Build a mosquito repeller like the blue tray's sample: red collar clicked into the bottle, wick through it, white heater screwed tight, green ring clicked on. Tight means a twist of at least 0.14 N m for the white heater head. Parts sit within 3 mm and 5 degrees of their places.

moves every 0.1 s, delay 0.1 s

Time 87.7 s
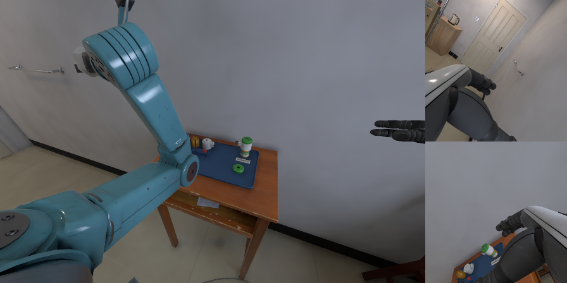C534 R572528299423522560563528572096t515488623i521606624m504606625e613572217 L437509351489518598599497512096t515512623i521394624m504394625e475571321

hold
B503503504
B510512515
B519523530
B528533543
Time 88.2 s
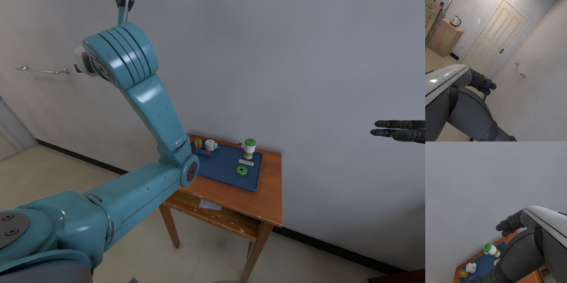C533 R572528299423521560563528572096t515488623i521606624m504606625e613573218 L437509351489518598599497512096t515512623i521394624m504394625e475571322

B534540551
B536544555
B535545556
B533541552
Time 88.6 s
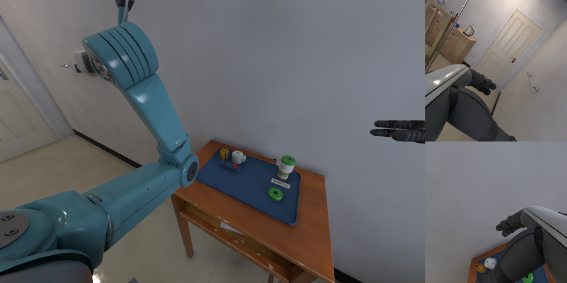C534 R572528299423522560563528572096t515488623i521606624m504606625e613572217 L437509351489519598599497512096t515512623i521394624m504394625e475571321

B528534544
B521525533
B511514518
hold
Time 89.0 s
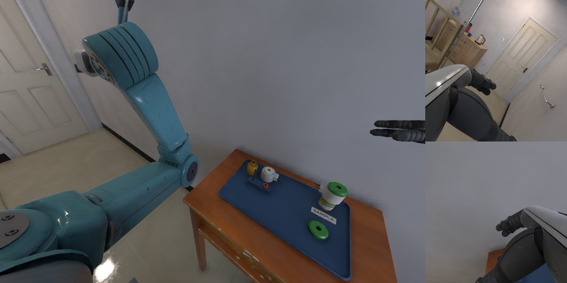C534 R572528299423522560563528572096t515488623i521606624m504606625e613572216 L437510351489519598599497512096t515512623i521394624m504394625e475571320

hold
hold
hold
hold
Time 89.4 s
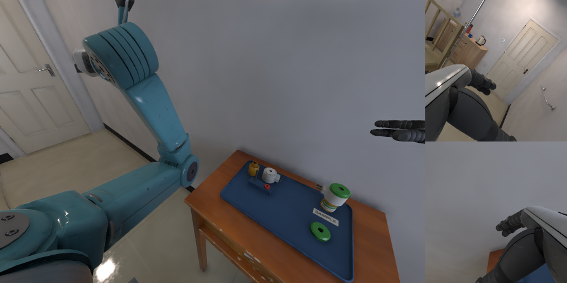C534 R572528299423522560563528572096t515488623i521606624m504606625e613572217 L437510351489519598599497512096t515512623i521394624m504394625e475571321

hold
hold
hold
hold
Ri499500500m500495500
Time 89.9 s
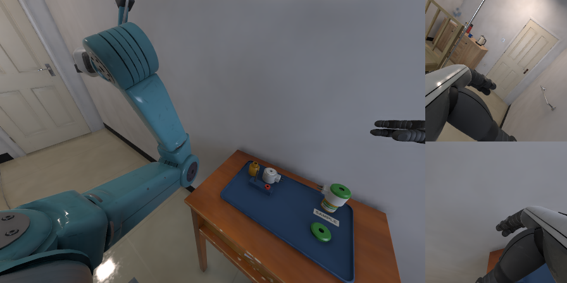C534 R572528299423522560563528572096t515488623i521606624m504606625e613572217 L437509351489519598599497512096t515512623i521394624m504394625e475571321

Ri497500500m500471496
Ri495500500m501446477
Ri495500500m502447460
Rm502468455
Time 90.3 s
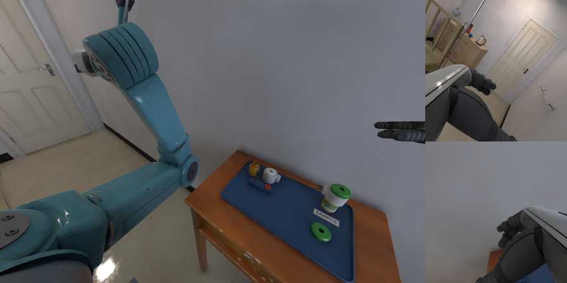C534 R572528299423522560563528572077t515488623i517605624m505555604e613572217 L437509351489519598599497512096t515512623i521394624m504394625e475571321

Rm501489470
hold
Rm500499496
Rt500501500i500496501 Lt500499500i500501500m500501500
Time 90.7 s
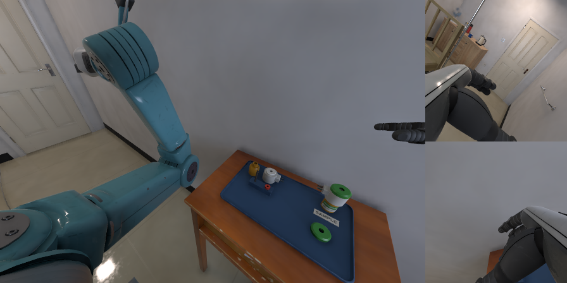C534 R572528299423522560563528572072t515488623i515605624m506544575e613572217 L437509351489519598599497512096t515512623i521394624m504394625e475571321

R498505504500500499500t500506502i500488502 L501496503501498504500t500494501i500506501m500507500
R495512509499500497500t500512501i500483501 L503490507502496509500t500489501i500511501m500512500
R491523517498499494500t500515501i500486501 L506485511504495513500t500485501i500514501m500512500
R488533525498499491500i500489500 L509481513506495515500t500487500i500512500m500512500
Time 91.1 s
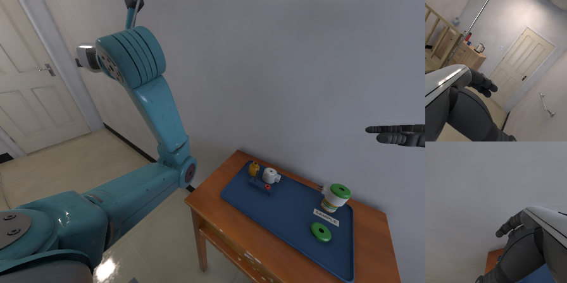C534 R570534303423526559564526572052t515499625i515589625m506543574e612574218 L438505354482514597598508517081t515501624i521406626m504405625e472574322

R487541528497500489500t500510500i500495500 L511480514508495516500t500498500i500501500m500501500
R486544528497500488500t500511500i500496500 L514481514509496516500t500486500i500509500m500506500
R486545527497499488500i500496500 L517482513510498516500t500496500i500503500m500503500
R486545527497499488500t500503500i500495500 L519482513510499516500m500505500
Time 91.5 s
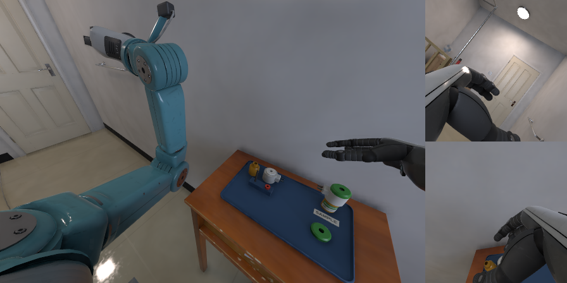C534 R564553315428541557567517572037t515512625i515583626m506543574e607580223 L443496360475497597593528525061t515489625i521415626m504411625e465578322

R487546526497500489500t500502500 L521484514511501516500t500503500m500503500
R487546526497500489500t500505499i500494499 L524486514511503516500t500502500i500501500
R487546525496499488500t500498500i500499500 L526488514510504515500i500501500
R486547524496499488500t500501500i500501500e486508512 L528489513510506515500e480504501
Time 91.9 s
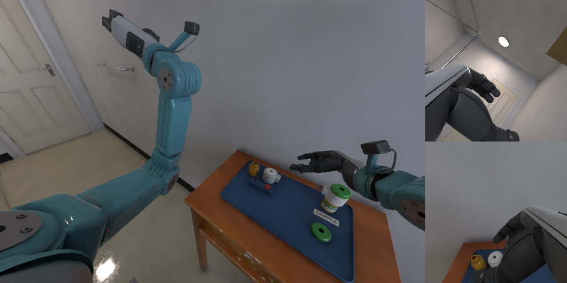C534 R559573326436556553568509572030t515515624i515577625m506543574e600585227 L454489366480477595585545528062t515492625i521415626m504414625e458580322

R486547523497500489500e485508511 L530493513510507515500e479504500
R486546521497500489500t500501500 L531495513509509515500
R488537516498500491500 L533498513508510514500
R492525511499500493500 L534501512508511513500
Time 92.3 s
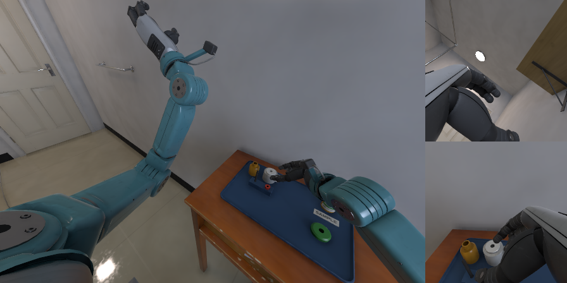C534 R553592335445567550569502573032t515514625i515579625m506543574e593588232 L468486371499462593577559525062t515492625i521415626m504414625e451582322

R496514506499500496500 L534504512507512513500
R498507502 L534506511505513513500
L534509511504514513500
L535512510503515512500
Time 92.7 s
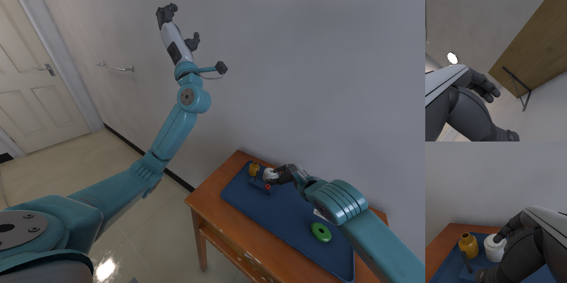C534 R552596336448569549569500573032t515514625i515579625m506543574e591589233 L483489376523457587568571517062t515492625i521415626m504414625e445583321

L533515509502515512500
L532517509501515512500
L532519508500516511500
L531521507499516510500
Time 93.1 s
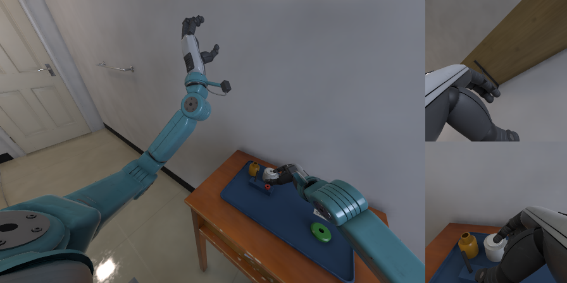C534 R552596336448569550569500573032t515514625i515579625m506543574e592589233 L499496380549462578558581504062t515492625i521415626m504414625e440583321

L530523506498516510500
L528525506497516510500
L526527505496516510500
L525528504495516509500
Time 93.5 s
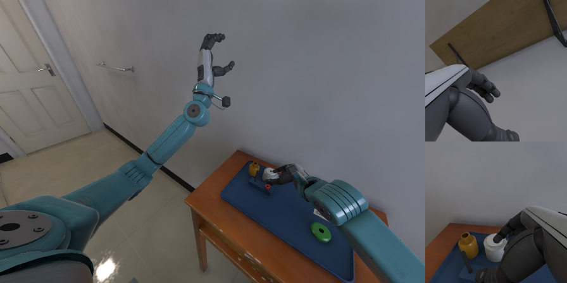C534 R552596336448569550569500573032t515514625i515579625m506543574e592589233 L512507382571473565545589488062t515492625i521415626m504414625e437584320

L524529504493515509500
L522530503493515509500
L520530501492515508500
L519532501491515508500
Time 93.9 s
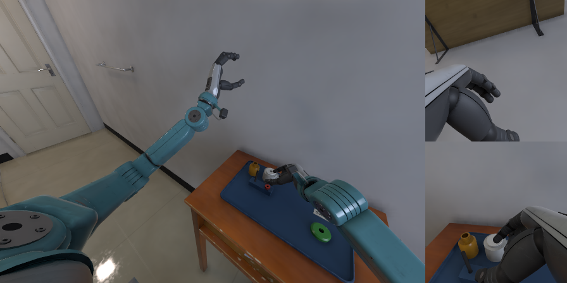C534 R552596336448569550569500573032t515514625i515579625m506543574e592589233 L522521383586489550529591470062t515492625i521415626m504414625e435584319

L517532500491514509500
L515533500490514509500
L513533499489513508500
L512534498488513507500
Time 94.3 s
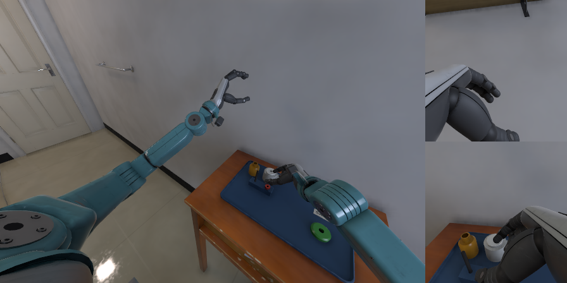C534 R552596336448569550569500573032t515514625i515579625m506543574e592589233 L529535382595506531510588453062t515492625i521415626m504414625e432584319

L511533497488513507500
L509533497488512508500
L508533496487511508500
L506533495487511508500
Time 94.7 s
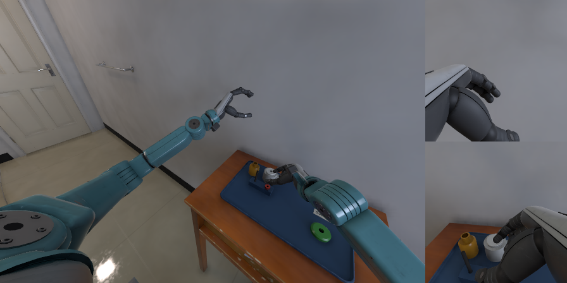C534 R552596336448569550569500573032t515514625i515579625m506543574e592589233 L534550379597520511491577437062t515492625i521415626m504414625e430582320

L505533495486511507500
L504533495486510507500
L503532494486510508500
L502531493486510508500
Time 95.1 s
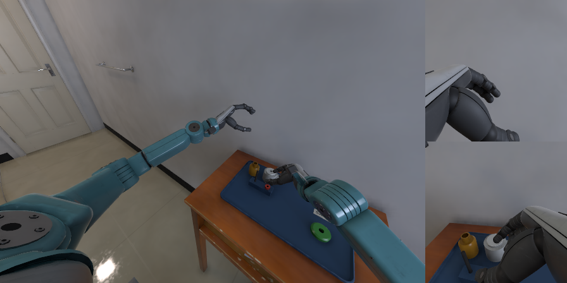C534 R552596336448569550569500573032t515514625i515579625m506543574e592589233 L536565376595531490473561426062t515492625i521415626m504414625e428580320

L501531493485509508500
L500531493485508508500e498492504
L499530493485508507500e500493504
L499530493485508507500
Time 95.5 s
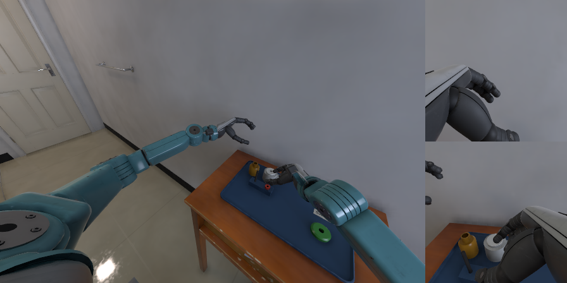C534 R552596336448569550569500573032t515514625i515579625m506543574e592589233 L535578372588536471457540419062t515492625i521415626m504414625e427577322

L499520495489506506500
L500509497
hold
hold
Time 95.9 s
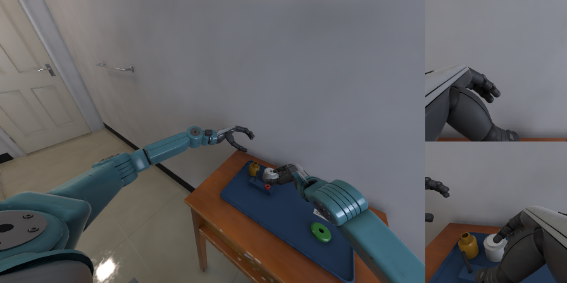C534 R552596336448569550569500573032t515514625i515579625m506543574e592589233 L535584370585537463451529418062t515492625i521415626m504414625e428576322

L500511498494503503500
L499524494487506506500
L500531493484507507500
L502530494485507507500
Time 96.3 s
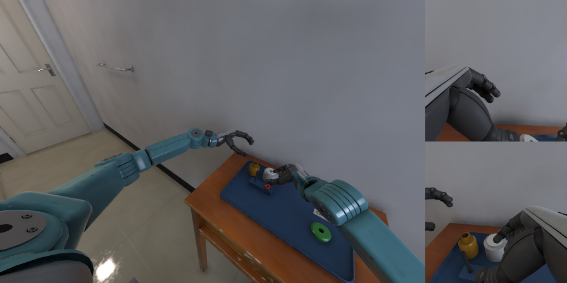C534 R552596336448569550569500573032t515514625i515579625m506543574e592589233 L535592368579536451444513418062t515492625i521415626m504414625e431577323

L506525497489506505500
L508519499493504504500
L506512500497502502500
R500500500 L502505500499501501500
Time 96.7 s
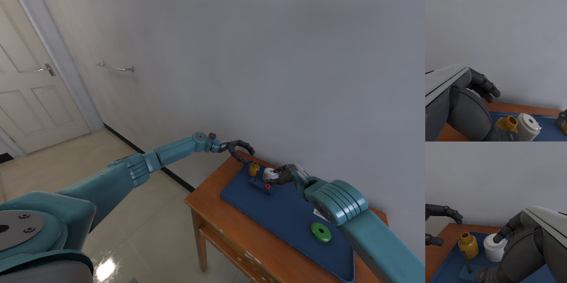C534 R552596336448569550569500573032t515514625i515579625m506543574e591589233 L537600367574534442438500421062t515492625i521415626m504414625e438578323

hold
L500500500
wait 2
L503507498t500496500i500504500m500505500
L506515495
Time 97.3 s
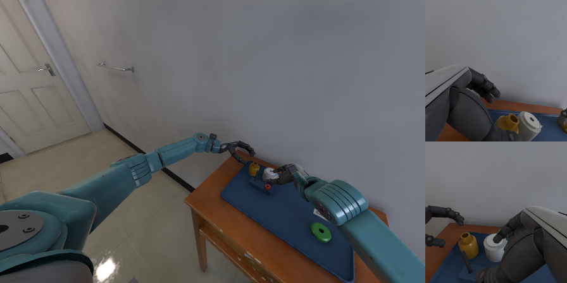C534 R552596336448569550569500573032t515514625i515579625m506543574e592589233 L537601367574534442438500422062t515492625i521415626m504414625e438578323

L509522493t500496500i500504500m500505500
L511524492t500496500i500505500m500505500
L511520492t500496500i500505500m500505500
L509515493t500496500i500505500m500505500e506505497
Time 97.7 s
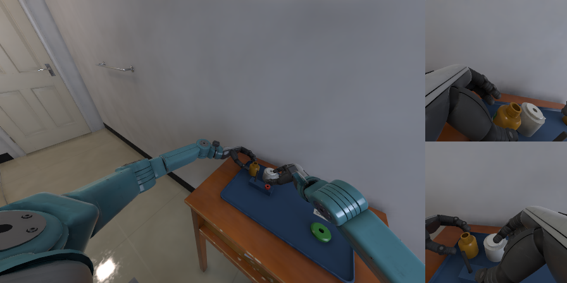C534 R552596336448569550569500573032t515514625i515579625m506543574e592589233 L541610364574534442438500422051t515487625i521421626m504421625e443583321

L506508495t500496500i500505500m500505500
L504504497t500496500i500506500m500505500
Lt500496500i500506500m500505500
Lt500496500i500506500m500505500
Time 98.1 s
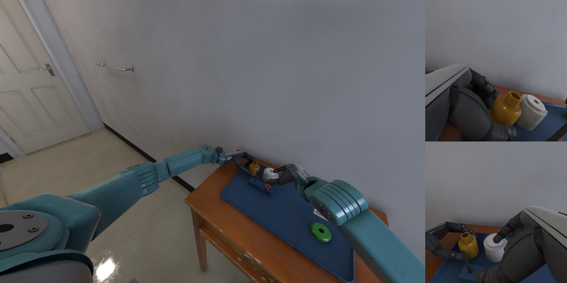C534 R552596336448569550569500573032t515514625i515579625m506543574e592589233 L544613362574534442438500422040t516483625i521428626m504427625e444584321

Lt499501500i500503500m500505500
Lt500490498i500506498m500503499
Rt500503500i500497500 Lt501479495i500512496m500505497
Rt500505500i500495500 L496496498500499500500t502470492i499517495m500507497
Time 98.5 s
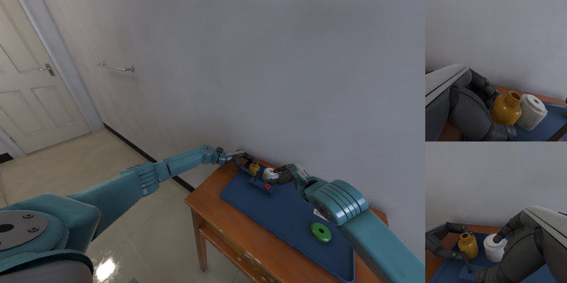C534 R552596336448569550569500573032t515514625i515579625m506543574e592589233 L544613362574534442438500422036t515481624i521431625m504430625e444584321

Rt501518497i502482497m500500498 L490491495500498500500m500508497
Rt500503500i500497500m501500500 L479486488500495500500i499518495m500510497
Rt499498500i499503500m500500501 L470483480500493500500
Rt499492501m500500501 L469483470500493499500
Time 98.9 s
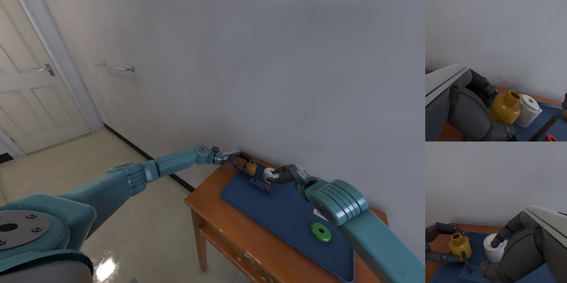C534 R552596336447569550569500573020t515522624i516571625m507543574e592589233 L536608357577535447444500417035t515480624i521431625m504430625e428582319

L476486463500494499500
L486491461500494500500
L495495462500495500500
L501497463500495499500e491467510
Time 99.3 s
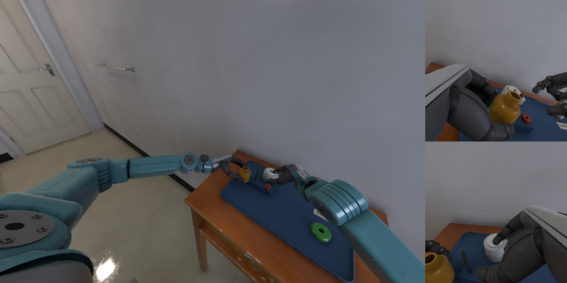C534 R552596336447569550569500573027t515518624i515575625m506543574e592589233 L529604342582535455452500412035t515480624i521431625m504430625e412572317

L505500465499495499500e502469513
L507504467499495500500
R500501500 L511507465500495500500
R500505500 L518512460500493501500
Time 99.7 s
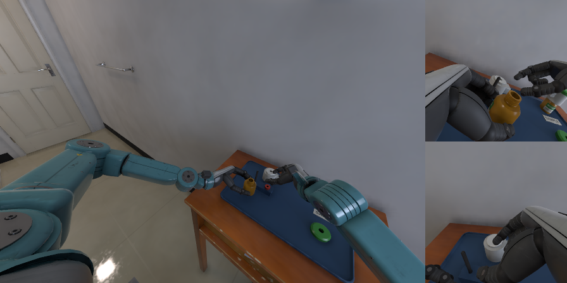C534 R552597336448569550569500573027t515518624i515575625m506543574e592589233 L532605327586534462459501409035t515480624i521431625m504430625e415563322

R500510500 L523515459500492501500
R500518500 L525516464500493501500
R500522500 L521514473500495500500
R500519500 L513511486500497500500
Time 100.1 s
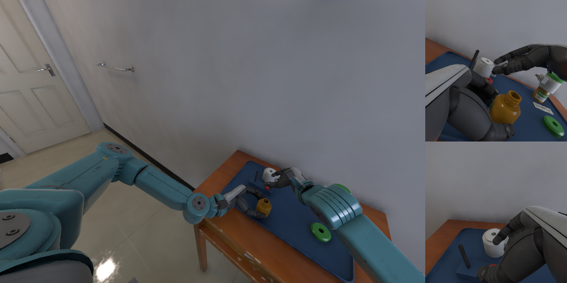C534 R552603336448569549569500573027t515518624i515575625m506543574e590592231 L542612313589534471469500405035t515480624i521431625m504430625e428571324

R500511500 L505508495
R500506500 L501505499
R500503500 L500503500
hold
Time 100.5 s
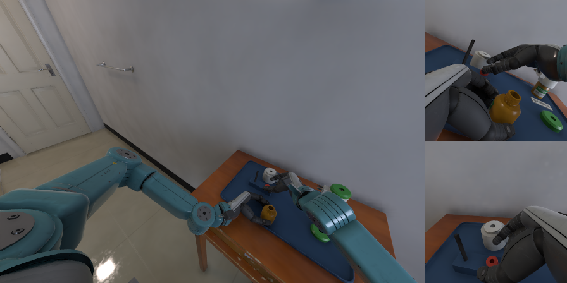C533 R552607336448569550569500573027t515518624i515575625m506543574e590593230 L543614312590534472470500405035t516480624i521431625m504430625e431574324

hold
R500504500t500502500
R501508500t500506500i500496500e502501499
R501509500
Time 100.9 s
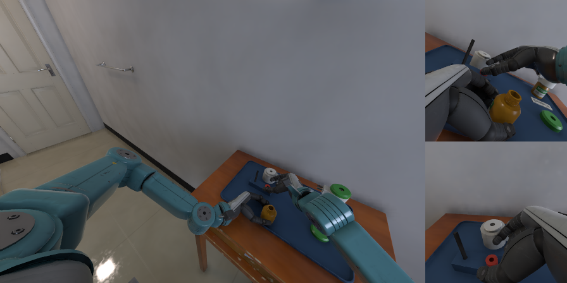C533 R552608336448569549569500573025t515520624i515575625m506543574e590594229 L543613312590534472470500405035t516480624i521431625m504430625e431574324

R501508500t500505500i500496500
R500506500t500504500i500496500
R500504500t500504500i500496500
Rt500504500i500496500
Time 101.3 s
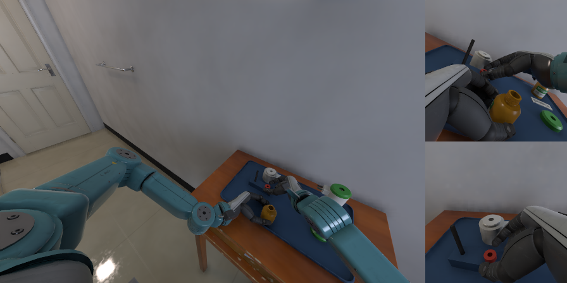C533 R552611336448569550569500573016t515525624i515570625m506543574e589594229 L543613311590534472470500405035t516480624i521431625m504430625e430574324

Rt500504500i500496500
Rt500504500i500496500
Rt500504500i500496500
Rt500499500i500496500
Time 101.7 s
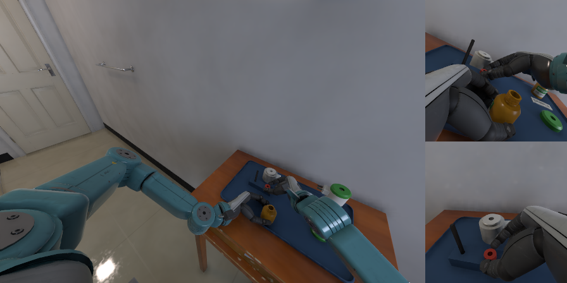C533 R552611336448569550569500573010t515529625i515565625m506543574e589594229 L543613311590534472470500405035t516480624i521431625m504430625e430574324

Ri500496500
Ri500496500
Ri501495500
Ri501495500
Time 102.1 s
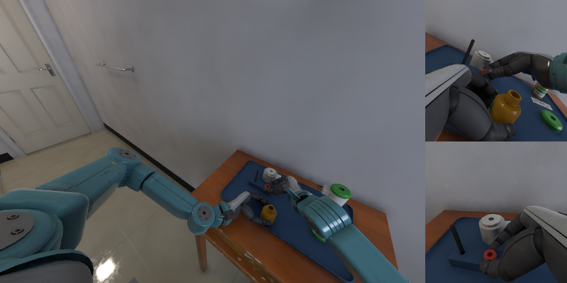C533 R552611336448569550569500573010t515528625i516562626m506543574e589594229 L543613311590534472470500405035t516480624i521431625m504430625e430574324

Ri501495500
R500500500t500505499i500497499
Rt500509498i500493497m500500498
R499498500t501512497i501490496m500500497
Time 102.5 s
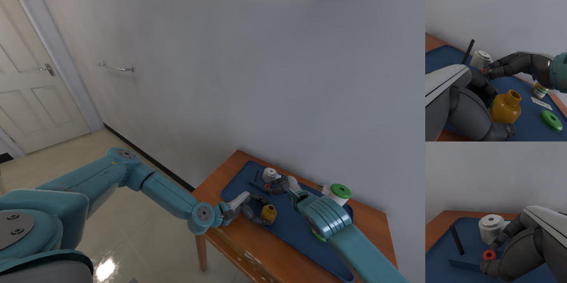C533 R552610336448569550569500573008t515528624i516560626m506543574e590594229 L543613311590534472470500405035t516480624i521431625m504430625e430574324

R499493500t501506498i501493497m500500497
R499488498t501506499i502491497m500500497
R499484493500499500500t501507499i502490497m500500497
R497482487t500505499i500495499m500500497
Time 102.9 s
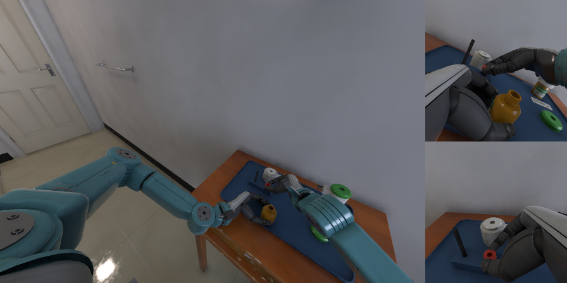C533 R552606335447569549568500573007t515529624i516559625m506544570e591593229 L543613311590534472470500405035t516480624i521431625m504430625e430574324

R494479476500498500500t500504499i500497499m500500497
R490479465m500500497e513498485
R489481459500498500500i501496499
R489486460500497500500t501506499i501495499
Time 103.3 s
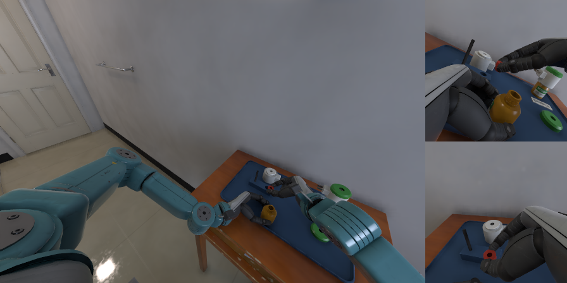C533 R548597321446569548567499574008t515529624i516560625m507544567e595593223 L543613312590534472470500405035t516480624i521431625m504430625e430574324

R491493467i501493498m500501498
R493499477499498500500t501508498i501492497m500501498
R496504487t501508498i501491497m500501498
R498507494t501505499i501495499
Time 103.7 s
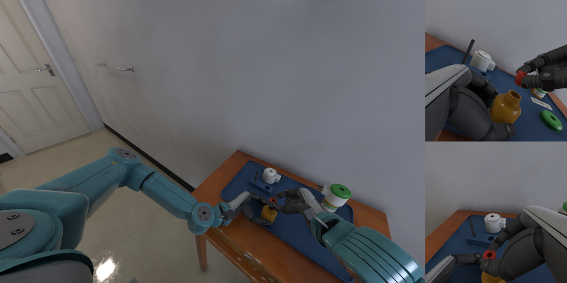C533 R545596311445569547565500576007t515529624i516559625m507545565e597595217 L543613312590534472470500405035t516480624i521431625m504430625e430574324

R499506498t500504499i500497499
R499504500m500499501
R500502500m500499502
hold
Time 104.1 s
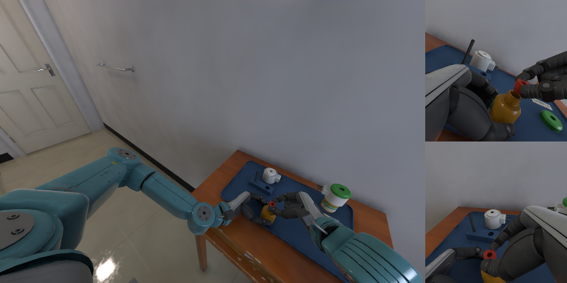C533 R545598310445570546565500576008t515529624i516560625m507544565e597596216 L543613311590534472470500405035t516480624i521431625m504430625e430574324

hold
R501500501500500501500
R501500502499500502500
R501502502498500503500 Lt501472492m501508498
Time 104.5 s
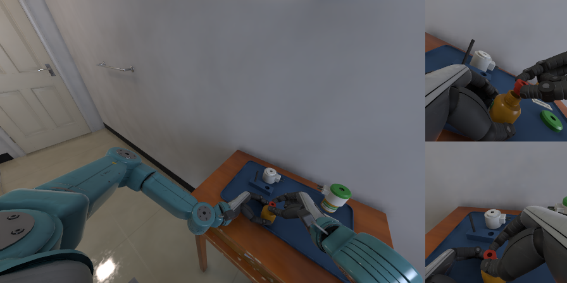C533 R545598310444569546565501576008t515529624i516560625m507544566e597596216 L543613311590534472470500405035t516480624i521431625m504430625e430574324

R501504501
R501506501
R501506500
R500504500
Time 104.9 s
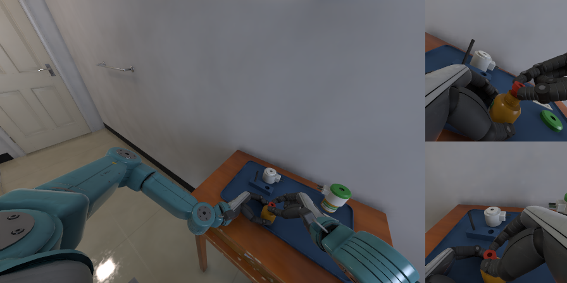C533 R545600311443569545564503576008t515529624i516560625m507544566e597596215 L543613311590534472470500405035t516480624i521431625m505430625e430574324

R500502500
hold
hold
R500502500t500503499i500497499m500500501
R500503500t500501500i500499500
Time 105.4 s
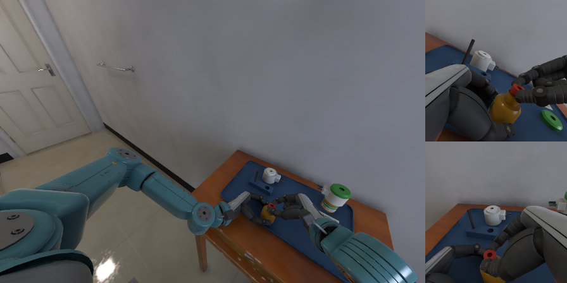C533 R545600310443569545564503576008t515529624i516560625m507544566e596596215 L543613311590534472470500405035t516480624i521431625m505430625e430574324

Rt500499500i500501500m500500499
Rt500499500i500501500m500500499
Rt500498500i500502500
Rt500497500i500503500
R500496500t500496500i500504500
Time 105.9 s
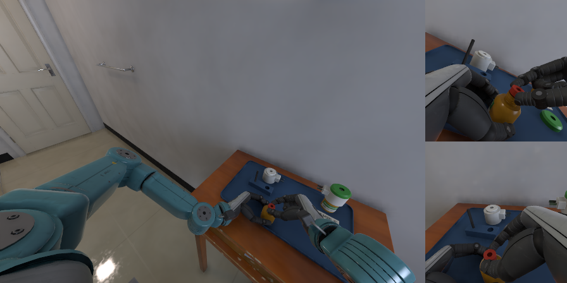C533 R545601310443569545564503576010t515528624i516562625m507544566e596597215 L543613311590534472470500405035t516480624i521431625m505430625e430574324

R500491500t500498500i499505500m500499503
R500492500m500498504e504494504
R500496500i500503500m500498504e504496503
Rm500499503e501498501
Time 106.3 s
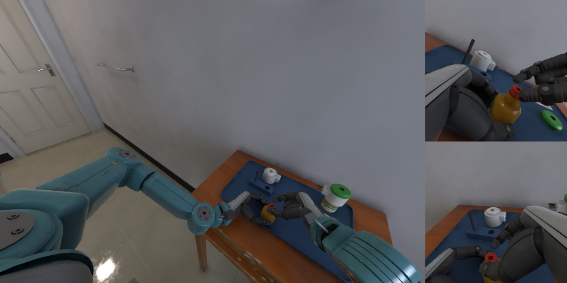C533 R545598310443569545565503576015t514525624i515567625m507542569e598595216 L543613311590534472470500405035t516480624i521431625m505430625e430574324

Rt501500500i500501500
Rm500500502
R500500500
R500500500499500499500t500503500i500498500m499502503
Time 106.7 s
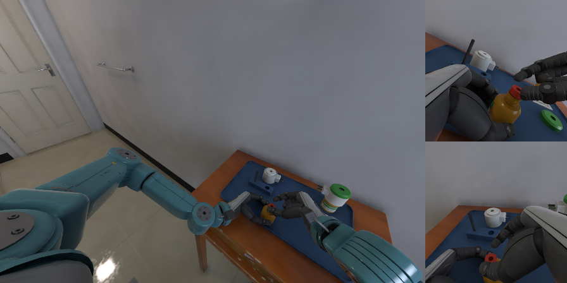C533 R545598310443569545565503576015t515525624i515568625m507542571e597595216 L543614312590534472470500405035t516480624i521431625m505430625e430574324

R500498500497500495500t500505500i500495500
R499498501494500492500
R498498501493500490500t500504500i500495500
R499498501493500489500t500504500i500495500
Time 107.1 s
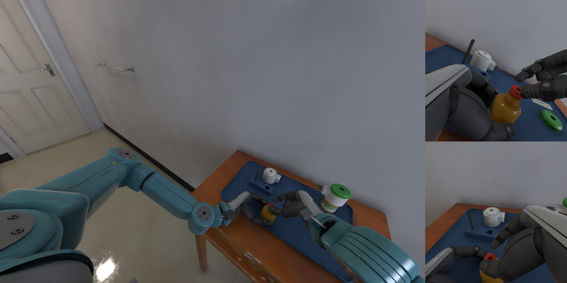C533 R545598310449575541565502576010t515529624i515564625m506543574e597592222 L543614312590534472470500405035t516480624i521431625m505430625e430574324

R499498501492499489500i501495500
R499500502493499490500t500504500i501495500
R499504501496500493500t500504500i501496500
R499508500t500504500i500497500
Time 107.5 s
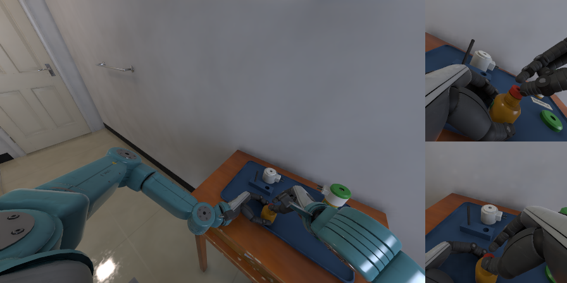C534 R545598310461586533564500577003t515533624i516559626m506544574e595589229 L543614311590534472470500405035t516480624i521431625m505430625e431574324

R500511500499500500500t500502499i500497499
R500514500t500508498i501490497m500500498
R500516500t500515495i502484494m500500497
R500518500t500519493i503482492
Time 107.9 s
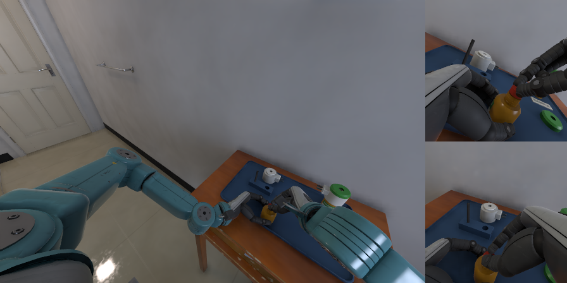C533 R545600311462586534564499576000t518537624i517554625m506544573e595590228 L544614312590534472470500405035t516480624i521431625m505430625e431574324

Rm500500497
Rt499517494i503485494m500500497
Rt498516494m501500497
Rm501500497
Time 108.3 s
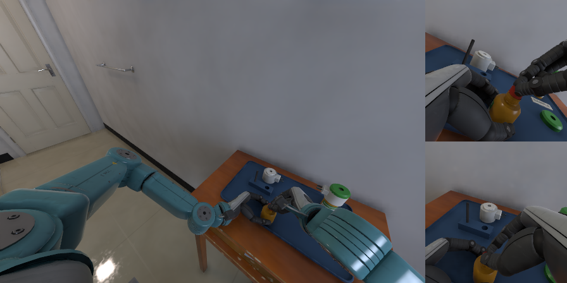C533 R546600311461586534565499576000t520537624i519553625m506544569e596590228 L543614312590534472470500405035t516480624i521430625m505430625e431574325

Rt496514495i499488495m500500497
R497518501t496513495i499489495m500500497
R498520501t496512496i499490496m500500497
Rt498511496i501491496m500500497
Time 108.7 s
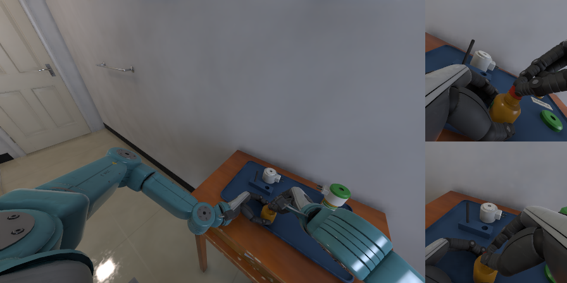C533 R546600311461586534564499576000t519536624i518553625m506544566e596590228 L544614312590534472470500405035t516480624i521430625m505430625e431574325

Rm500501498
Rt498512496i501490496
Rt498515495i501487495
R498519500t498517494i502486494
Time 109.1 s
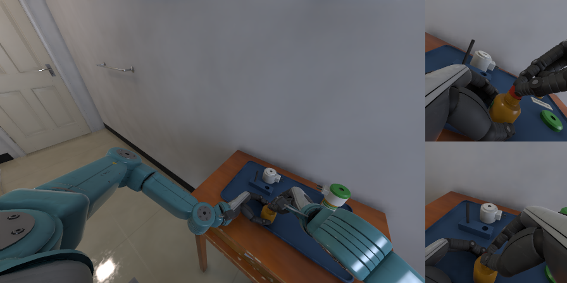C533 R546600311461585535564498577000t519536624i517553624m506545563e596590228 L544614312590534472470500405035t516480624i521430625m505430625e431574325

R498513499t498510497i501493497m500500502e500501501
R498506499t497499499i499506500m500500504e500498504
R498500500t495490501i498514501m500499510e499497505
R498496500t496488501i498515501e499497504
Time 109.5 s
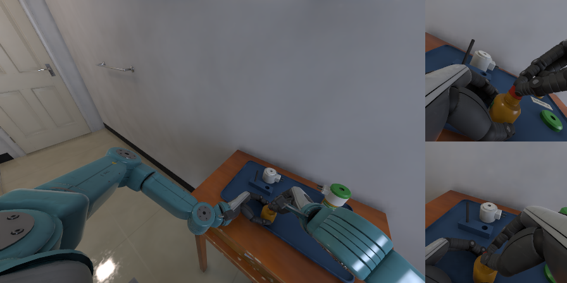C533 R545599310462586533564500576000t518537623i517555624m507545566e596588229 L543613311590534472470500405035t516480624i521431625m505430625e430574324

R499496500t497486501i498516501
Rt499494500i499506500
R500502500t500499500i500501500m500500501
R500505500i500498500
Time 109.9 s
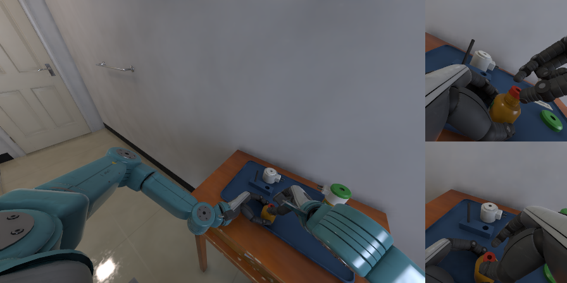C533 R545598310462587532564500576018t515524624i515570625m507544573e595588230 L543613311590534472470500405035t516480624i521431625m505430625e430574324

R500507500
R500508501
hold
Lm499510497
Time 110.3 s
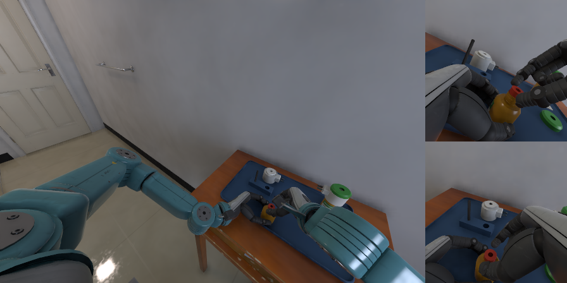C533 R545601310462587532564500576016t515525624i515569625m507544574e595589229 L543613311590534472470500405035t516480624i521431625m505430625e430574324

hold
hold
R500502500t500505500i500496500
hold
R501502500t500505500i500496500
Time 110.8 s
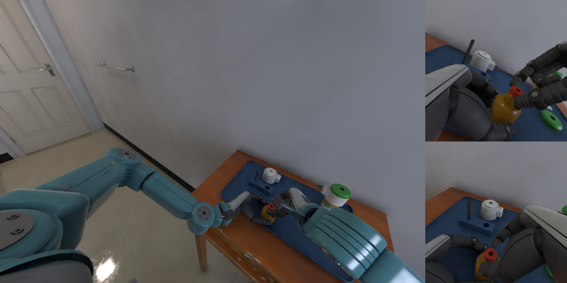C533 R545601310462587532564500576013t515527624i515567625m507544574e595589228 L543613311590534472470500405035t516480624i521431625m504430625e430574324

Rt500504500i500496500
Rt500504500i500496500
Rt499500500i500496500
Rt500501500i500499500
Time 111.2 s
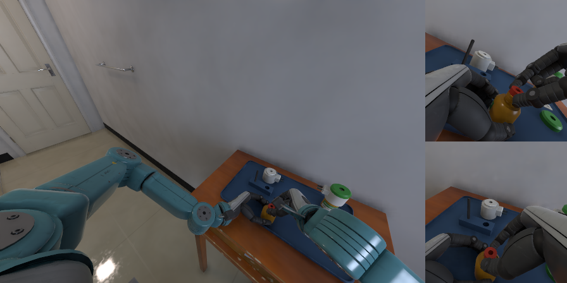C533 R545602310462587532564500576008t515531625i515563626m507544574e595590228 L543613311590534472470501405035t516480624i521431625m504430625e430574324

R500499500t500508498i501493498m500500499
R500497500t501517495i502486495m500500497
R500496501t502522492i503480492
Rm500500497
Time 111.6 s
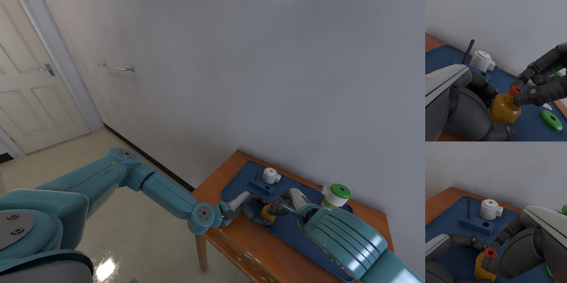C534 R545601310462587532564500576005t515533624i515562625m507544572e595589228 L543613311590534472470501405035t516480624i521431625m504430625e430574324

R500497500i503480493m500500497
Rm500500497
Rm500500497
R500499500t502515495i503484494
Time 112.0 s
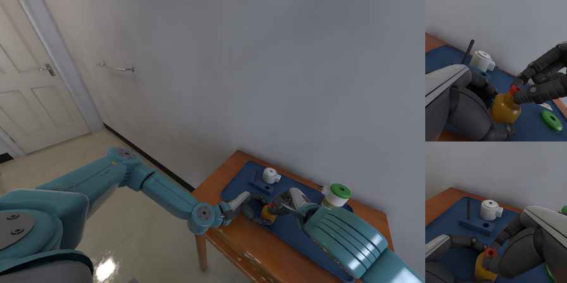C534 R545601310462587532565500576004t515534624i515562626m507544568e595589229 L543613311590534472470500405035t517480624i521431625m504430625e430574324

R500501500t501505499i501495499m500500501
R500503500t500499500i500501500 Lt499472492m501509497
R500503500t500499500
Rt500499500i500502500
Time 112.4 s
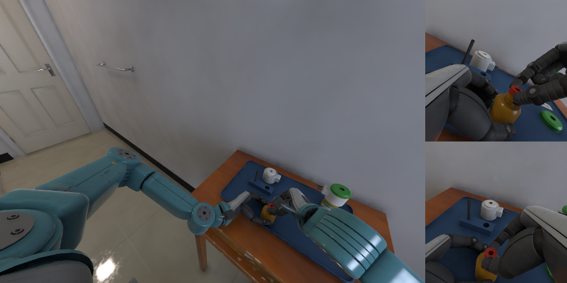C533 R545601310462587532564500576007t515531624i515563626m507544569e595590228 L543613311590534472470500405035t516480624i521431625m504430625e430574324

R500501500t501498500i500503500
R501498500t501494500i500506500m500500501
R501490500t501493500i500505500m500500502
R500483501t500495500i500503500m500499503
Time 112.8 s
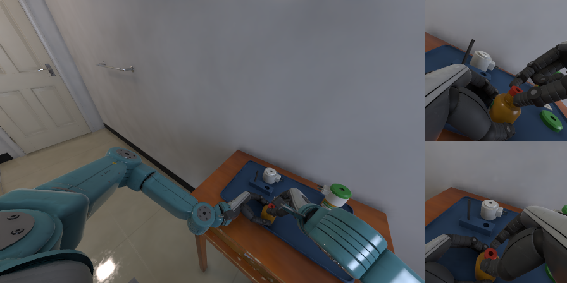C533 R545600310462587532564500576015t515526624i515568626m507544570e595589229 L543613311590534472470500405035t516480624i521431625m504430625e430574324

R499482505501500501500t500498500m499499503
R500485512503500503500m499500502
R500488525505500506500m500500502e497494509
R499490537506500507500
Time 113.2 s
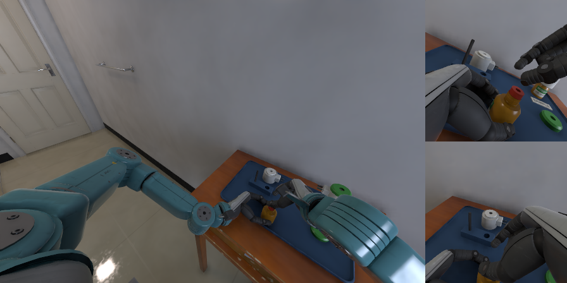C533 R544593316458583535564500576017t515524624i516569626m506543573e594586233 L543613311590534472470500405035t516480624i521431625m504430625e430574324

R498493547507499508500m500500501
R498498551508499509500
R499504547508500509500
R499508539507500508500
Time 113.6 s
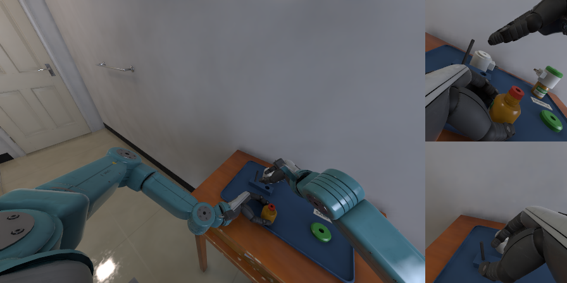C533 R543591336448574543564501577017t515524624i515569626m506543574e588586239 L543613311590534472470500405035t516480624i521431625m504430625e431574324

R499510526506500506500
R500510514
R500508506502501502500
hold
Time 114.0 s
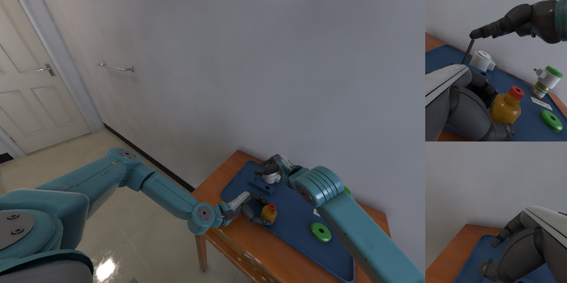C533 R543595344443568546564500577017t515524624i515569626m506543574e585588241 L543613311590534472470500405035t516480624i521431625m504430625e430574324

R500502500
hold
hold
hold
R500504500t500505500i500494500
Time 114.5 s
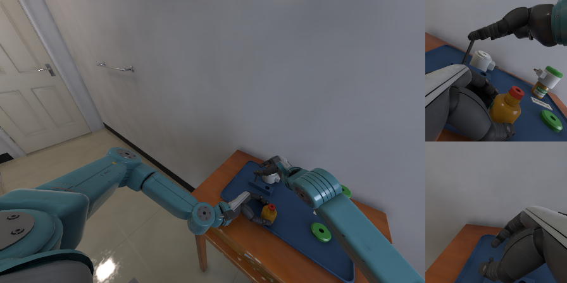C533 R543595344443568547564500577017t515524624i515569626m506543574e584588240 L543613311590534472470500405035t516480624i521431625m504430625e430574324

R500508501500500499500e502500499
R501509501t500505500i500494500
R501508500t499505500i500493500
R500506500i500494500
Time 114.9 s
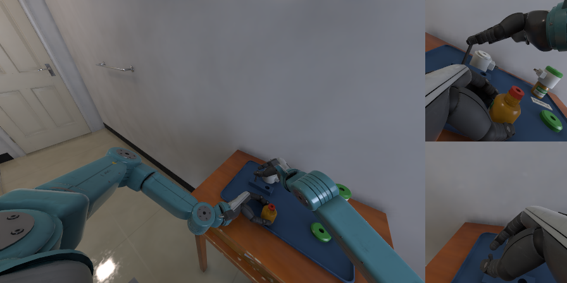C533 R543598344444568547564500577008t515530624i516562626m506543574e585589240 L543613311590534472470500405035t516480624i521431625m504430625e430574324

R500504500t500504500i501493500
Rt500505500i501493500
Rt500505500i501493500
Rt500505500
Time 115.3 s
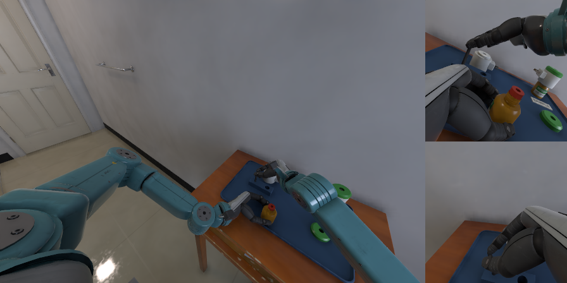C533 R543599344444568547564500577000t515535625i516555626m506543574e585589239 L543613311590534472470500405035t516480624i521431625m504430625e430574324

Rt500501500i500496499
R501499500t500502499i500496499m500500499
R501492500m500500498
R500485500
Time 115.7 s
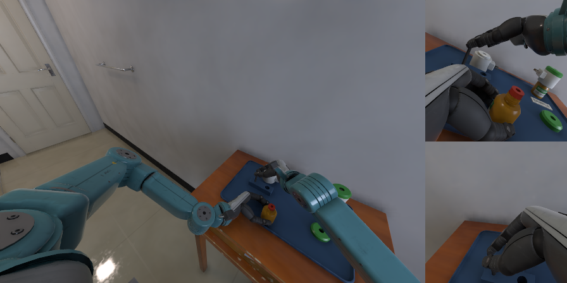C533 R543599344444568547564500577000t515535625i516553626m506543573e585589239 L543613311590534472470500405035t516480624i521431625m504430625e430574324

R499479499m500500498
R500478496
R501477487
R502477476
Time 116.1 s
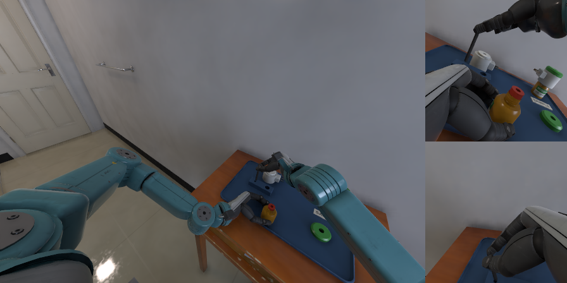C534 R543588341444568547564500577000t515534625i516553626m506543571e587586240 L543613311590534472470500405035t516480624i521431625m504430625e430574324

R503477464e518499485
R503479455e521500481
R504482451e520502478
R504487452e517503477
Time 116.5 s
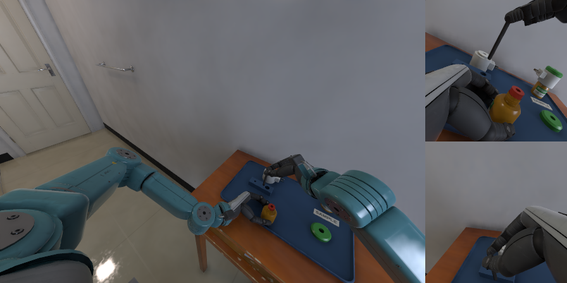C533 R544579323444568548564499577000t515534625i516553626m506543571e594586233 L543613311590534472470500405035t516480624i521431625m504430625e430574324

R502494461499500501500e513503479
R501500472
R501505484
R501508493
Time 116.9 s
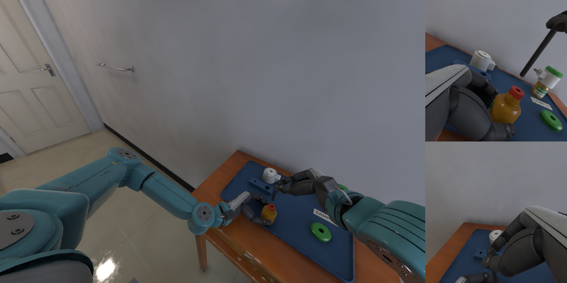C533 R545578311444568547565500576000t515534625i516553626m506543571e598588227 L543613311590534472470500405035t516480624i521431625m504430625e430574324

R500507498
R500505500
hold
hold
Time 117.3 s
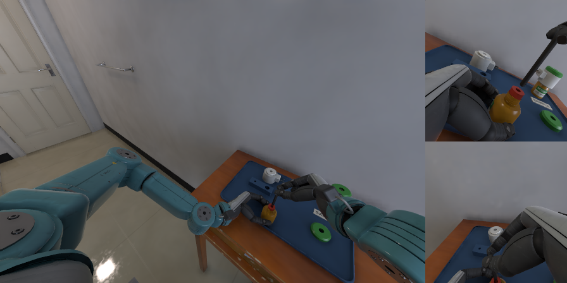C533 R545580310444568547564500577000t515534625i516553626m506543571e599589224 L543613311590534472470500405035t516480624i521431625m504430625e430574324

hold
R500501501499500501500
R501502502497500502500
R501504502
R500505501
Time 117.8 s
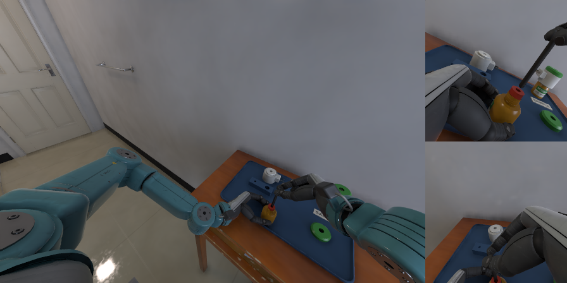C533 R546581311442568545564504577000t515534625i516553626m506543571e598589224 L543613311590534472470500405035t516480624i521431625m504430625e431574324

R500506500
R500506500
R500504500
hold
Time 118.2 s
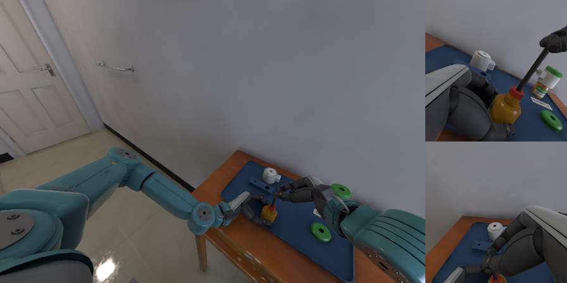C533 R545583311442568545564504577000t515534625i516553626m506543571e598590223 L543613311590534472470500405035t516480624i521431625m504430625e430574324

hold
R500504500
R500509500
R500518500
R500525500
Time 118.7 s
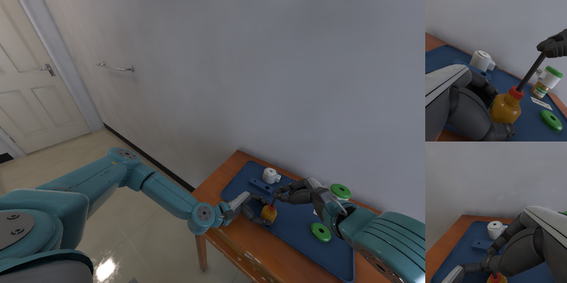C533 R545586311442568545564504577000t515534625i516553626m506543571e598592221 L543613311590534472470500405035t516480624i521431625m504430625e431574324

R500526500
R500523500
R501516500e500504493
R501509500e502501496
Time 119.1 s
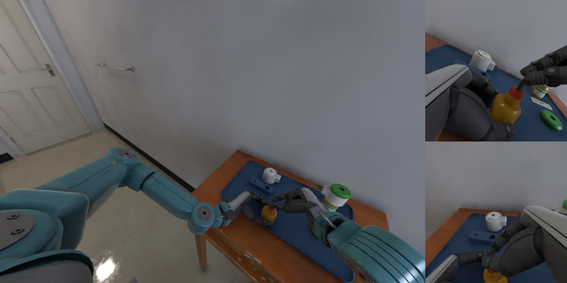C533 R545595310442568545564504577000t515534625i516553626m506543571e596596217 L543613311590534472470500405035t516480624i521431625m504430625e430574324

R500505501
R500503500
R500502500
hold
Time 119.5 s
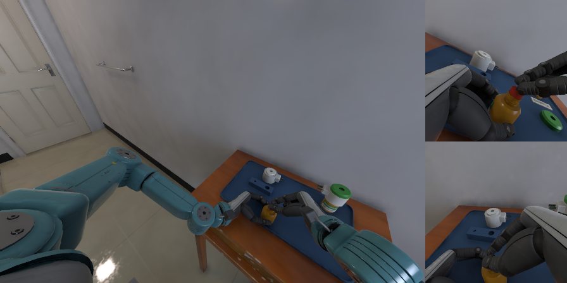C533 R545598310442568545564504577000t515534625i516553626m506543571e597596216 L543613311590534472470500405035t516480624i521431625m504430625e430574324

hold
R499501500t500502500i500499500 Lt501473493
Rt499500500i500501500
Rt500499500
Rt500498500i500502500
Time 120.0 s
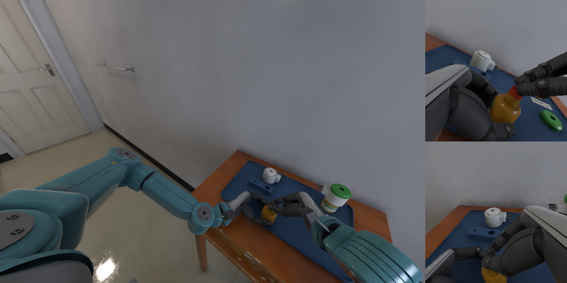C533 R545598310442568545564504577000t514534625i516553626m506543571e596596216 L543613311590534472470500405035t516480624i521431625m504430625e430574324

Rt500497499i499503500
R500499500i499505500
R500493500t501493500i498518500m500500501
R501486501499500500500t500488500i498522497m500500502
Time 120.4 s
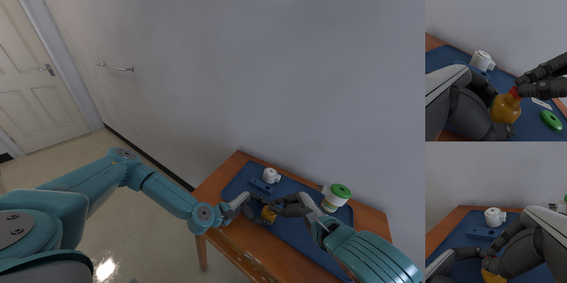C533 R545598310442568545564504577002t514531624i516553626m506543571e597596216 L543613311590534472470500405035t516480624i521431625m504430625e430574324

R502483505498499498500t501484500i499526498
R503484510496498495500t500483500m500500502
R505487518494496492500t500482500i500515501
R507490525492495489500t500484500i500511501
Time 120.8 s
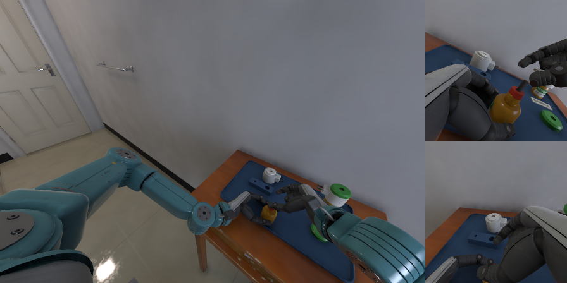C533 R546592313445573541563504578034t515513625i515581625m506543574e597590225 L543613311590534472470500405035t516480624i521431625m504430625e430574324

R509494531491494487500t500491500
R510497534491494487500t500498500
R510500535492494487500
R510502535492494486500e490471530
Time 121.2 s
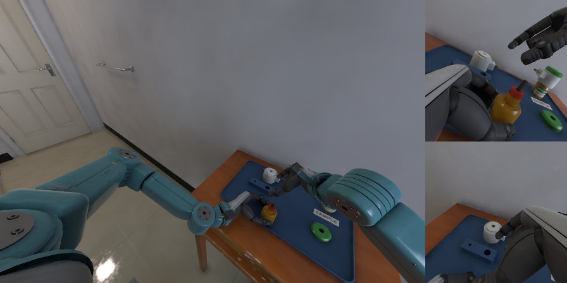C533 R550590326456586526556503583049t515502625i515590626m506543574e595578240 L543613311590534472470500405035t516480624i521431625m504430625e430574324

R509505534493494485500e486471529
R509507534493494485500
R509511533493494485500
R509514532494494485500
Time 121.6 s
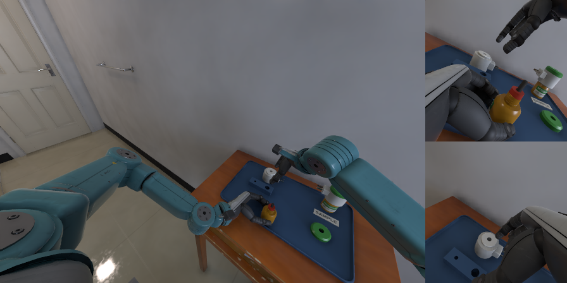C533 R555593340474596512549502587049t515503625i515590626m506543574e587567252 L544614312590534472470500405035t516480624i521431625m504430625e431574324

R507517529494494486500
R505520525495495486500e474480519
R503519517496496488500e480482514
R503515509498497491500e488488508
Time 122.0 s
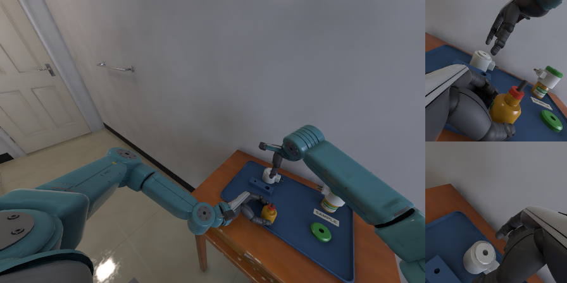C533 R558599350492600502542502591049t515503625i515590626m506543574e578560259 L543613311590534472470500405035t516480624i521431625m504430625e431574324

R501511504499498495500e495494503
Re499496501
R500502500
hold
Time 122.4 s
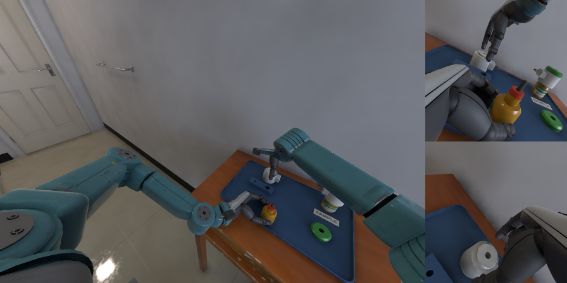C534 R559604352500600500539500592049t515503625i515590626m506543574e575556261 L543613311590534472470500405035t516480624i521431625m504430625e430574324

R500501500
hold
R500501501t500501500i500499500
R500505501t500504500i500497500
R500509500e500500500
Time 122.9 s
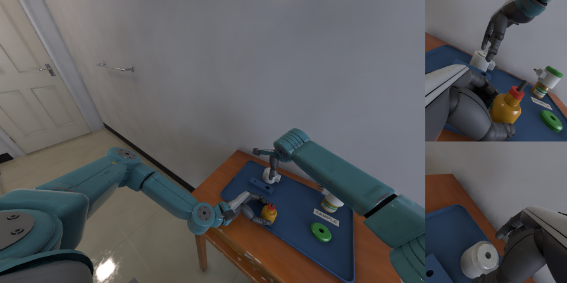C533 R559604353500600500540500592048t515504625i515590626m506543574e574557261 L543613311590534472470500405035t516480624i521431625m504430625e430574324

R500511500i500497500e501499500
R501510500t500503500i500497500
R500507501t500503500i500497500
R500504500t500503500i500497500
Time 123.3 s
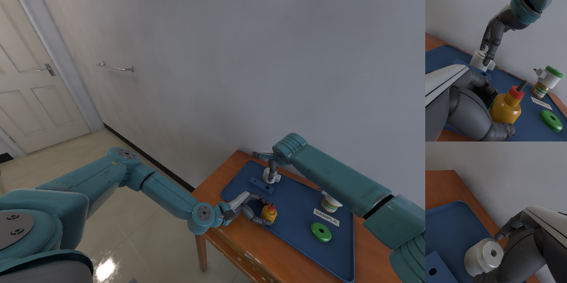C533 R559608352500600500539500592043t515507625i515586626m506543574e574557261 L543613311590534472470500405035t516480624i521431625m504430625e430574324

R500502500t500503500i500497500
Rt500503500i500496500
Rt500503500i500496500
Rt500503500i500496500
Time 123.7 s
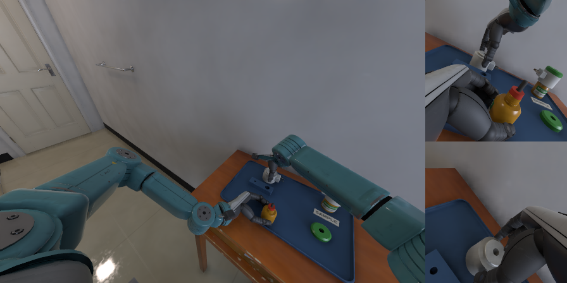C533 R559609352500600500540500592037t515511625i515583626m506543574e574557261 L543613311590534472470500405035t516480624i521431625m504430625e430574324

Rt500503500i500495500
Rt500503500i500494500
Rt500504500i500494500
Rt501500500i500497500
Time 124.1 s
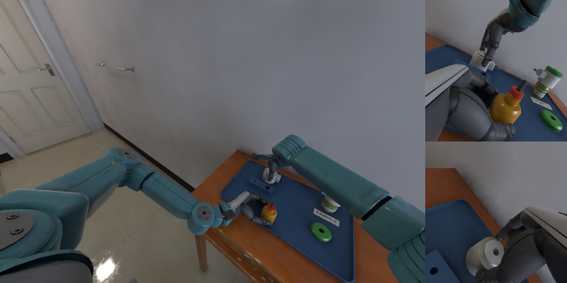C533 R559609352500600500540500592032t515514625i515577626m506543574e574557261 L543613311590534472470500405035t516480624i521431625m504430625e430574324

Rt501508499i501491498m500500499
Rt501515498i502485497m500500497
Rt501519497i502481496
R500498500500499500500t501519497i502483496m500500497
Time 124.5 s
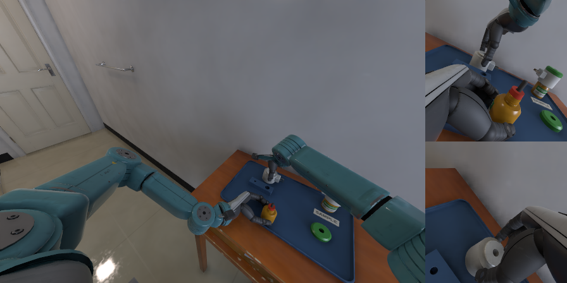C533 R559609352500600500539500592030t515514624i515575625m506543572e574557261 L543613311590534472470500405035t516480624i521431625m504430625e430574324

R499490498500497500500t501520497i502481496m500500497
R498482493500494500500m500500497e515488495
R495475484500490500500m500500497e526485490
R491472474500486500500e533487485
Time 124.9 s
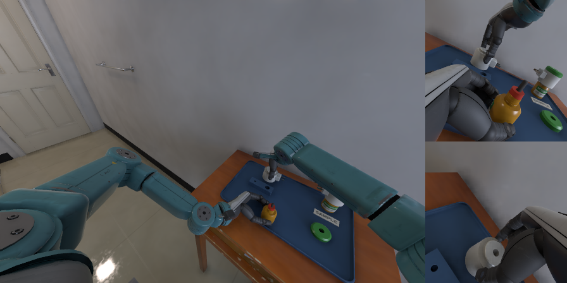C534 R558604350500600500533500594029t515515625i515574625m506543569e580554259 L543613311590534472470500405035t516480624i521431625m504430625e430574324

R488471466500483501500m500500497e536489481
R487471461499481501500
R486473459499481500500m500500497
R485475457499481500500
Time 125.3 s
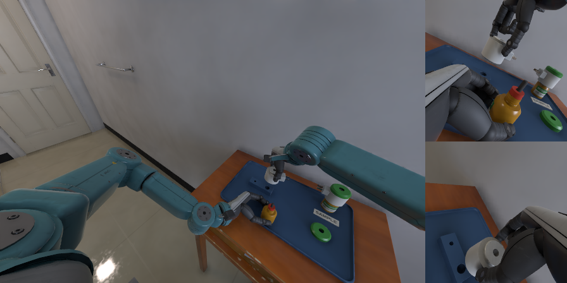C533 R553592336500600501509499600029t515515625i515574625m506543565e595550250 L543613311590534472470500405035t516480624i521431625m504430625e430574324

R484478456499481501500
R485483457499482501500m500501499
R487491464499485500500e516496484
R490498473499488500500e510498489
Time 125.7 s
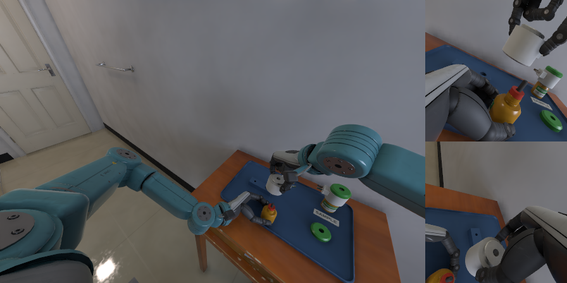C533 R547583317500600501482499598029t515515625i515574625m506544564e604548242 L543613311590534472470500405035t516480624i521431625m504430625e430574324

R493504483499491500500e507502492
R496507491499491501500
R499505497499485501500
R500502499499475500500
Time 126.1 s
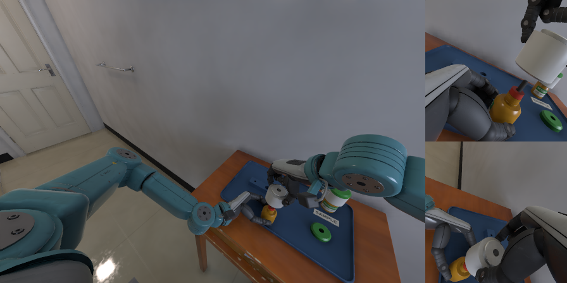C533 R544585311500600500467500594030t515515625i515574625m506544563e606549239 L543613311590534472470500405035t516480624i521431625m504430625e430574324

R500500500500463500500
R500500501500454500500
R501500501500450500500
R500500500500448500500
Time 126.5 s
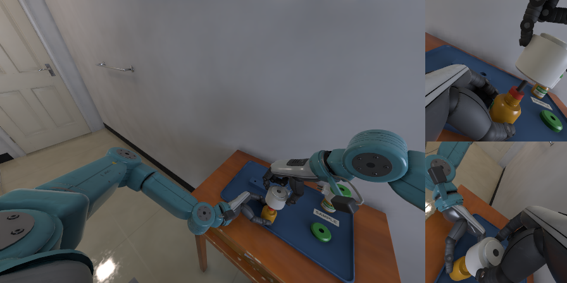C533 R544585311500600499421501562030t515515625i515574625m506544563e604552242 L543613311590534472470500405035t516480624i521431625m504430625e430574324

R500500500500447501500e473498527
R500500500500447500500
R500500501500448500500
R499500500500450500500e454484531
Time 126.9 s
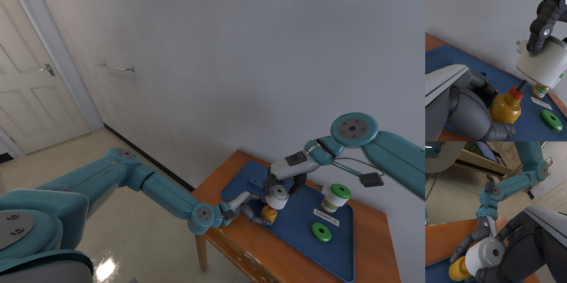C533 R544585310500600500400500499030t515515625i515574625m506544563e594551251 L543613311590534472470500405035t516480624i521431625m504430625e430574324

R499500500500459500500e459480524
R500501500501471499500e470481516
R501505500501485498500
R501508500
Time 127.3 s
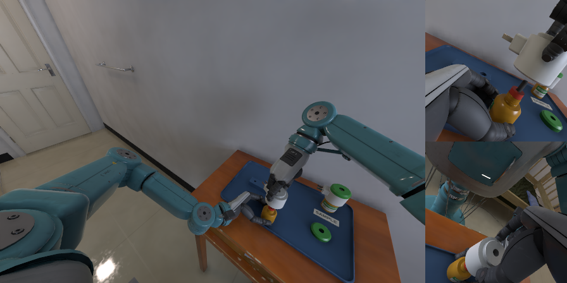C534 R544586311499600500420499441030t515515625i515574625m506544563e577544261 L544614311590534472470500405035t516480624i521431625m504430625e431574324

R500510500e501499500
R500508501e501497500
R501505501e500498500
R500503500e501499500
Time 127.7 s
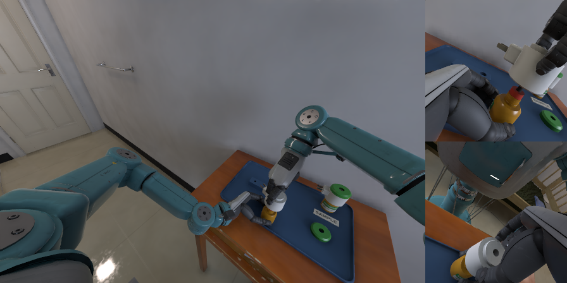C533 R544589311500600500420500440030t515515625i515574625m506544563e577544261 L543613311590534472470500405035t516480624i521431625m504430625e431574324

Re501498500
hold
hold
hold
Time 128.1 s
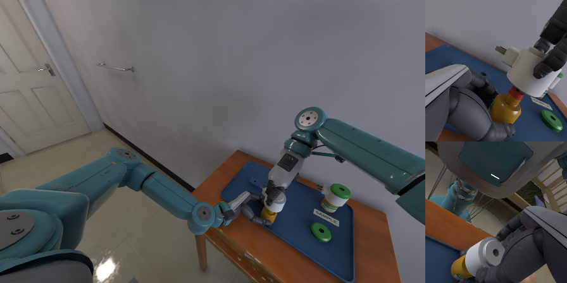C533 R544590311500600500420500440030t515515625i515574625m506544563e577543261 L543613311590534472470500405035t516480624i521431625m504430625e430574324

R500502500501500500500
R500503500
R500505500501500500500
R500507500
R500507500
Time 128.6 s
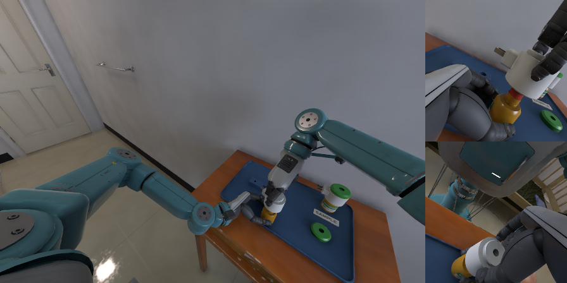C533 R544591311500600502420501440030t515515625i515574625m506544563e578545261 L543613311590534472470500405035t516480624i521431625m504430625e431574324

R500506501
R500505501
R500504501
R500503500
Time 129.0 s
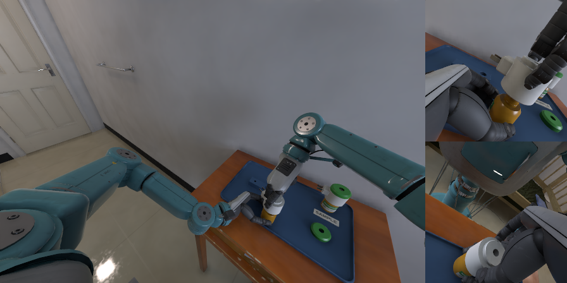C533 R544594311500600501420501440030t515515625i515574625m506544563e578546261 L543613311590534472470500405035t516480624i521431625m504430625e430574324

hold
R500505500
R500506500
R500506500
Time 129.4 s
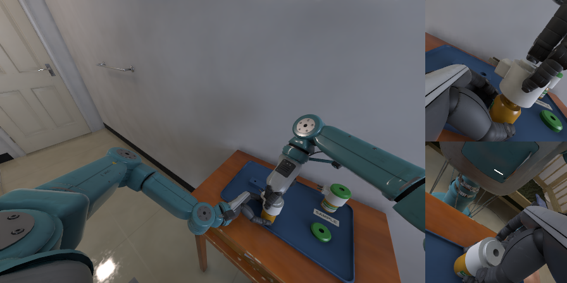C533 R544595311500600501420501440030t515515625i515574625m506544563e578547261 L543613311590534472470500405035t516480624i521431625m504430625e430574324

R501504500
R500503500
R500502500
hold
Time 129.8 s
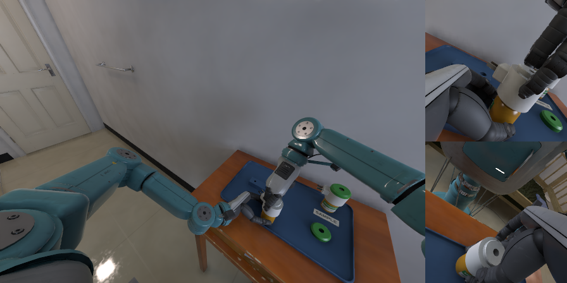C533 R544596311500600502420501440029t515515625i515575625m506544563e578547261 L544613312590534472470500405035t516480624i521431625m504430625e431574324

hold
R500502500500511500500
R500502501500524500500
R501502501500539500500e540502477
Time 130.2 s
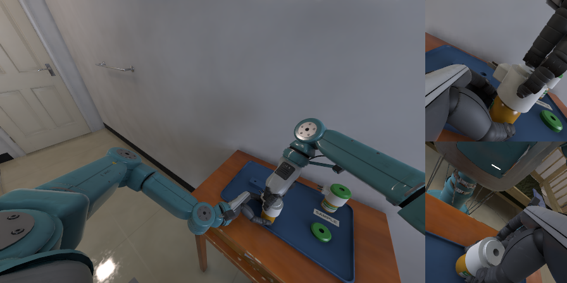C533 R544596311501600502412502453029t515515625i515575625m506544563e583548258 L544613312590534472470500405035t516480624i521431625m504430625e431574324

R501502501500550500500
R501502501500556501500e546495465
R501502501500556501500
R501502500500550501500e526478474 Li500517495m500510496
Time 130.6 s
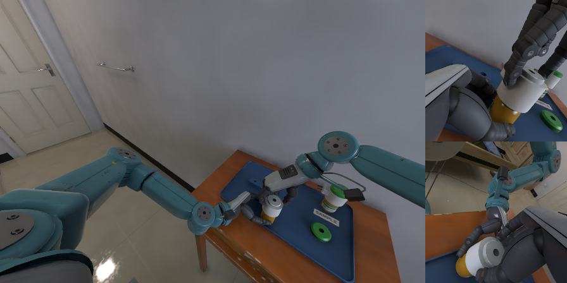C533 R544596311502600501404502528029t515515625i515575625m506544563e601545245 L543613312590534472470500405035t516480624i521431625m504430625e430574324

R501502500501545500500
R501502500500542500500
R501502500500539501500
R500502499500538501500e499486499
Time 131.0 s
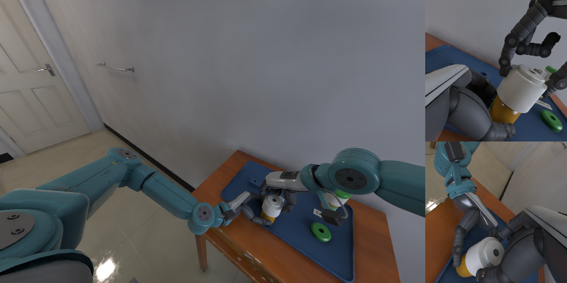C533 R544597311502600499438502579029t515515625i515575625m506544563e605533240 L544614312590534472470500405035t516480624i522431625m504430625e431574324

R500503499500540500500e499507503
R501502500500546500500e494516510
R501502500500552500500
R500502500500555500500
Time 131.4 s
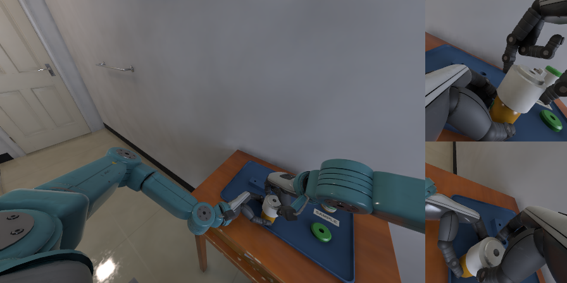C533 R544596311501600498499502600029t514515625i515575625m506544563e602536244 L543613311590534472470500405035t516480624i522431625m504430625e430574324

R500502500500556499500
R500502499500557499500e461500531
R500502499500553499500e459496528
R500502499500543499500
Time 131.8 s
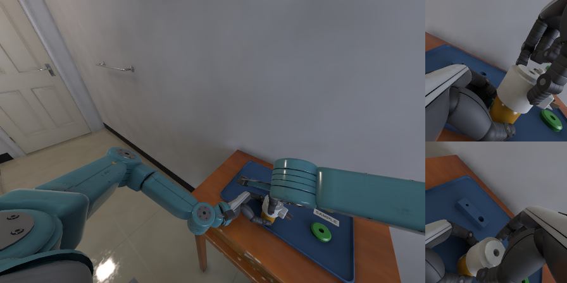C533 R544597311499600498572502570029t514515625i515575625m506544563e588536255 L543613311590534472470500405035t516480624i522431625m504430625e430574324

R499502499500530499500
R499502499499515500500
R499501500499505500500
hold
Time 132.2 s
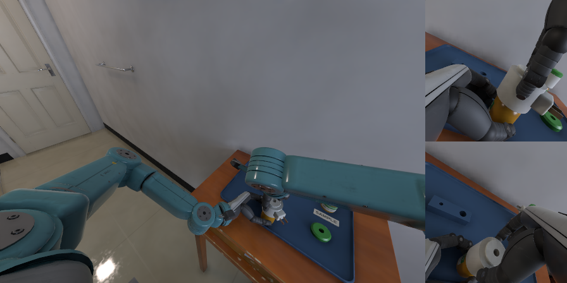C533 R544597311499600498588501547029t514515625i515575625m506544563e582537259 L543614311590534472470500405035t516480624i522431625m504430625e430574324

hold
R499499500t501513498i501487498
R499497500500498500500t500503500i500497500 Lt502472492
R499492500500491500500t500499500i500501500
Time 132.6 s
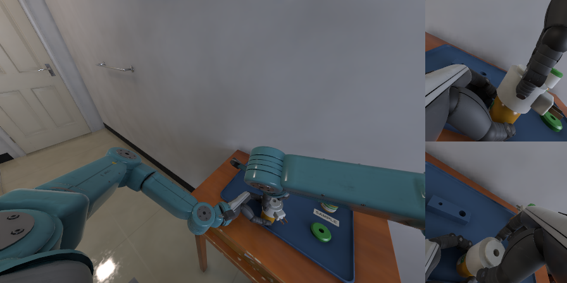C534 R544596311500600498588501548030t514515625i515576626m506544563e582537259 L543613311590534472470500405035t516480624i522431625m504430625e430574324

R500488500500482500500t500498500i500501500
R500491500500466500500t500498500i500501500e526488483
R500497500500452500500t500497500i500501500e535491476
R500500500500445501500t500494500i500507500m500499503
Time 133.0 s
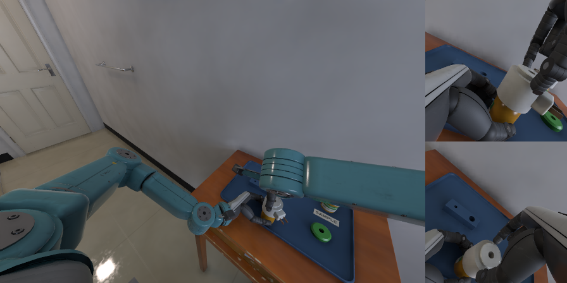C533 R544593311501600498556501583033t514513625i514578626m506544563e591533252 L543613311590534472470500405035t516480624i522431625m504430625e431574324

R500500500500444501500t501493500i501510500m500500506e537502469
R500500499500444500500t501495500i501508500m500500506
R500500499500446500500i500503500m500500506e523501476
R501501501500451501500m500500505
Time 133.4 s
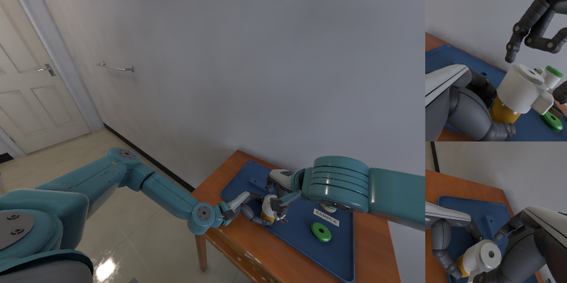C533 R544593310503600499478502598044t515507625i515587626m506544570e604534241 L543613311590534472470500405035t516480624i522431625m504430625e430574324

R501500501500456501500m500500504
R501500501500459501500
R501500501500459501500e498514504
R500500500500458501500
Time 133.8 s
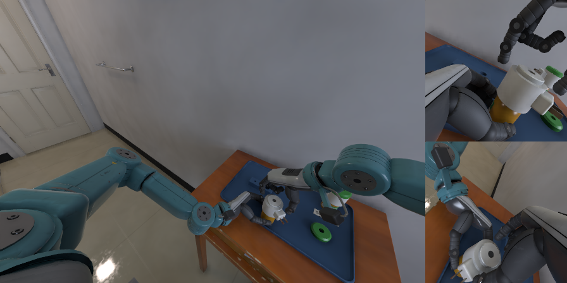C533 R544593311502600500425502566044t515506625i515587626m506544574e606538240 L543613311590534472470500405035t516480624i522431625m504430625e430574324

R500500500500455500500
R500502500500450500500e476518525
R500501500500445500500
R499500500500443500500
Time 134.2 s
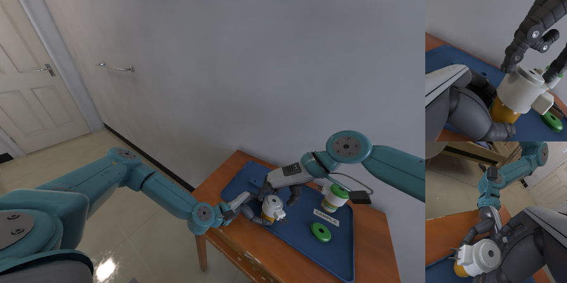C533 R544593311501600502400501500044t515506625i515587626m506544574e597546249 L543614311590534472470500405035t516480624i522431625m504430625e430574324

R499502500500450499500
R500507500500464499500
R501509499500478499500
hold
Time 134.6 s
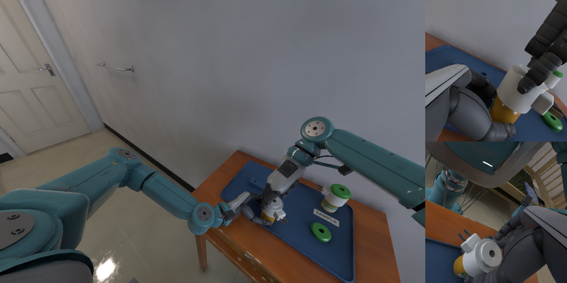C534 R544595311499600502414500449044t515506625i515587626m506544574e584547258 L544614311590534472470500405035t516480624i522431625m504430625e431574324

hold
R501500501500500499500
hold
hold
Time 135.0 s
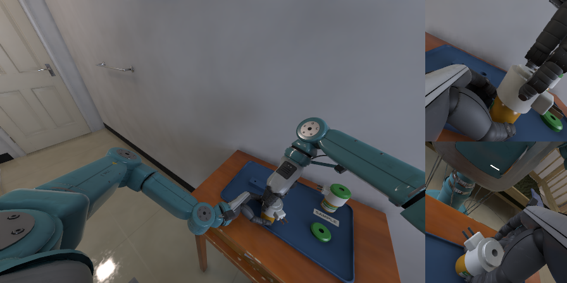C533 R544596311500600502416501445044t515506625i515587626m506544574e581548259 L543614311590534472470500405035t516480624i522431625m504430625e430574324

R499501500499500499500t500504500i500497500
R499502500498500499500t500509500i500491500
Rt500510500i500490500
Rt500510500i500490500
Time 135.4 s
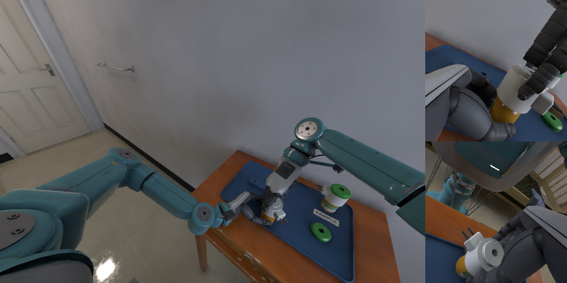C534 R544596310501600500416500445033t515513625i515579626m506544574e580548260 L544614311590534472470500405035t516480624i522431625m504430625e431574324

Rt500509500
R500500500500502500500t501500499i501496499
R500500500500511500500t501506499i502489498m500500498e513497494
R500501501500523500500t501513497i502482496m500500497
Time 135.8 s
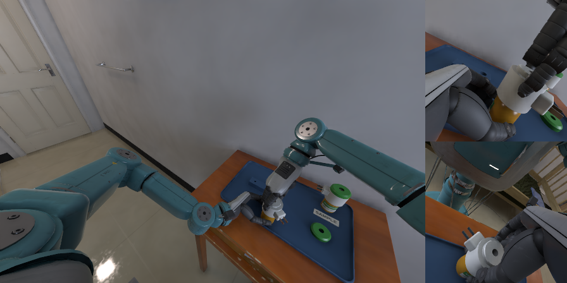C534 R544596310501600500413501451031t515514624i515576625m506544573e582547259 L544614311590534472470500405035t516480624i522431625m504430625e431574324

R501500501500537500500t502518497i502482496m500500497
R501500500500549500500t502519497i502481496m500500497e546500469
R501500500500554500500m500500497
R501500500500554501500m500500497e536486468
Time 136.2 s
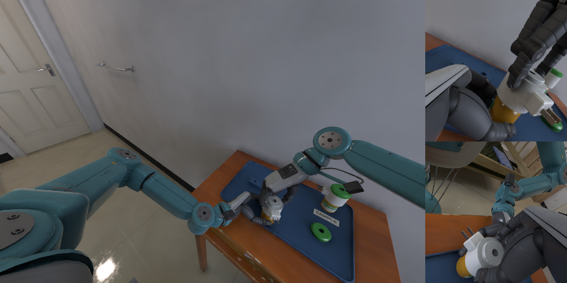C533 R544596311502600499400502503029t515515624i516575625m506544570e594547251 L543613311590534472470500405035t516480624i522431625m504430625e430574324

R500500500501550501500m500500497e526474473
R500500500501545501500
R500500500500541501500m500500497
R500500499500538501500
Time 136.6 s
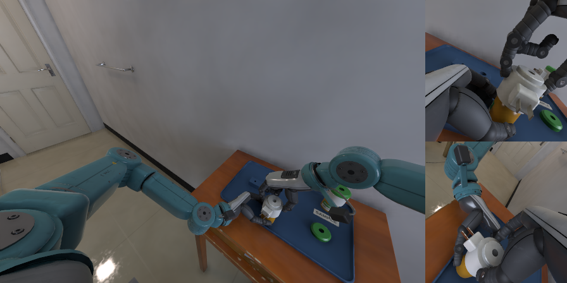C533 R544596311501600499431501573029t515515624i516575625m506544566e605535240 L543614311590534472470500405035t516480624i522431625m504430625e430574324

R500500499500537500500m500500497e498482499
R500500499500538500500
R500500500500542500500
R500500500500547500500
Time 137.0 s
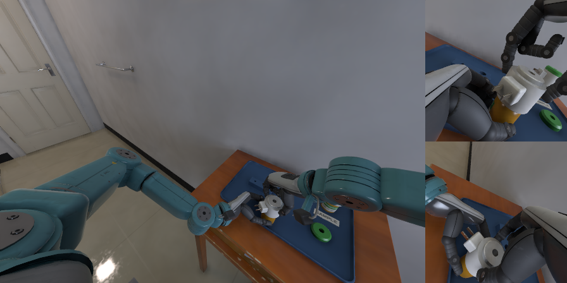C534 R544596310500600498481501598029t514516624i516575625m506544563e603530241 L543613311590534472470500405035t516480624i522431625m504430625e430574324

R499500500500551500500
R499500500500554499500
R499500500500555499500t504518497i501480496m500501499e462499530
R499500500500553499500
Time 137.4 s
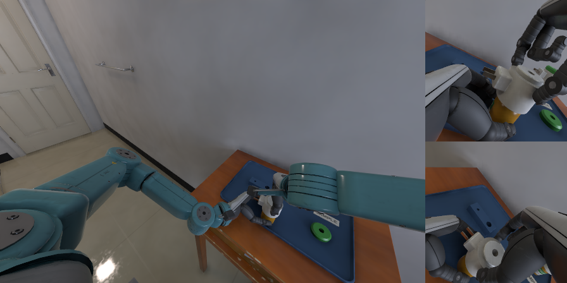C534 R544596311498600499555502583029t515515624i516575625m506544563e592530252 L543613311590534472470500405035t517480624i522431625m504430625e430574324

R499500500500544499500
R499500499500532499500
R499500499500517499500e486501508
R499500500499506500500
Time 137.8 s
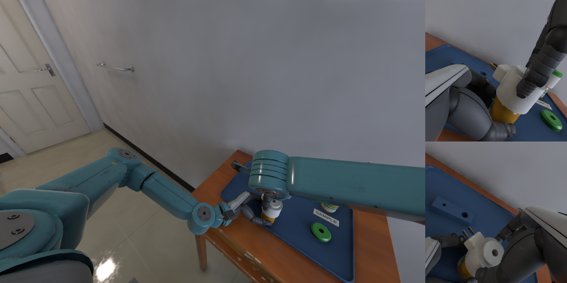C533 R544596311499600500587500549030t516515624i514575625m506545562e582532258 L543614311590534472470500405035t517480624i522431625m504430625e430574324

hold
hold
R499498500500500500500t501514498i502485497
R499495500500499500500t500505500i501495500
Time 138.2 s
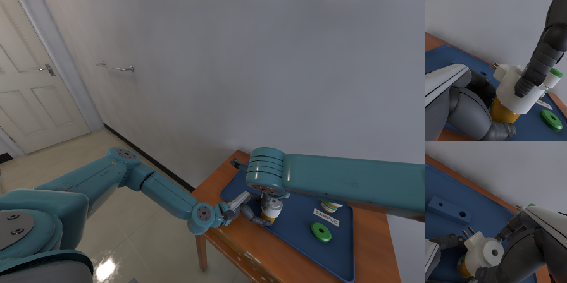C533 R544596311499600500588501548030t516515624i514575625m506545562e581532258 L543613311590534472470500405035t517480624i522431625m504430625e430574324

R499491500500492500500t500499500i500501500
R500488500500482500500t500499500i500501500
R501492500500466501500t500498500i500501500e525490483 Lt500472492i498517495m500509497
R500498501500451501500t500497500i500502500e536494475
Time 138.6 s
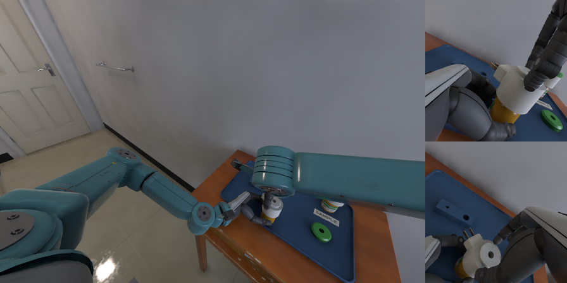C534 R544593311499600499571501570032t516514624i514577626m506545562e587529254 L543614311590534472470500405035t517480624i522431625m504430625e431574324

R500500500500445500500t500494500i500507500m500499502
R500501500500444500500t499492500i500510500m500499506e537504470
R501501500500448501500t499495500m500500507
R501501500500452501500i501504500m500500506e521500478
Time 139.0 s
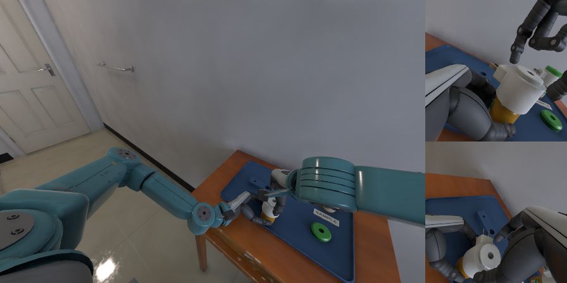C533 R544593311500600499509501600042t516508624i514585626m506544566e598529246 L543613311590534472470500405035t516480624i521431625m504430625e430574324

R501501500499455501500m500500506
R501500501500458501500
R501501501500461501500m500500503
R501501501500461500500e501517503
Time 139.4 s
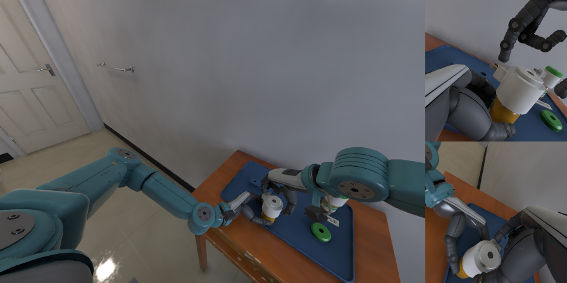C533 R544593311500600498441502581044t515507624i515587626m506544573e606532239 L543614311590534472470500405035t516480624i521431625m504430625e430574324

R500501500500460500500m500500501
R499500500500459501500
R500500500500454500500
R500501500500447500500e471517528
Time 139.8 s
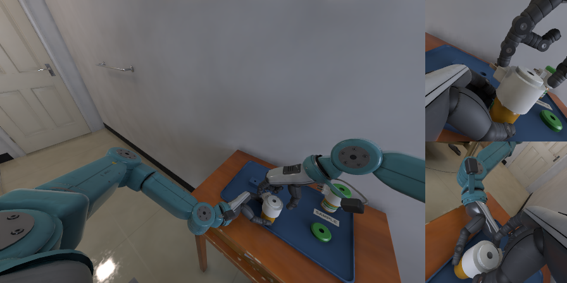C533 R544592311501600499405501532044t515507624i515587626m506544574e602542245 L543613311590534472470500405035t516480624i521431625m504430625e430574324

R499501500500444500500
R499501500500444500500
R500504500500455500500
R500508500500470499500
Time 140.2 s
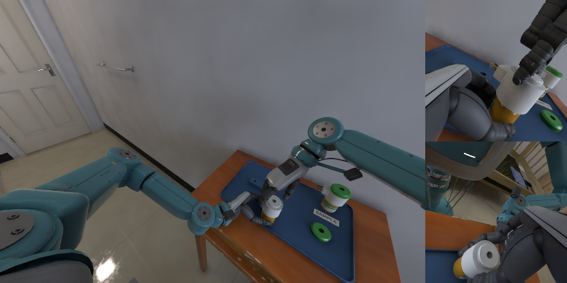C534 R544593311499600500409499458044t515507624i515587626m506544574e584546258 L544613311590534472470500405035t516480624i521431625m504430625e431574324

R501508500500484498500
hold
hold
hold
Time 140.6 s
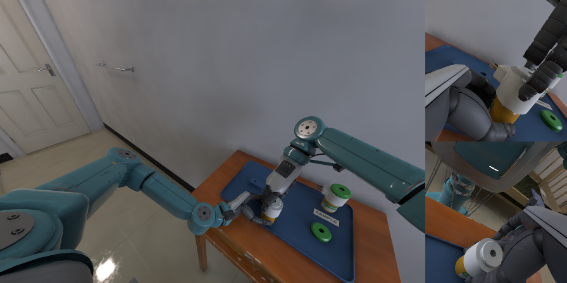C533 R544595310501600500416501445044t515507624i515587626m506544574e579547260 L543613311590534472470500405035t516480624i521431625m504430625e430574324

R500502500500500500500t500501500
R500504500t500507500i500494500
R501503500t500511500i500490500
Rt500511500i500490500e501497500
Rt500510500i500489500
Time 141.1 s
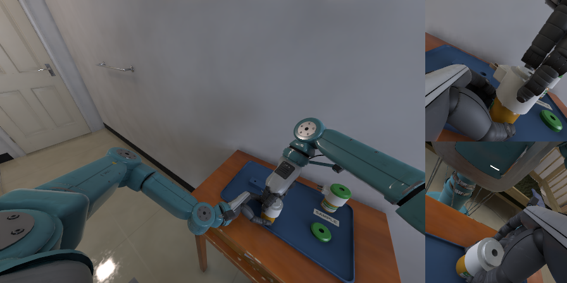C533 R544596310501600500416500445033t515514624i515580626m506544574e580547260 L543613311590534472470500405035t516480624i521431625m504430625e430574324

R500500500500502500500t500499500i500499500
R500500500500511500500t501506499i501493499m500500498
R500500501500523500500t501514497i501487497m500500497
R500501501500538500500t501517497i501485497m500500497e538500477
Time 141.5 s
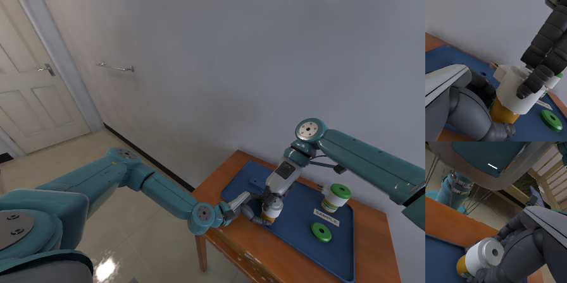C534 R544596310501600500411501455030t515515624i516576626m506544573e585547257 L543613311590534472470500405035t516480624i521431625m504430625e430574324

R501500500501549500500t502520496i502481496m500500497
R501500500501554501500i502481496m500500497
R500500500500554501500m500500497e534485469
R500500500500548501500t502519497m500500497e523471476
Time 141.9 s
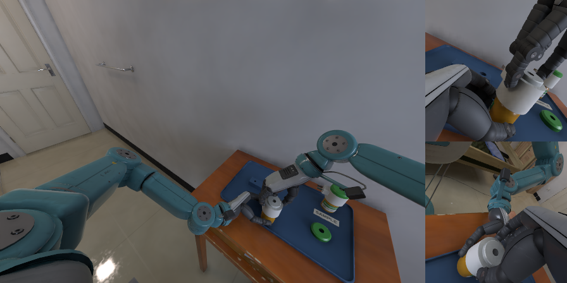C533 R544596311501600500403501524028t515517624i516576625m506544569e602544244 L543613311590534472470500405035t516480624i521431625m504430625e430574324

R500500500501542501500
R500500500500539500500m500500497
R500500500500537501500e496464496
R500500500500535501500m500500497e495476499
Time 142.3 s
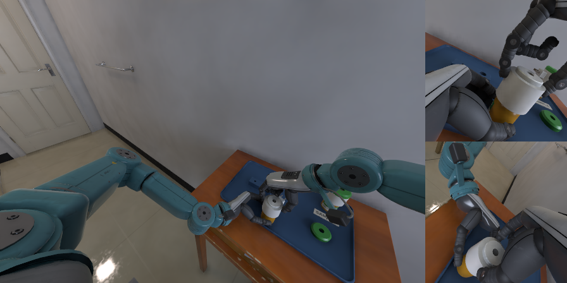C533 R544596311501600499435501576029t515516624i516576625m506544566e604529240 L543613311590534472470500405035t516480624i521431625m504430625e430574324

R500500499500535500500e498500502
R500500500500542500500e497517508
R500500501500549500500t503519496m500501499
R500500501500553500500
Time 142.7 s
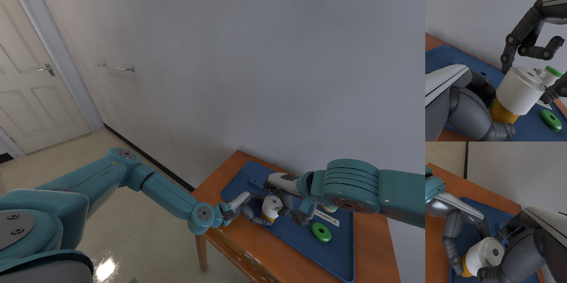C533 R544597310500600499487501599028t514517624i516576625m506544564e602531243 L543613311590534472470500405035t516480624i521431625m504430625e430574324

R500500501500555500500
R500500501500555499500e462500531
R500500500500554499500
R500500500500546499500
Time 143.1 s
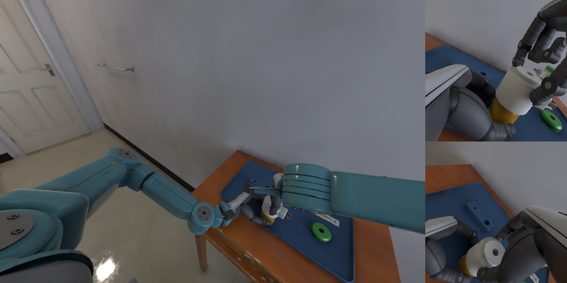C533 R544597311499600500561501579029t514517624i516576625m506545563e588532254 L543613311590534472470500405035t516480624i521431625m504430625e430574324

R500500499499534499500
R500500499499519499500e484501509
Rt504519497
hold
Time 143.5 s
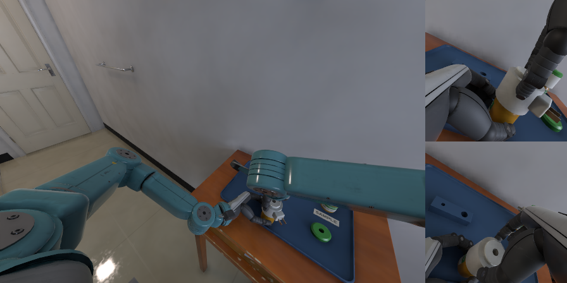C534 R544597311499600500587501549029t515517624i516576625m506545563e582534258 L543613311590534472470500405035t516480624i521431625m504430625e430574324

hold
R500497500t502516498i501485498
R500495501500499500500t500506499i500494499
R500491501500492500500t499500500i500501500
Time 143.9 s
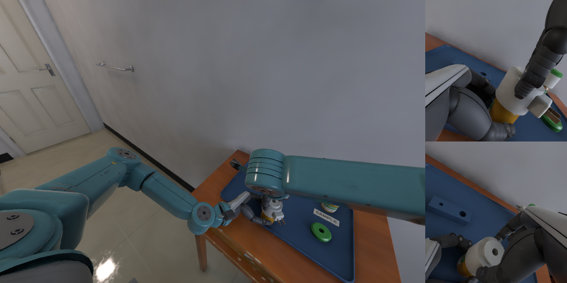C534 R544596310499600500588501548029t516517624i516576625m506545563e581533258 L543613311590534472470500405035t516480624i521431625m504430625e430574324

R500488500500482500500t499498500
R500492500500466500500t500498500i501501500
R500498500499452500500t500497500i500502500e535495476
R500501500499445500500t500493500i500507500m500499505
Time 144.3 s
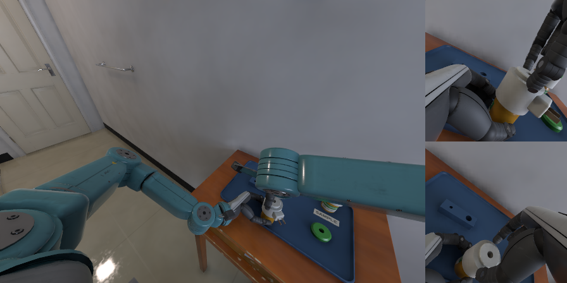C533 R544593311500600500564501577032t515515624i516578625m506545563e591530252 L543613311590534472470500405035t516480624i521431625m504430625e430574324

R500501500500444501500t500492500i500508500m500500506e537502469
R500501500500447501500m500500506
R500500499500450501500t500497500i500503500m500500506e522500477
R500501500499454501500m500499505
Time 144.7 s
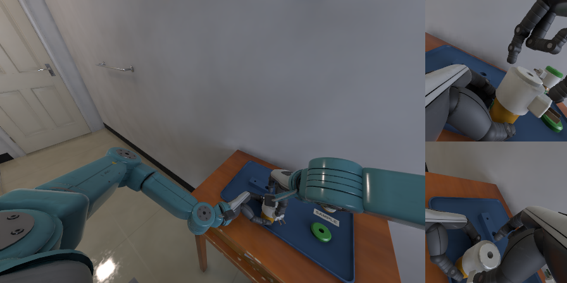C533 R544593311501600499490501600043t515507624i516586626m506545569e604531241 L543613311590534472470500405035t516480624i521431625m504430625e430574324

R501500501500458501500m500499504 Lt499472492m500508498
R501501501500461501500
R501501500500461501500e500516503
R500501500500459501500
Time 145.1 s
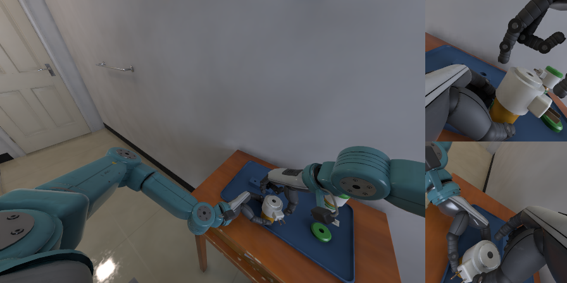C533 R544593311501600499440501580043t515507624i516586626m506543574e606534239 L543613311590534472470500405035t516480624i521431625m504430625e430574324

R499500501500457500500
R500501500500451500500e479522524
R500500500500446500500
R499500500500443500500
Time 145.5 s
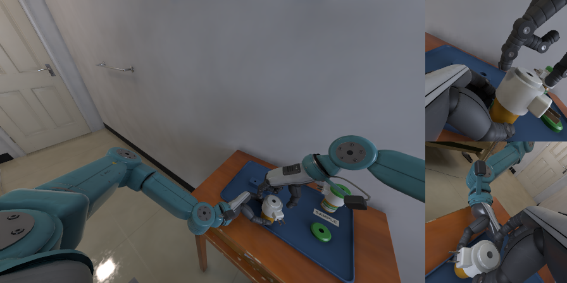C533 R544593311501600499402501518043t515507624i516586626m506543574e598545248 L543613311590534472470500405035t515480624i521431625m504430625e430574324

R499501500500445500500e451502535
R499505500500458500500
R500508500500473499500
R501507499500487498500
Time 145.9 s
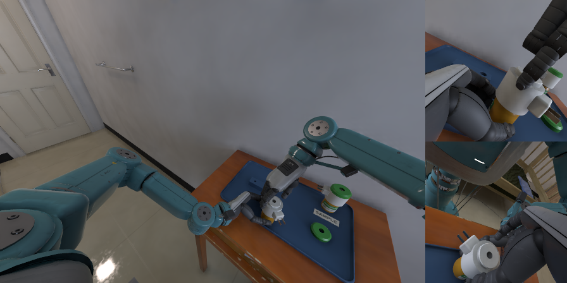C534 R544594311499600500413499452043t515507624i516586626m506543574e581546259 L544613311590534472470500405035t515480624i521431625m504430625e431574324

R501503500
R501501500500499499500
hold
hold
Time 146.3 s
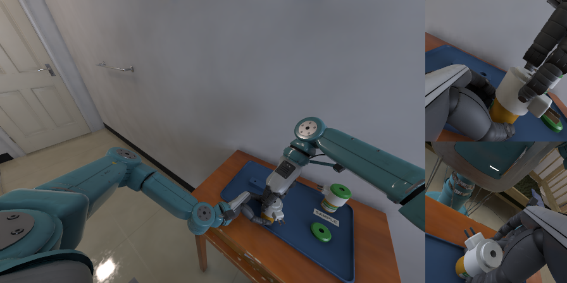C533 R544595310500600500417500445043t515507624i516586626m506543574e580546260 L543613311590534472470500405035t515480624i521431625m504430625e430574324

R501502501t500502500i500498500
R501504501t500508500i500492500
Rt500511500i500489500
Rt500511500i500488500
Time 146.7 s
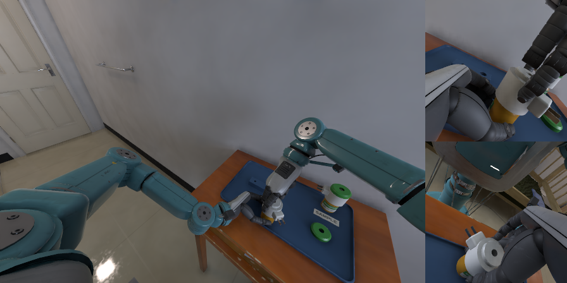C533 R544596311501600500417500445040t515509624i516584626m506543574e579547260 L543613311590534472470500405035t515480624i521431625m504430625e430574324

Rt500509500i500495500
R500500501500502500500t500501500
R500500501500512500500t500508499i501490498m500500498
R500501500500524500500t501515497i502482496m500500497
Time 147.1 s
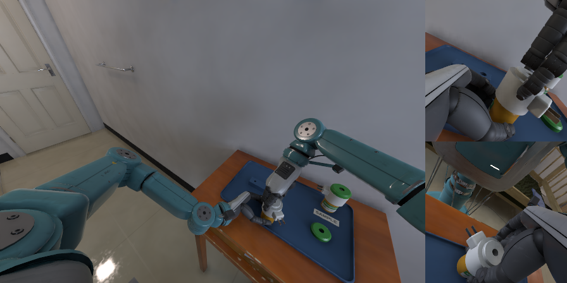C533 R544596311501600500415501448031t515515625i515577626m506543574e582547259 L543613311590534472470500405035t515480624i521431625m504430625e430574324

R501501500500538500500t501517497i501482496m500500497e539500477
R501500501500549500500t502519496i502480496m500500497
R501500501501554500500m500500497e543491466
R501500500501554501500i502481496m500500497
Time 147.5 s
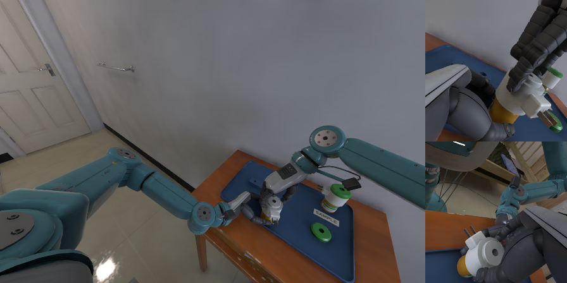C533 R544597311502600499400502504029t515516624i516575625m506544570e598546248 L544613311590534472470500405035t515480624i521431625m504430625e430574324

R500500500501548501500t502519497m500500497e524474475
R500500500500542501500
R500500500500539500500m500500497e504462490
R501500500500537500500
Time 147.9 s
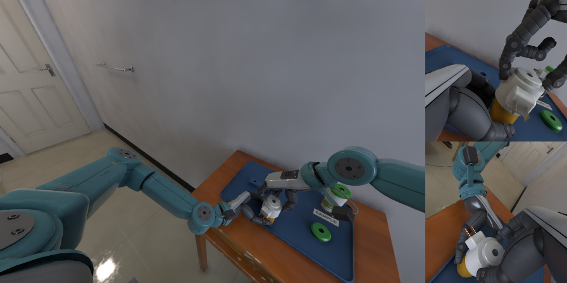C533 R544597311501600499425501566029t515516624i515575625m506544567e605533240 L544614312590534472470500405035t515480624i521431625m504430625e431574324

R500500500500536501500m500500497e498485499
R500501499500537501500e500509502
R500501500500544500500e498526508 Lt501472492m500509497
R500500501500551500500m500501499
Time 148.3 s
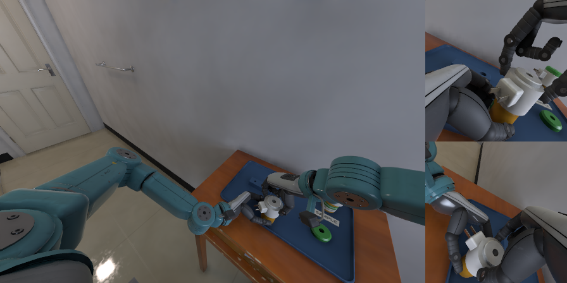C533 R544597311500600499471501596029t514516624i515576625m506544564e604534241 L543613311590534472470500405035t515480624i521431625m504430625e430574324

R500500501500555500500
R500500501500555499500
R500500500500551499500
R500500500500544499500e467498524
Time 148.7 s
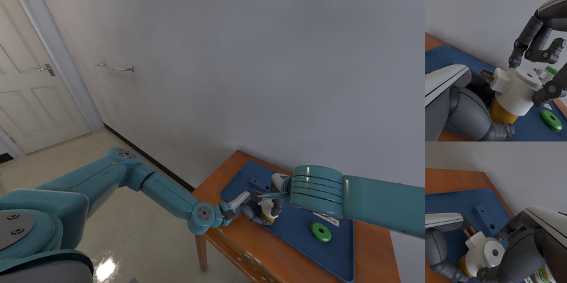C533 R544597311499600499538501593029t514516624i515575625m506545563e596536249 L543613311590534472470500405035t515480624i521431625m504430625e430574324

R500500500499537499500t505519497
R500500500499531499500e475500515 L500502500500499500500
R500500499500523500500t508519497
R500500499500516500500
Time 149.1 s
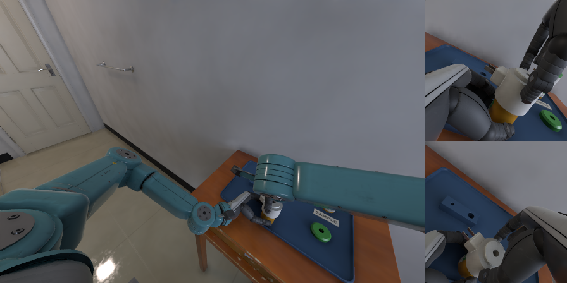C534 R544597311499600500583500555029t511516624i516575625m506545563e583537258 L544614311590534472470500405035t515480624i521430625m504429625e431574324

R500500500499510500500t510519497i500481496
hold
Rt512519497
Lt503474493i499519494m501511496
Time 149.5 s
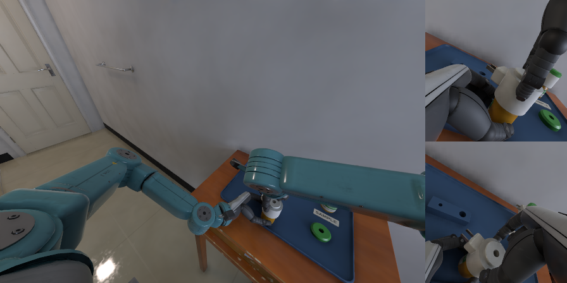C533 R544597311499600500589501546029t510516624i516575625m506545563e581538259 L544613311590534471469500405035t514479624i521430626m504429626e430574324

Rt510514498i500486497 L499503502
Rt503505500i500495500
R500501500t499500500i500501500
Rt500499500i500501500
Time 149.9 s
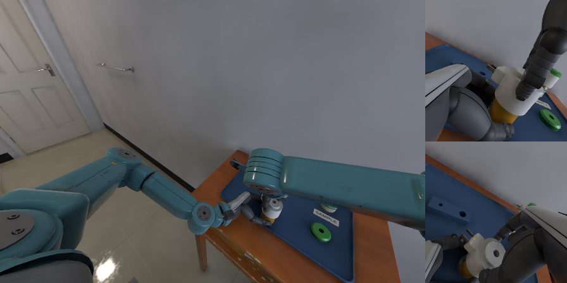C533 R544597311499600500589501546030t510516624i517576626m506545563e581538259 L544614311590534471469500405035t515479624i521430626m505429626e430574324

Rt500498500i500502500
Rt501497500i500502500 L500502501
R500499500t501494500i500505500m500500502
R500491500t503491500i499511500m500499506
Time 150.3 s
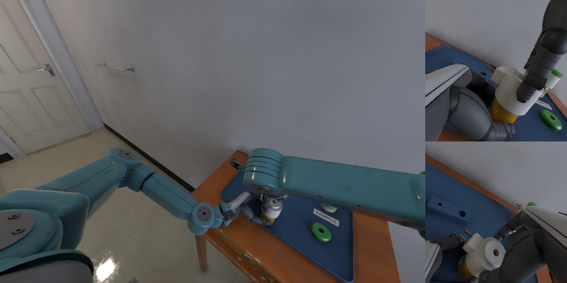C533 R544597311499600499589501545034t510513624i517579626m506545563e581538259 L544614311590534472470500405035t516480624i521430625m505429625e431574324

R501483500501499500500t504493500i499509500
R504478499505498502500i499505500m500500506
R509478497508496504500m500500506
R517484494509495505500t501499500e529491481
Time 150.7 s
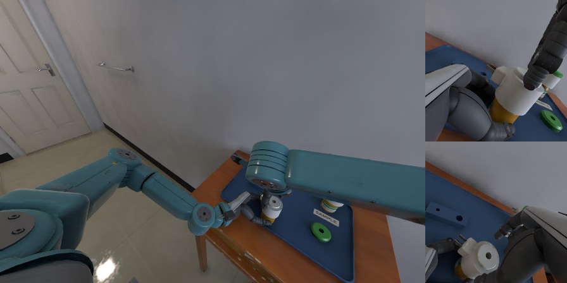C534 R545590311497600504588500547045t514506624i516588626m506544570e586534256 L544614311590534472470500405035t516480624i521430625m505430625e431574324

R524494492509495506500m500500503e535496475
R531504490511494507500
R536512488512493508500
R538519487513493509500
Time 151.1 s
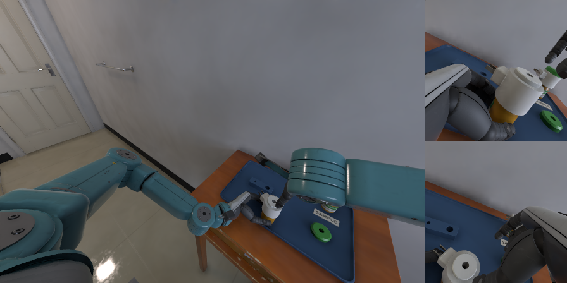C534 R556588307487597519584500555046t515505624i515588626m506544574e604535242 L544613311590534472470500405035t516480624i521430625m505430625e431574324

R538523487514492510500
R536526487514492511500e536527437
R535529488514492511500e527526437
R532531490513493511500
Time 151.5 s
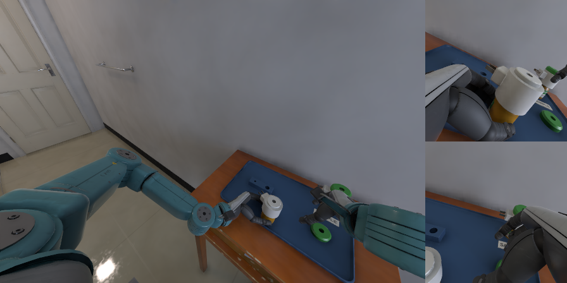C533 R571598303470589535577501564046t515505624i515588626m506544574e619547216 L543613311590534472470500404035t516480624i521430625m505430625e430574324

R529532491512493511500
R521527493510494509500
R513520495507496507500
R506512499504498504500
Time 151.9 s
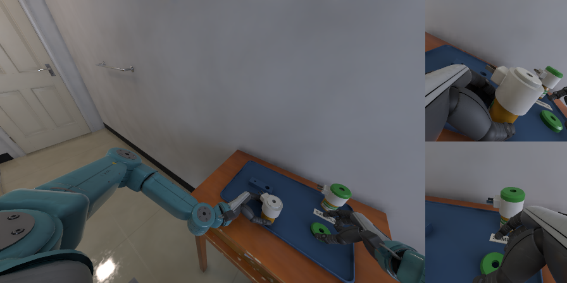C533 R581609300454577545570500571046t515505624i515588626m506544574e622556199 L543613311590534472470500404035t516480624i521430625m505430625e430574324

R502506500
hold
hold
hold
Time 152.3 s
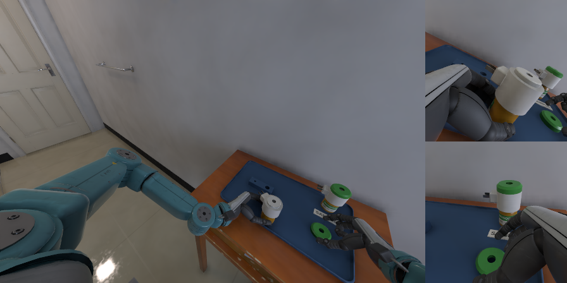C533 R582611299452575546569500572046t515505624i515588626m506544574e622557198 L543613311590534472470500404035t516480624i521430625m505430625e430574324

R500504500t501506501i500496500
R501507500
R501508500
R501508500t500502500i500496500
R501506500i500496500
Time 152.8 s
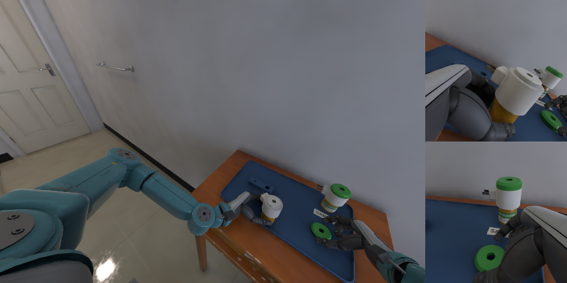C533 R582614299452575546569500572039t515510625i515585626m506544574e622559198 L543613311590534472470500404035t516480624i521430625m505430625e430574324

R501503501t500501500i500496500
Rt500502500i500496500
R500501500i500495500
Rt500503500i500495500
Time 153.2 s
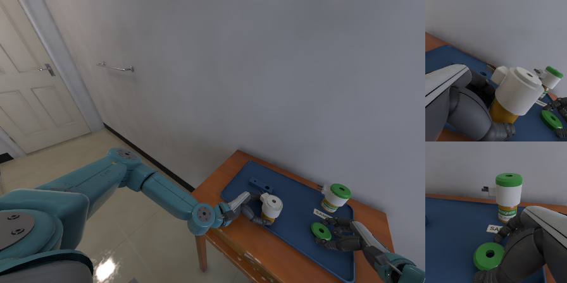C533 R582615299452575546569500572036t515511625i516579626m506544574e622559198 L543613311590534472470500404035t516480624i521430625m505430625e430574324

Rt500504500i500495500
Ri499495500
Rt499500500i499499500
Rt499503499i500495499
R500502500t500508499i501491498m500500497 Lt502473493m499510497
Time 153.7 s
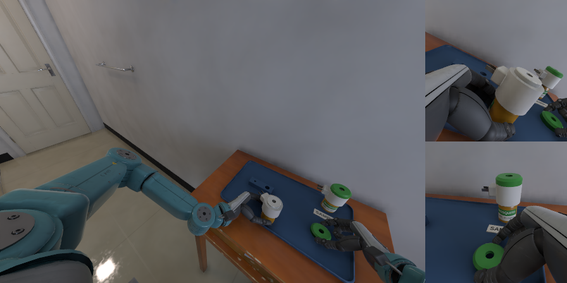C533 R582615299452575546569500572033t516512625i515575626m506544574e622559198 L543613311590534472470500404035t516480624i521430625m505430625e431574324

Rt500511499i501489498
Rm500500497
Rt500512499i501489499m500500497
Rm500500497
R500497500t500512499i501489498m500500497
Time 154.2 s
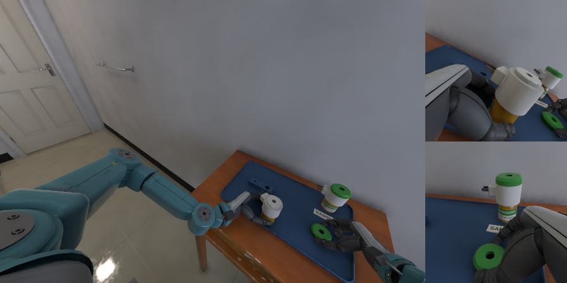C533 R582615299452575546569500572031t516512625i515573626m506544569e622559198 L543613311590534472470501404035t516480624i521431625m504430625e431574324

R499489501e502490501
R495476503500499500500m500500497
R487465505500498500500
R477461507500498500500
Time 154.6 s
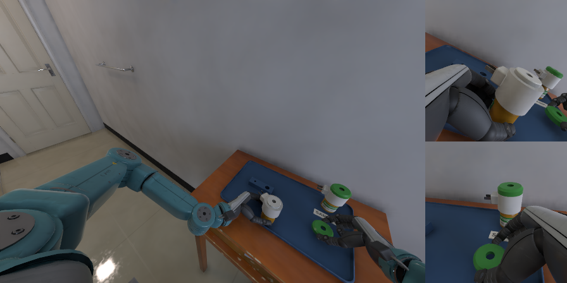C533 R579606300451575545568500573031t515512625i515573625m506544566e622554200 L543613311590534472470501404035t516480624i521431625m504430625e431574324

R468462510500498500500m500500497
R462466512500498500500e496484531
R458470513500498500500e492485538
R456477514500498500500e489491540
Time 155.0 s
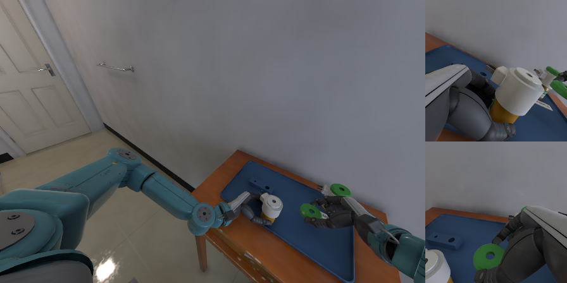C533 R564591305450575544566500575031t515512625i515573625m506544563e621548212 L544613311590534472471501404035t516480624i521431625m504430625e431574324

R456484514500498500500e485495542
R462492512e485497537
R471499509500499500500
R482504506
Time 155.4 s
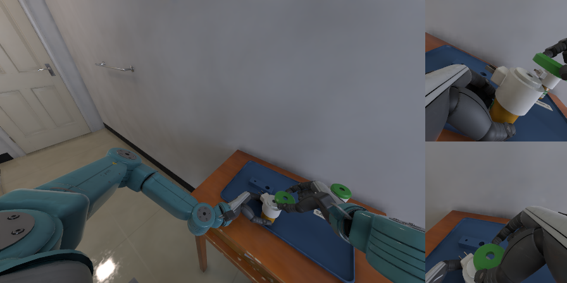C534 R548587309450575543565500576031t515512625i515573625m506544563e615546227 L544613311590534472470501404035t516480624i521431625m504430625e431574324

R490508503
R496509502500499500500
R499506501
R501503500
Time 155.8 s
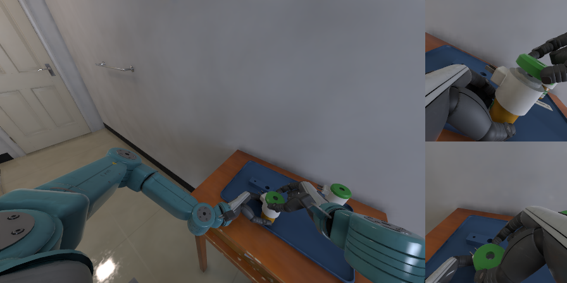C533 R545590310449575542564500577031t515512625i515573625m506544563e613549229 L543613311590534472471501404035t516480624i521431625m504430625e430574324

hold
hold
hold
R500501502
R501502504
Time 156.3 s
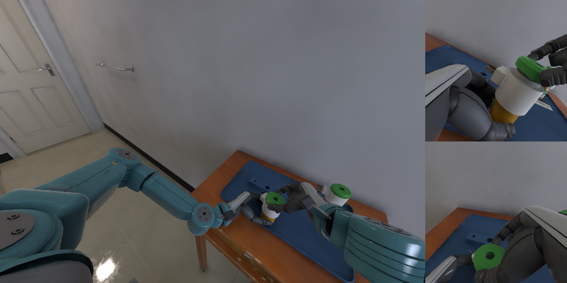C533 R545591310449575542564500577031t515512625i515573625m506544563e613549229 L543613311590534472471501404035t516480624i521431625m504430625e430574324

R500504503500500499500
R500505501 Lt501472492
R500505500
R501504500
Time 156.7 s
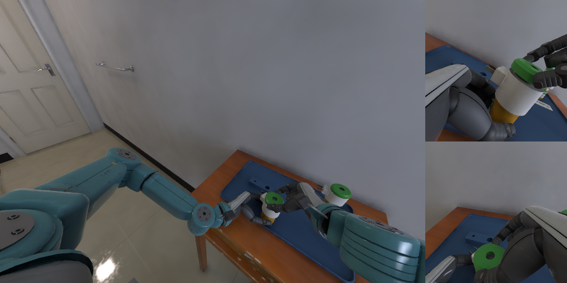C533 R545592311450575542564499577031t515512625i515573625m506544563e613550230 L543613311590534472471501404035t516480624i521431625m504430625e431574324

hold
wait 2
R500501500t501523496i502480495m500501501
R500502500t503537490i504467488
R500505500t504544486i506461483
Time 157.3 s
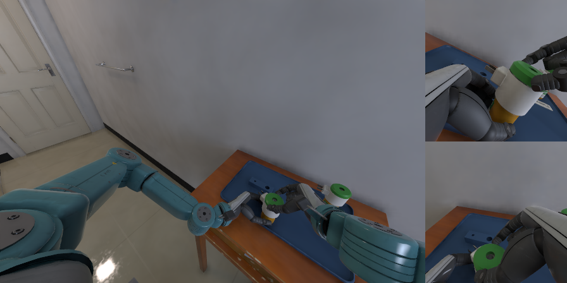C533 R545593311450575543564499577031t515513624i515573625m506544563e613551230 L543613311590534473471501404035t516480624i521431625m504430625e431574324

R500509500i508460483
R501512500t503544485i508459482m500500499
R501514500t501544485
R501515500e498505501
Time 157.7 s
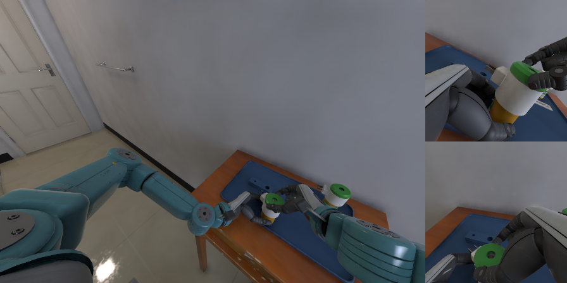C533 R545594311450575543564498577029t519515624i515572625m506545563e613552229 L544613312590534473471501404035t516480624i521431625m504430625e431574324

R501516500e498504502
R500516500
Rt499544485
hold
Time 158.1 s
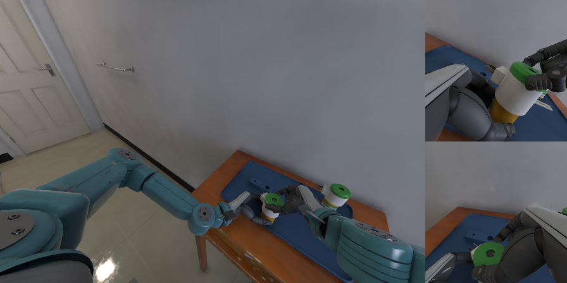C533 R545595311449574544564498577028t522515624i515572625m506545563e613552230 L544613312590534473471501404035t516480624i521431625m504430625e431574324

R501513500
R501512500
R501508500
R501504500
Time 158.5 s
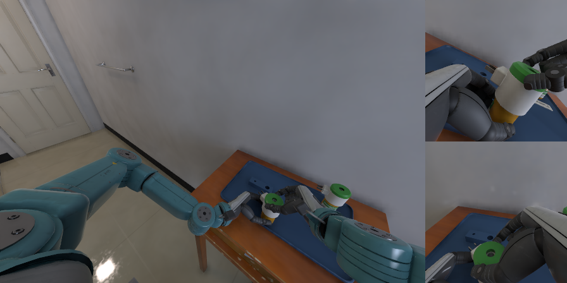C533 R545595311449574543564498577028t523515624i515572625m506545563e613552230 L544613312590534472471501404035t516480624i521431625m504430625e431574324

R501500500498501500500
R501497500
R501496500
R500496500
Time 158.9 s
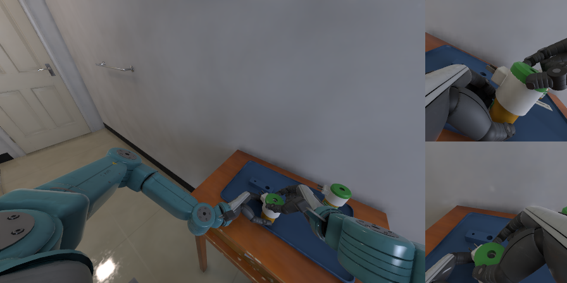C533 R545594311450575542564500577028t519515624i514572625m506545563e613551230 L544613311590534472470501404035t516480624i521431625m504430625e431574324

Rt501539488i507462485
R500497500t503543485i508459482
hold
hold
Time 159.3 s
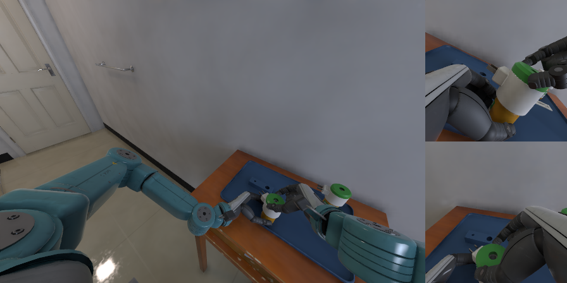C534 R545593311450575543564500576028t517516624i514572625m506545563e613551230 L544613311590534472471501404035t516480624i521431625m504430625e431574324

R500501500t502523495i504478494 Lt500486497i500509498m500505499
R500504500t500499500i500499500 L499502501t499500500i500501500m500501500
Ri500501500 Lt500501500i500499500m500499500
Rt499499500i499501500 Lt500501500i500498500m500498500
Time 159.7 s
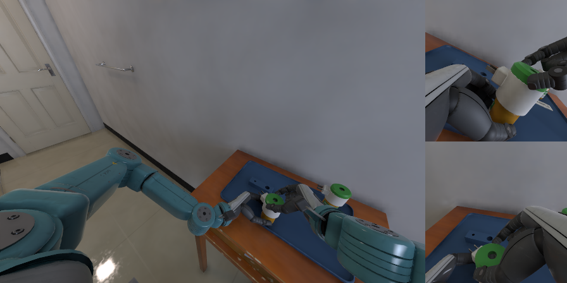C533 R545594311450575543564499577031t518513624i515573625m506545563e613551230 L543613311590534473471500404037t516482624i521430625m504430625e431574324

R501501499t499500500i499502500 L500501500t500501500i500498500m500497500
R501498500t499499500i500502500 L499500500t500502500i500497500m500497500
R500491500t498495500i500509500m500499504 L493497502t499507500i500491500m500492500
R500484500t498491500i501514500m500498507e501486500 L484494505t499511500i500486500m500487500
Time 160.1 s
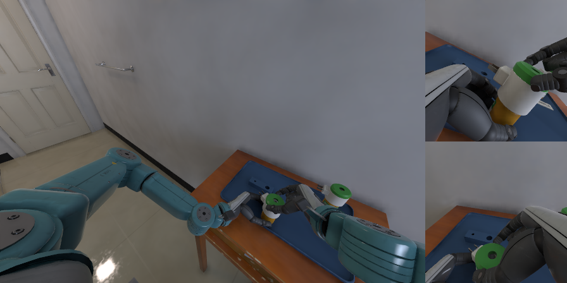C534 R545592311450575542564500577035t517511624i514577625m506544564e613551230 L542613312590534472471500404045t516485625i521426626m504425625e429573324

R502478497t498491500i501513500m500499509 L474489508i500487500m500488500
R506475494t499495500 L467483510t499505500m500492500
R511471488m500501504 L462474510
R516466482e513476475 L461466508
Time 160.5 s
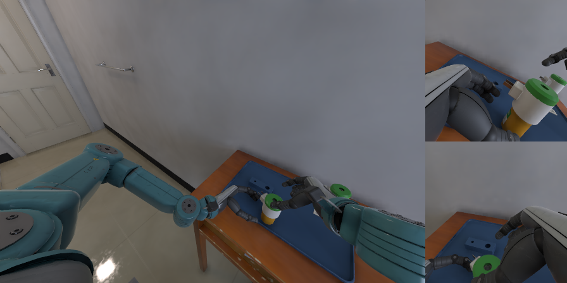C534 R548582308450575543564500576049t516503624i515590625m506543572e615543226 L529606315590534473471500404066t515494625i521413626m504413625e414565321

R520464478m500500502e513475468 L465465505
R521467477e512480465 L471470503
R519474479e509484467 L481481502
R516482483 L489494501
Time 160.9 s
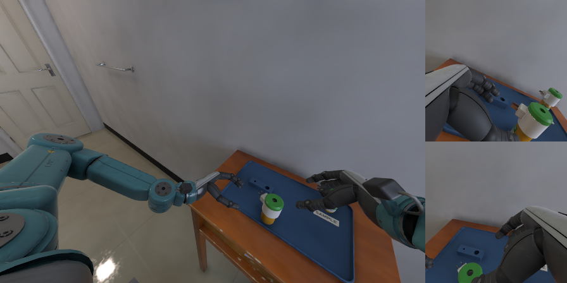C533 R557568299450575543564500576049t515503624i515590625m506543574e620535212 L516594317590534473471500404066t515494625i521413626m504413625e399555314

R511491489t500501500 L495500501
R507499493 L498502501
R504502496
L501501500
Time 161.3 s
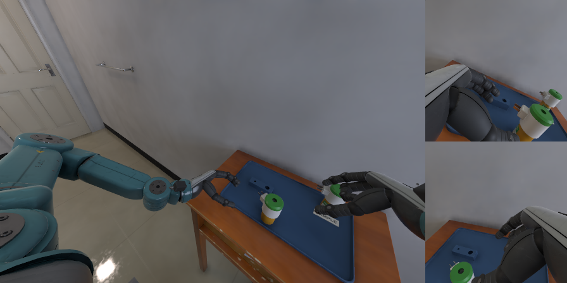C534 R560566295450575543564500577048t516503624i515590625m506543574e622534206 L515594317590534472471500404066t515494625i521413626m504413625e398554313

R500502500
hold
hold
hold
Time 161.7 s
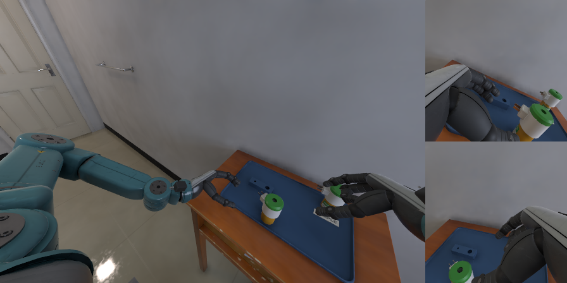C534 R560566295450575542564500577048t516503624i515590625m506543574e622534206 L515594317590534472471500404066t515494625i521413626m504413625e398554313

hold
hold
hold
hold
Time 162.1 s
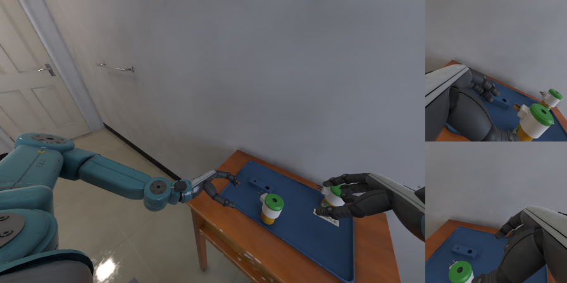C534 R560566295450575542564500577048t516503624i515590625m506543574e622534206 L515594317590534472471500404066t515494625i521413626m504413625e398554313

hold
hold
hold
hold
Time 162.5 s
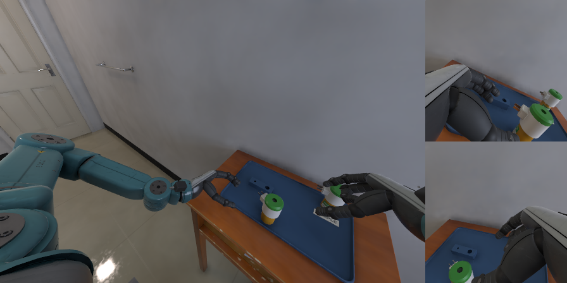C534 R560566295450575542564500577048t516503624i515590625m506543574e622534206 L515594317590534472471500404066t515494625i521413626m504413625e398554313

done
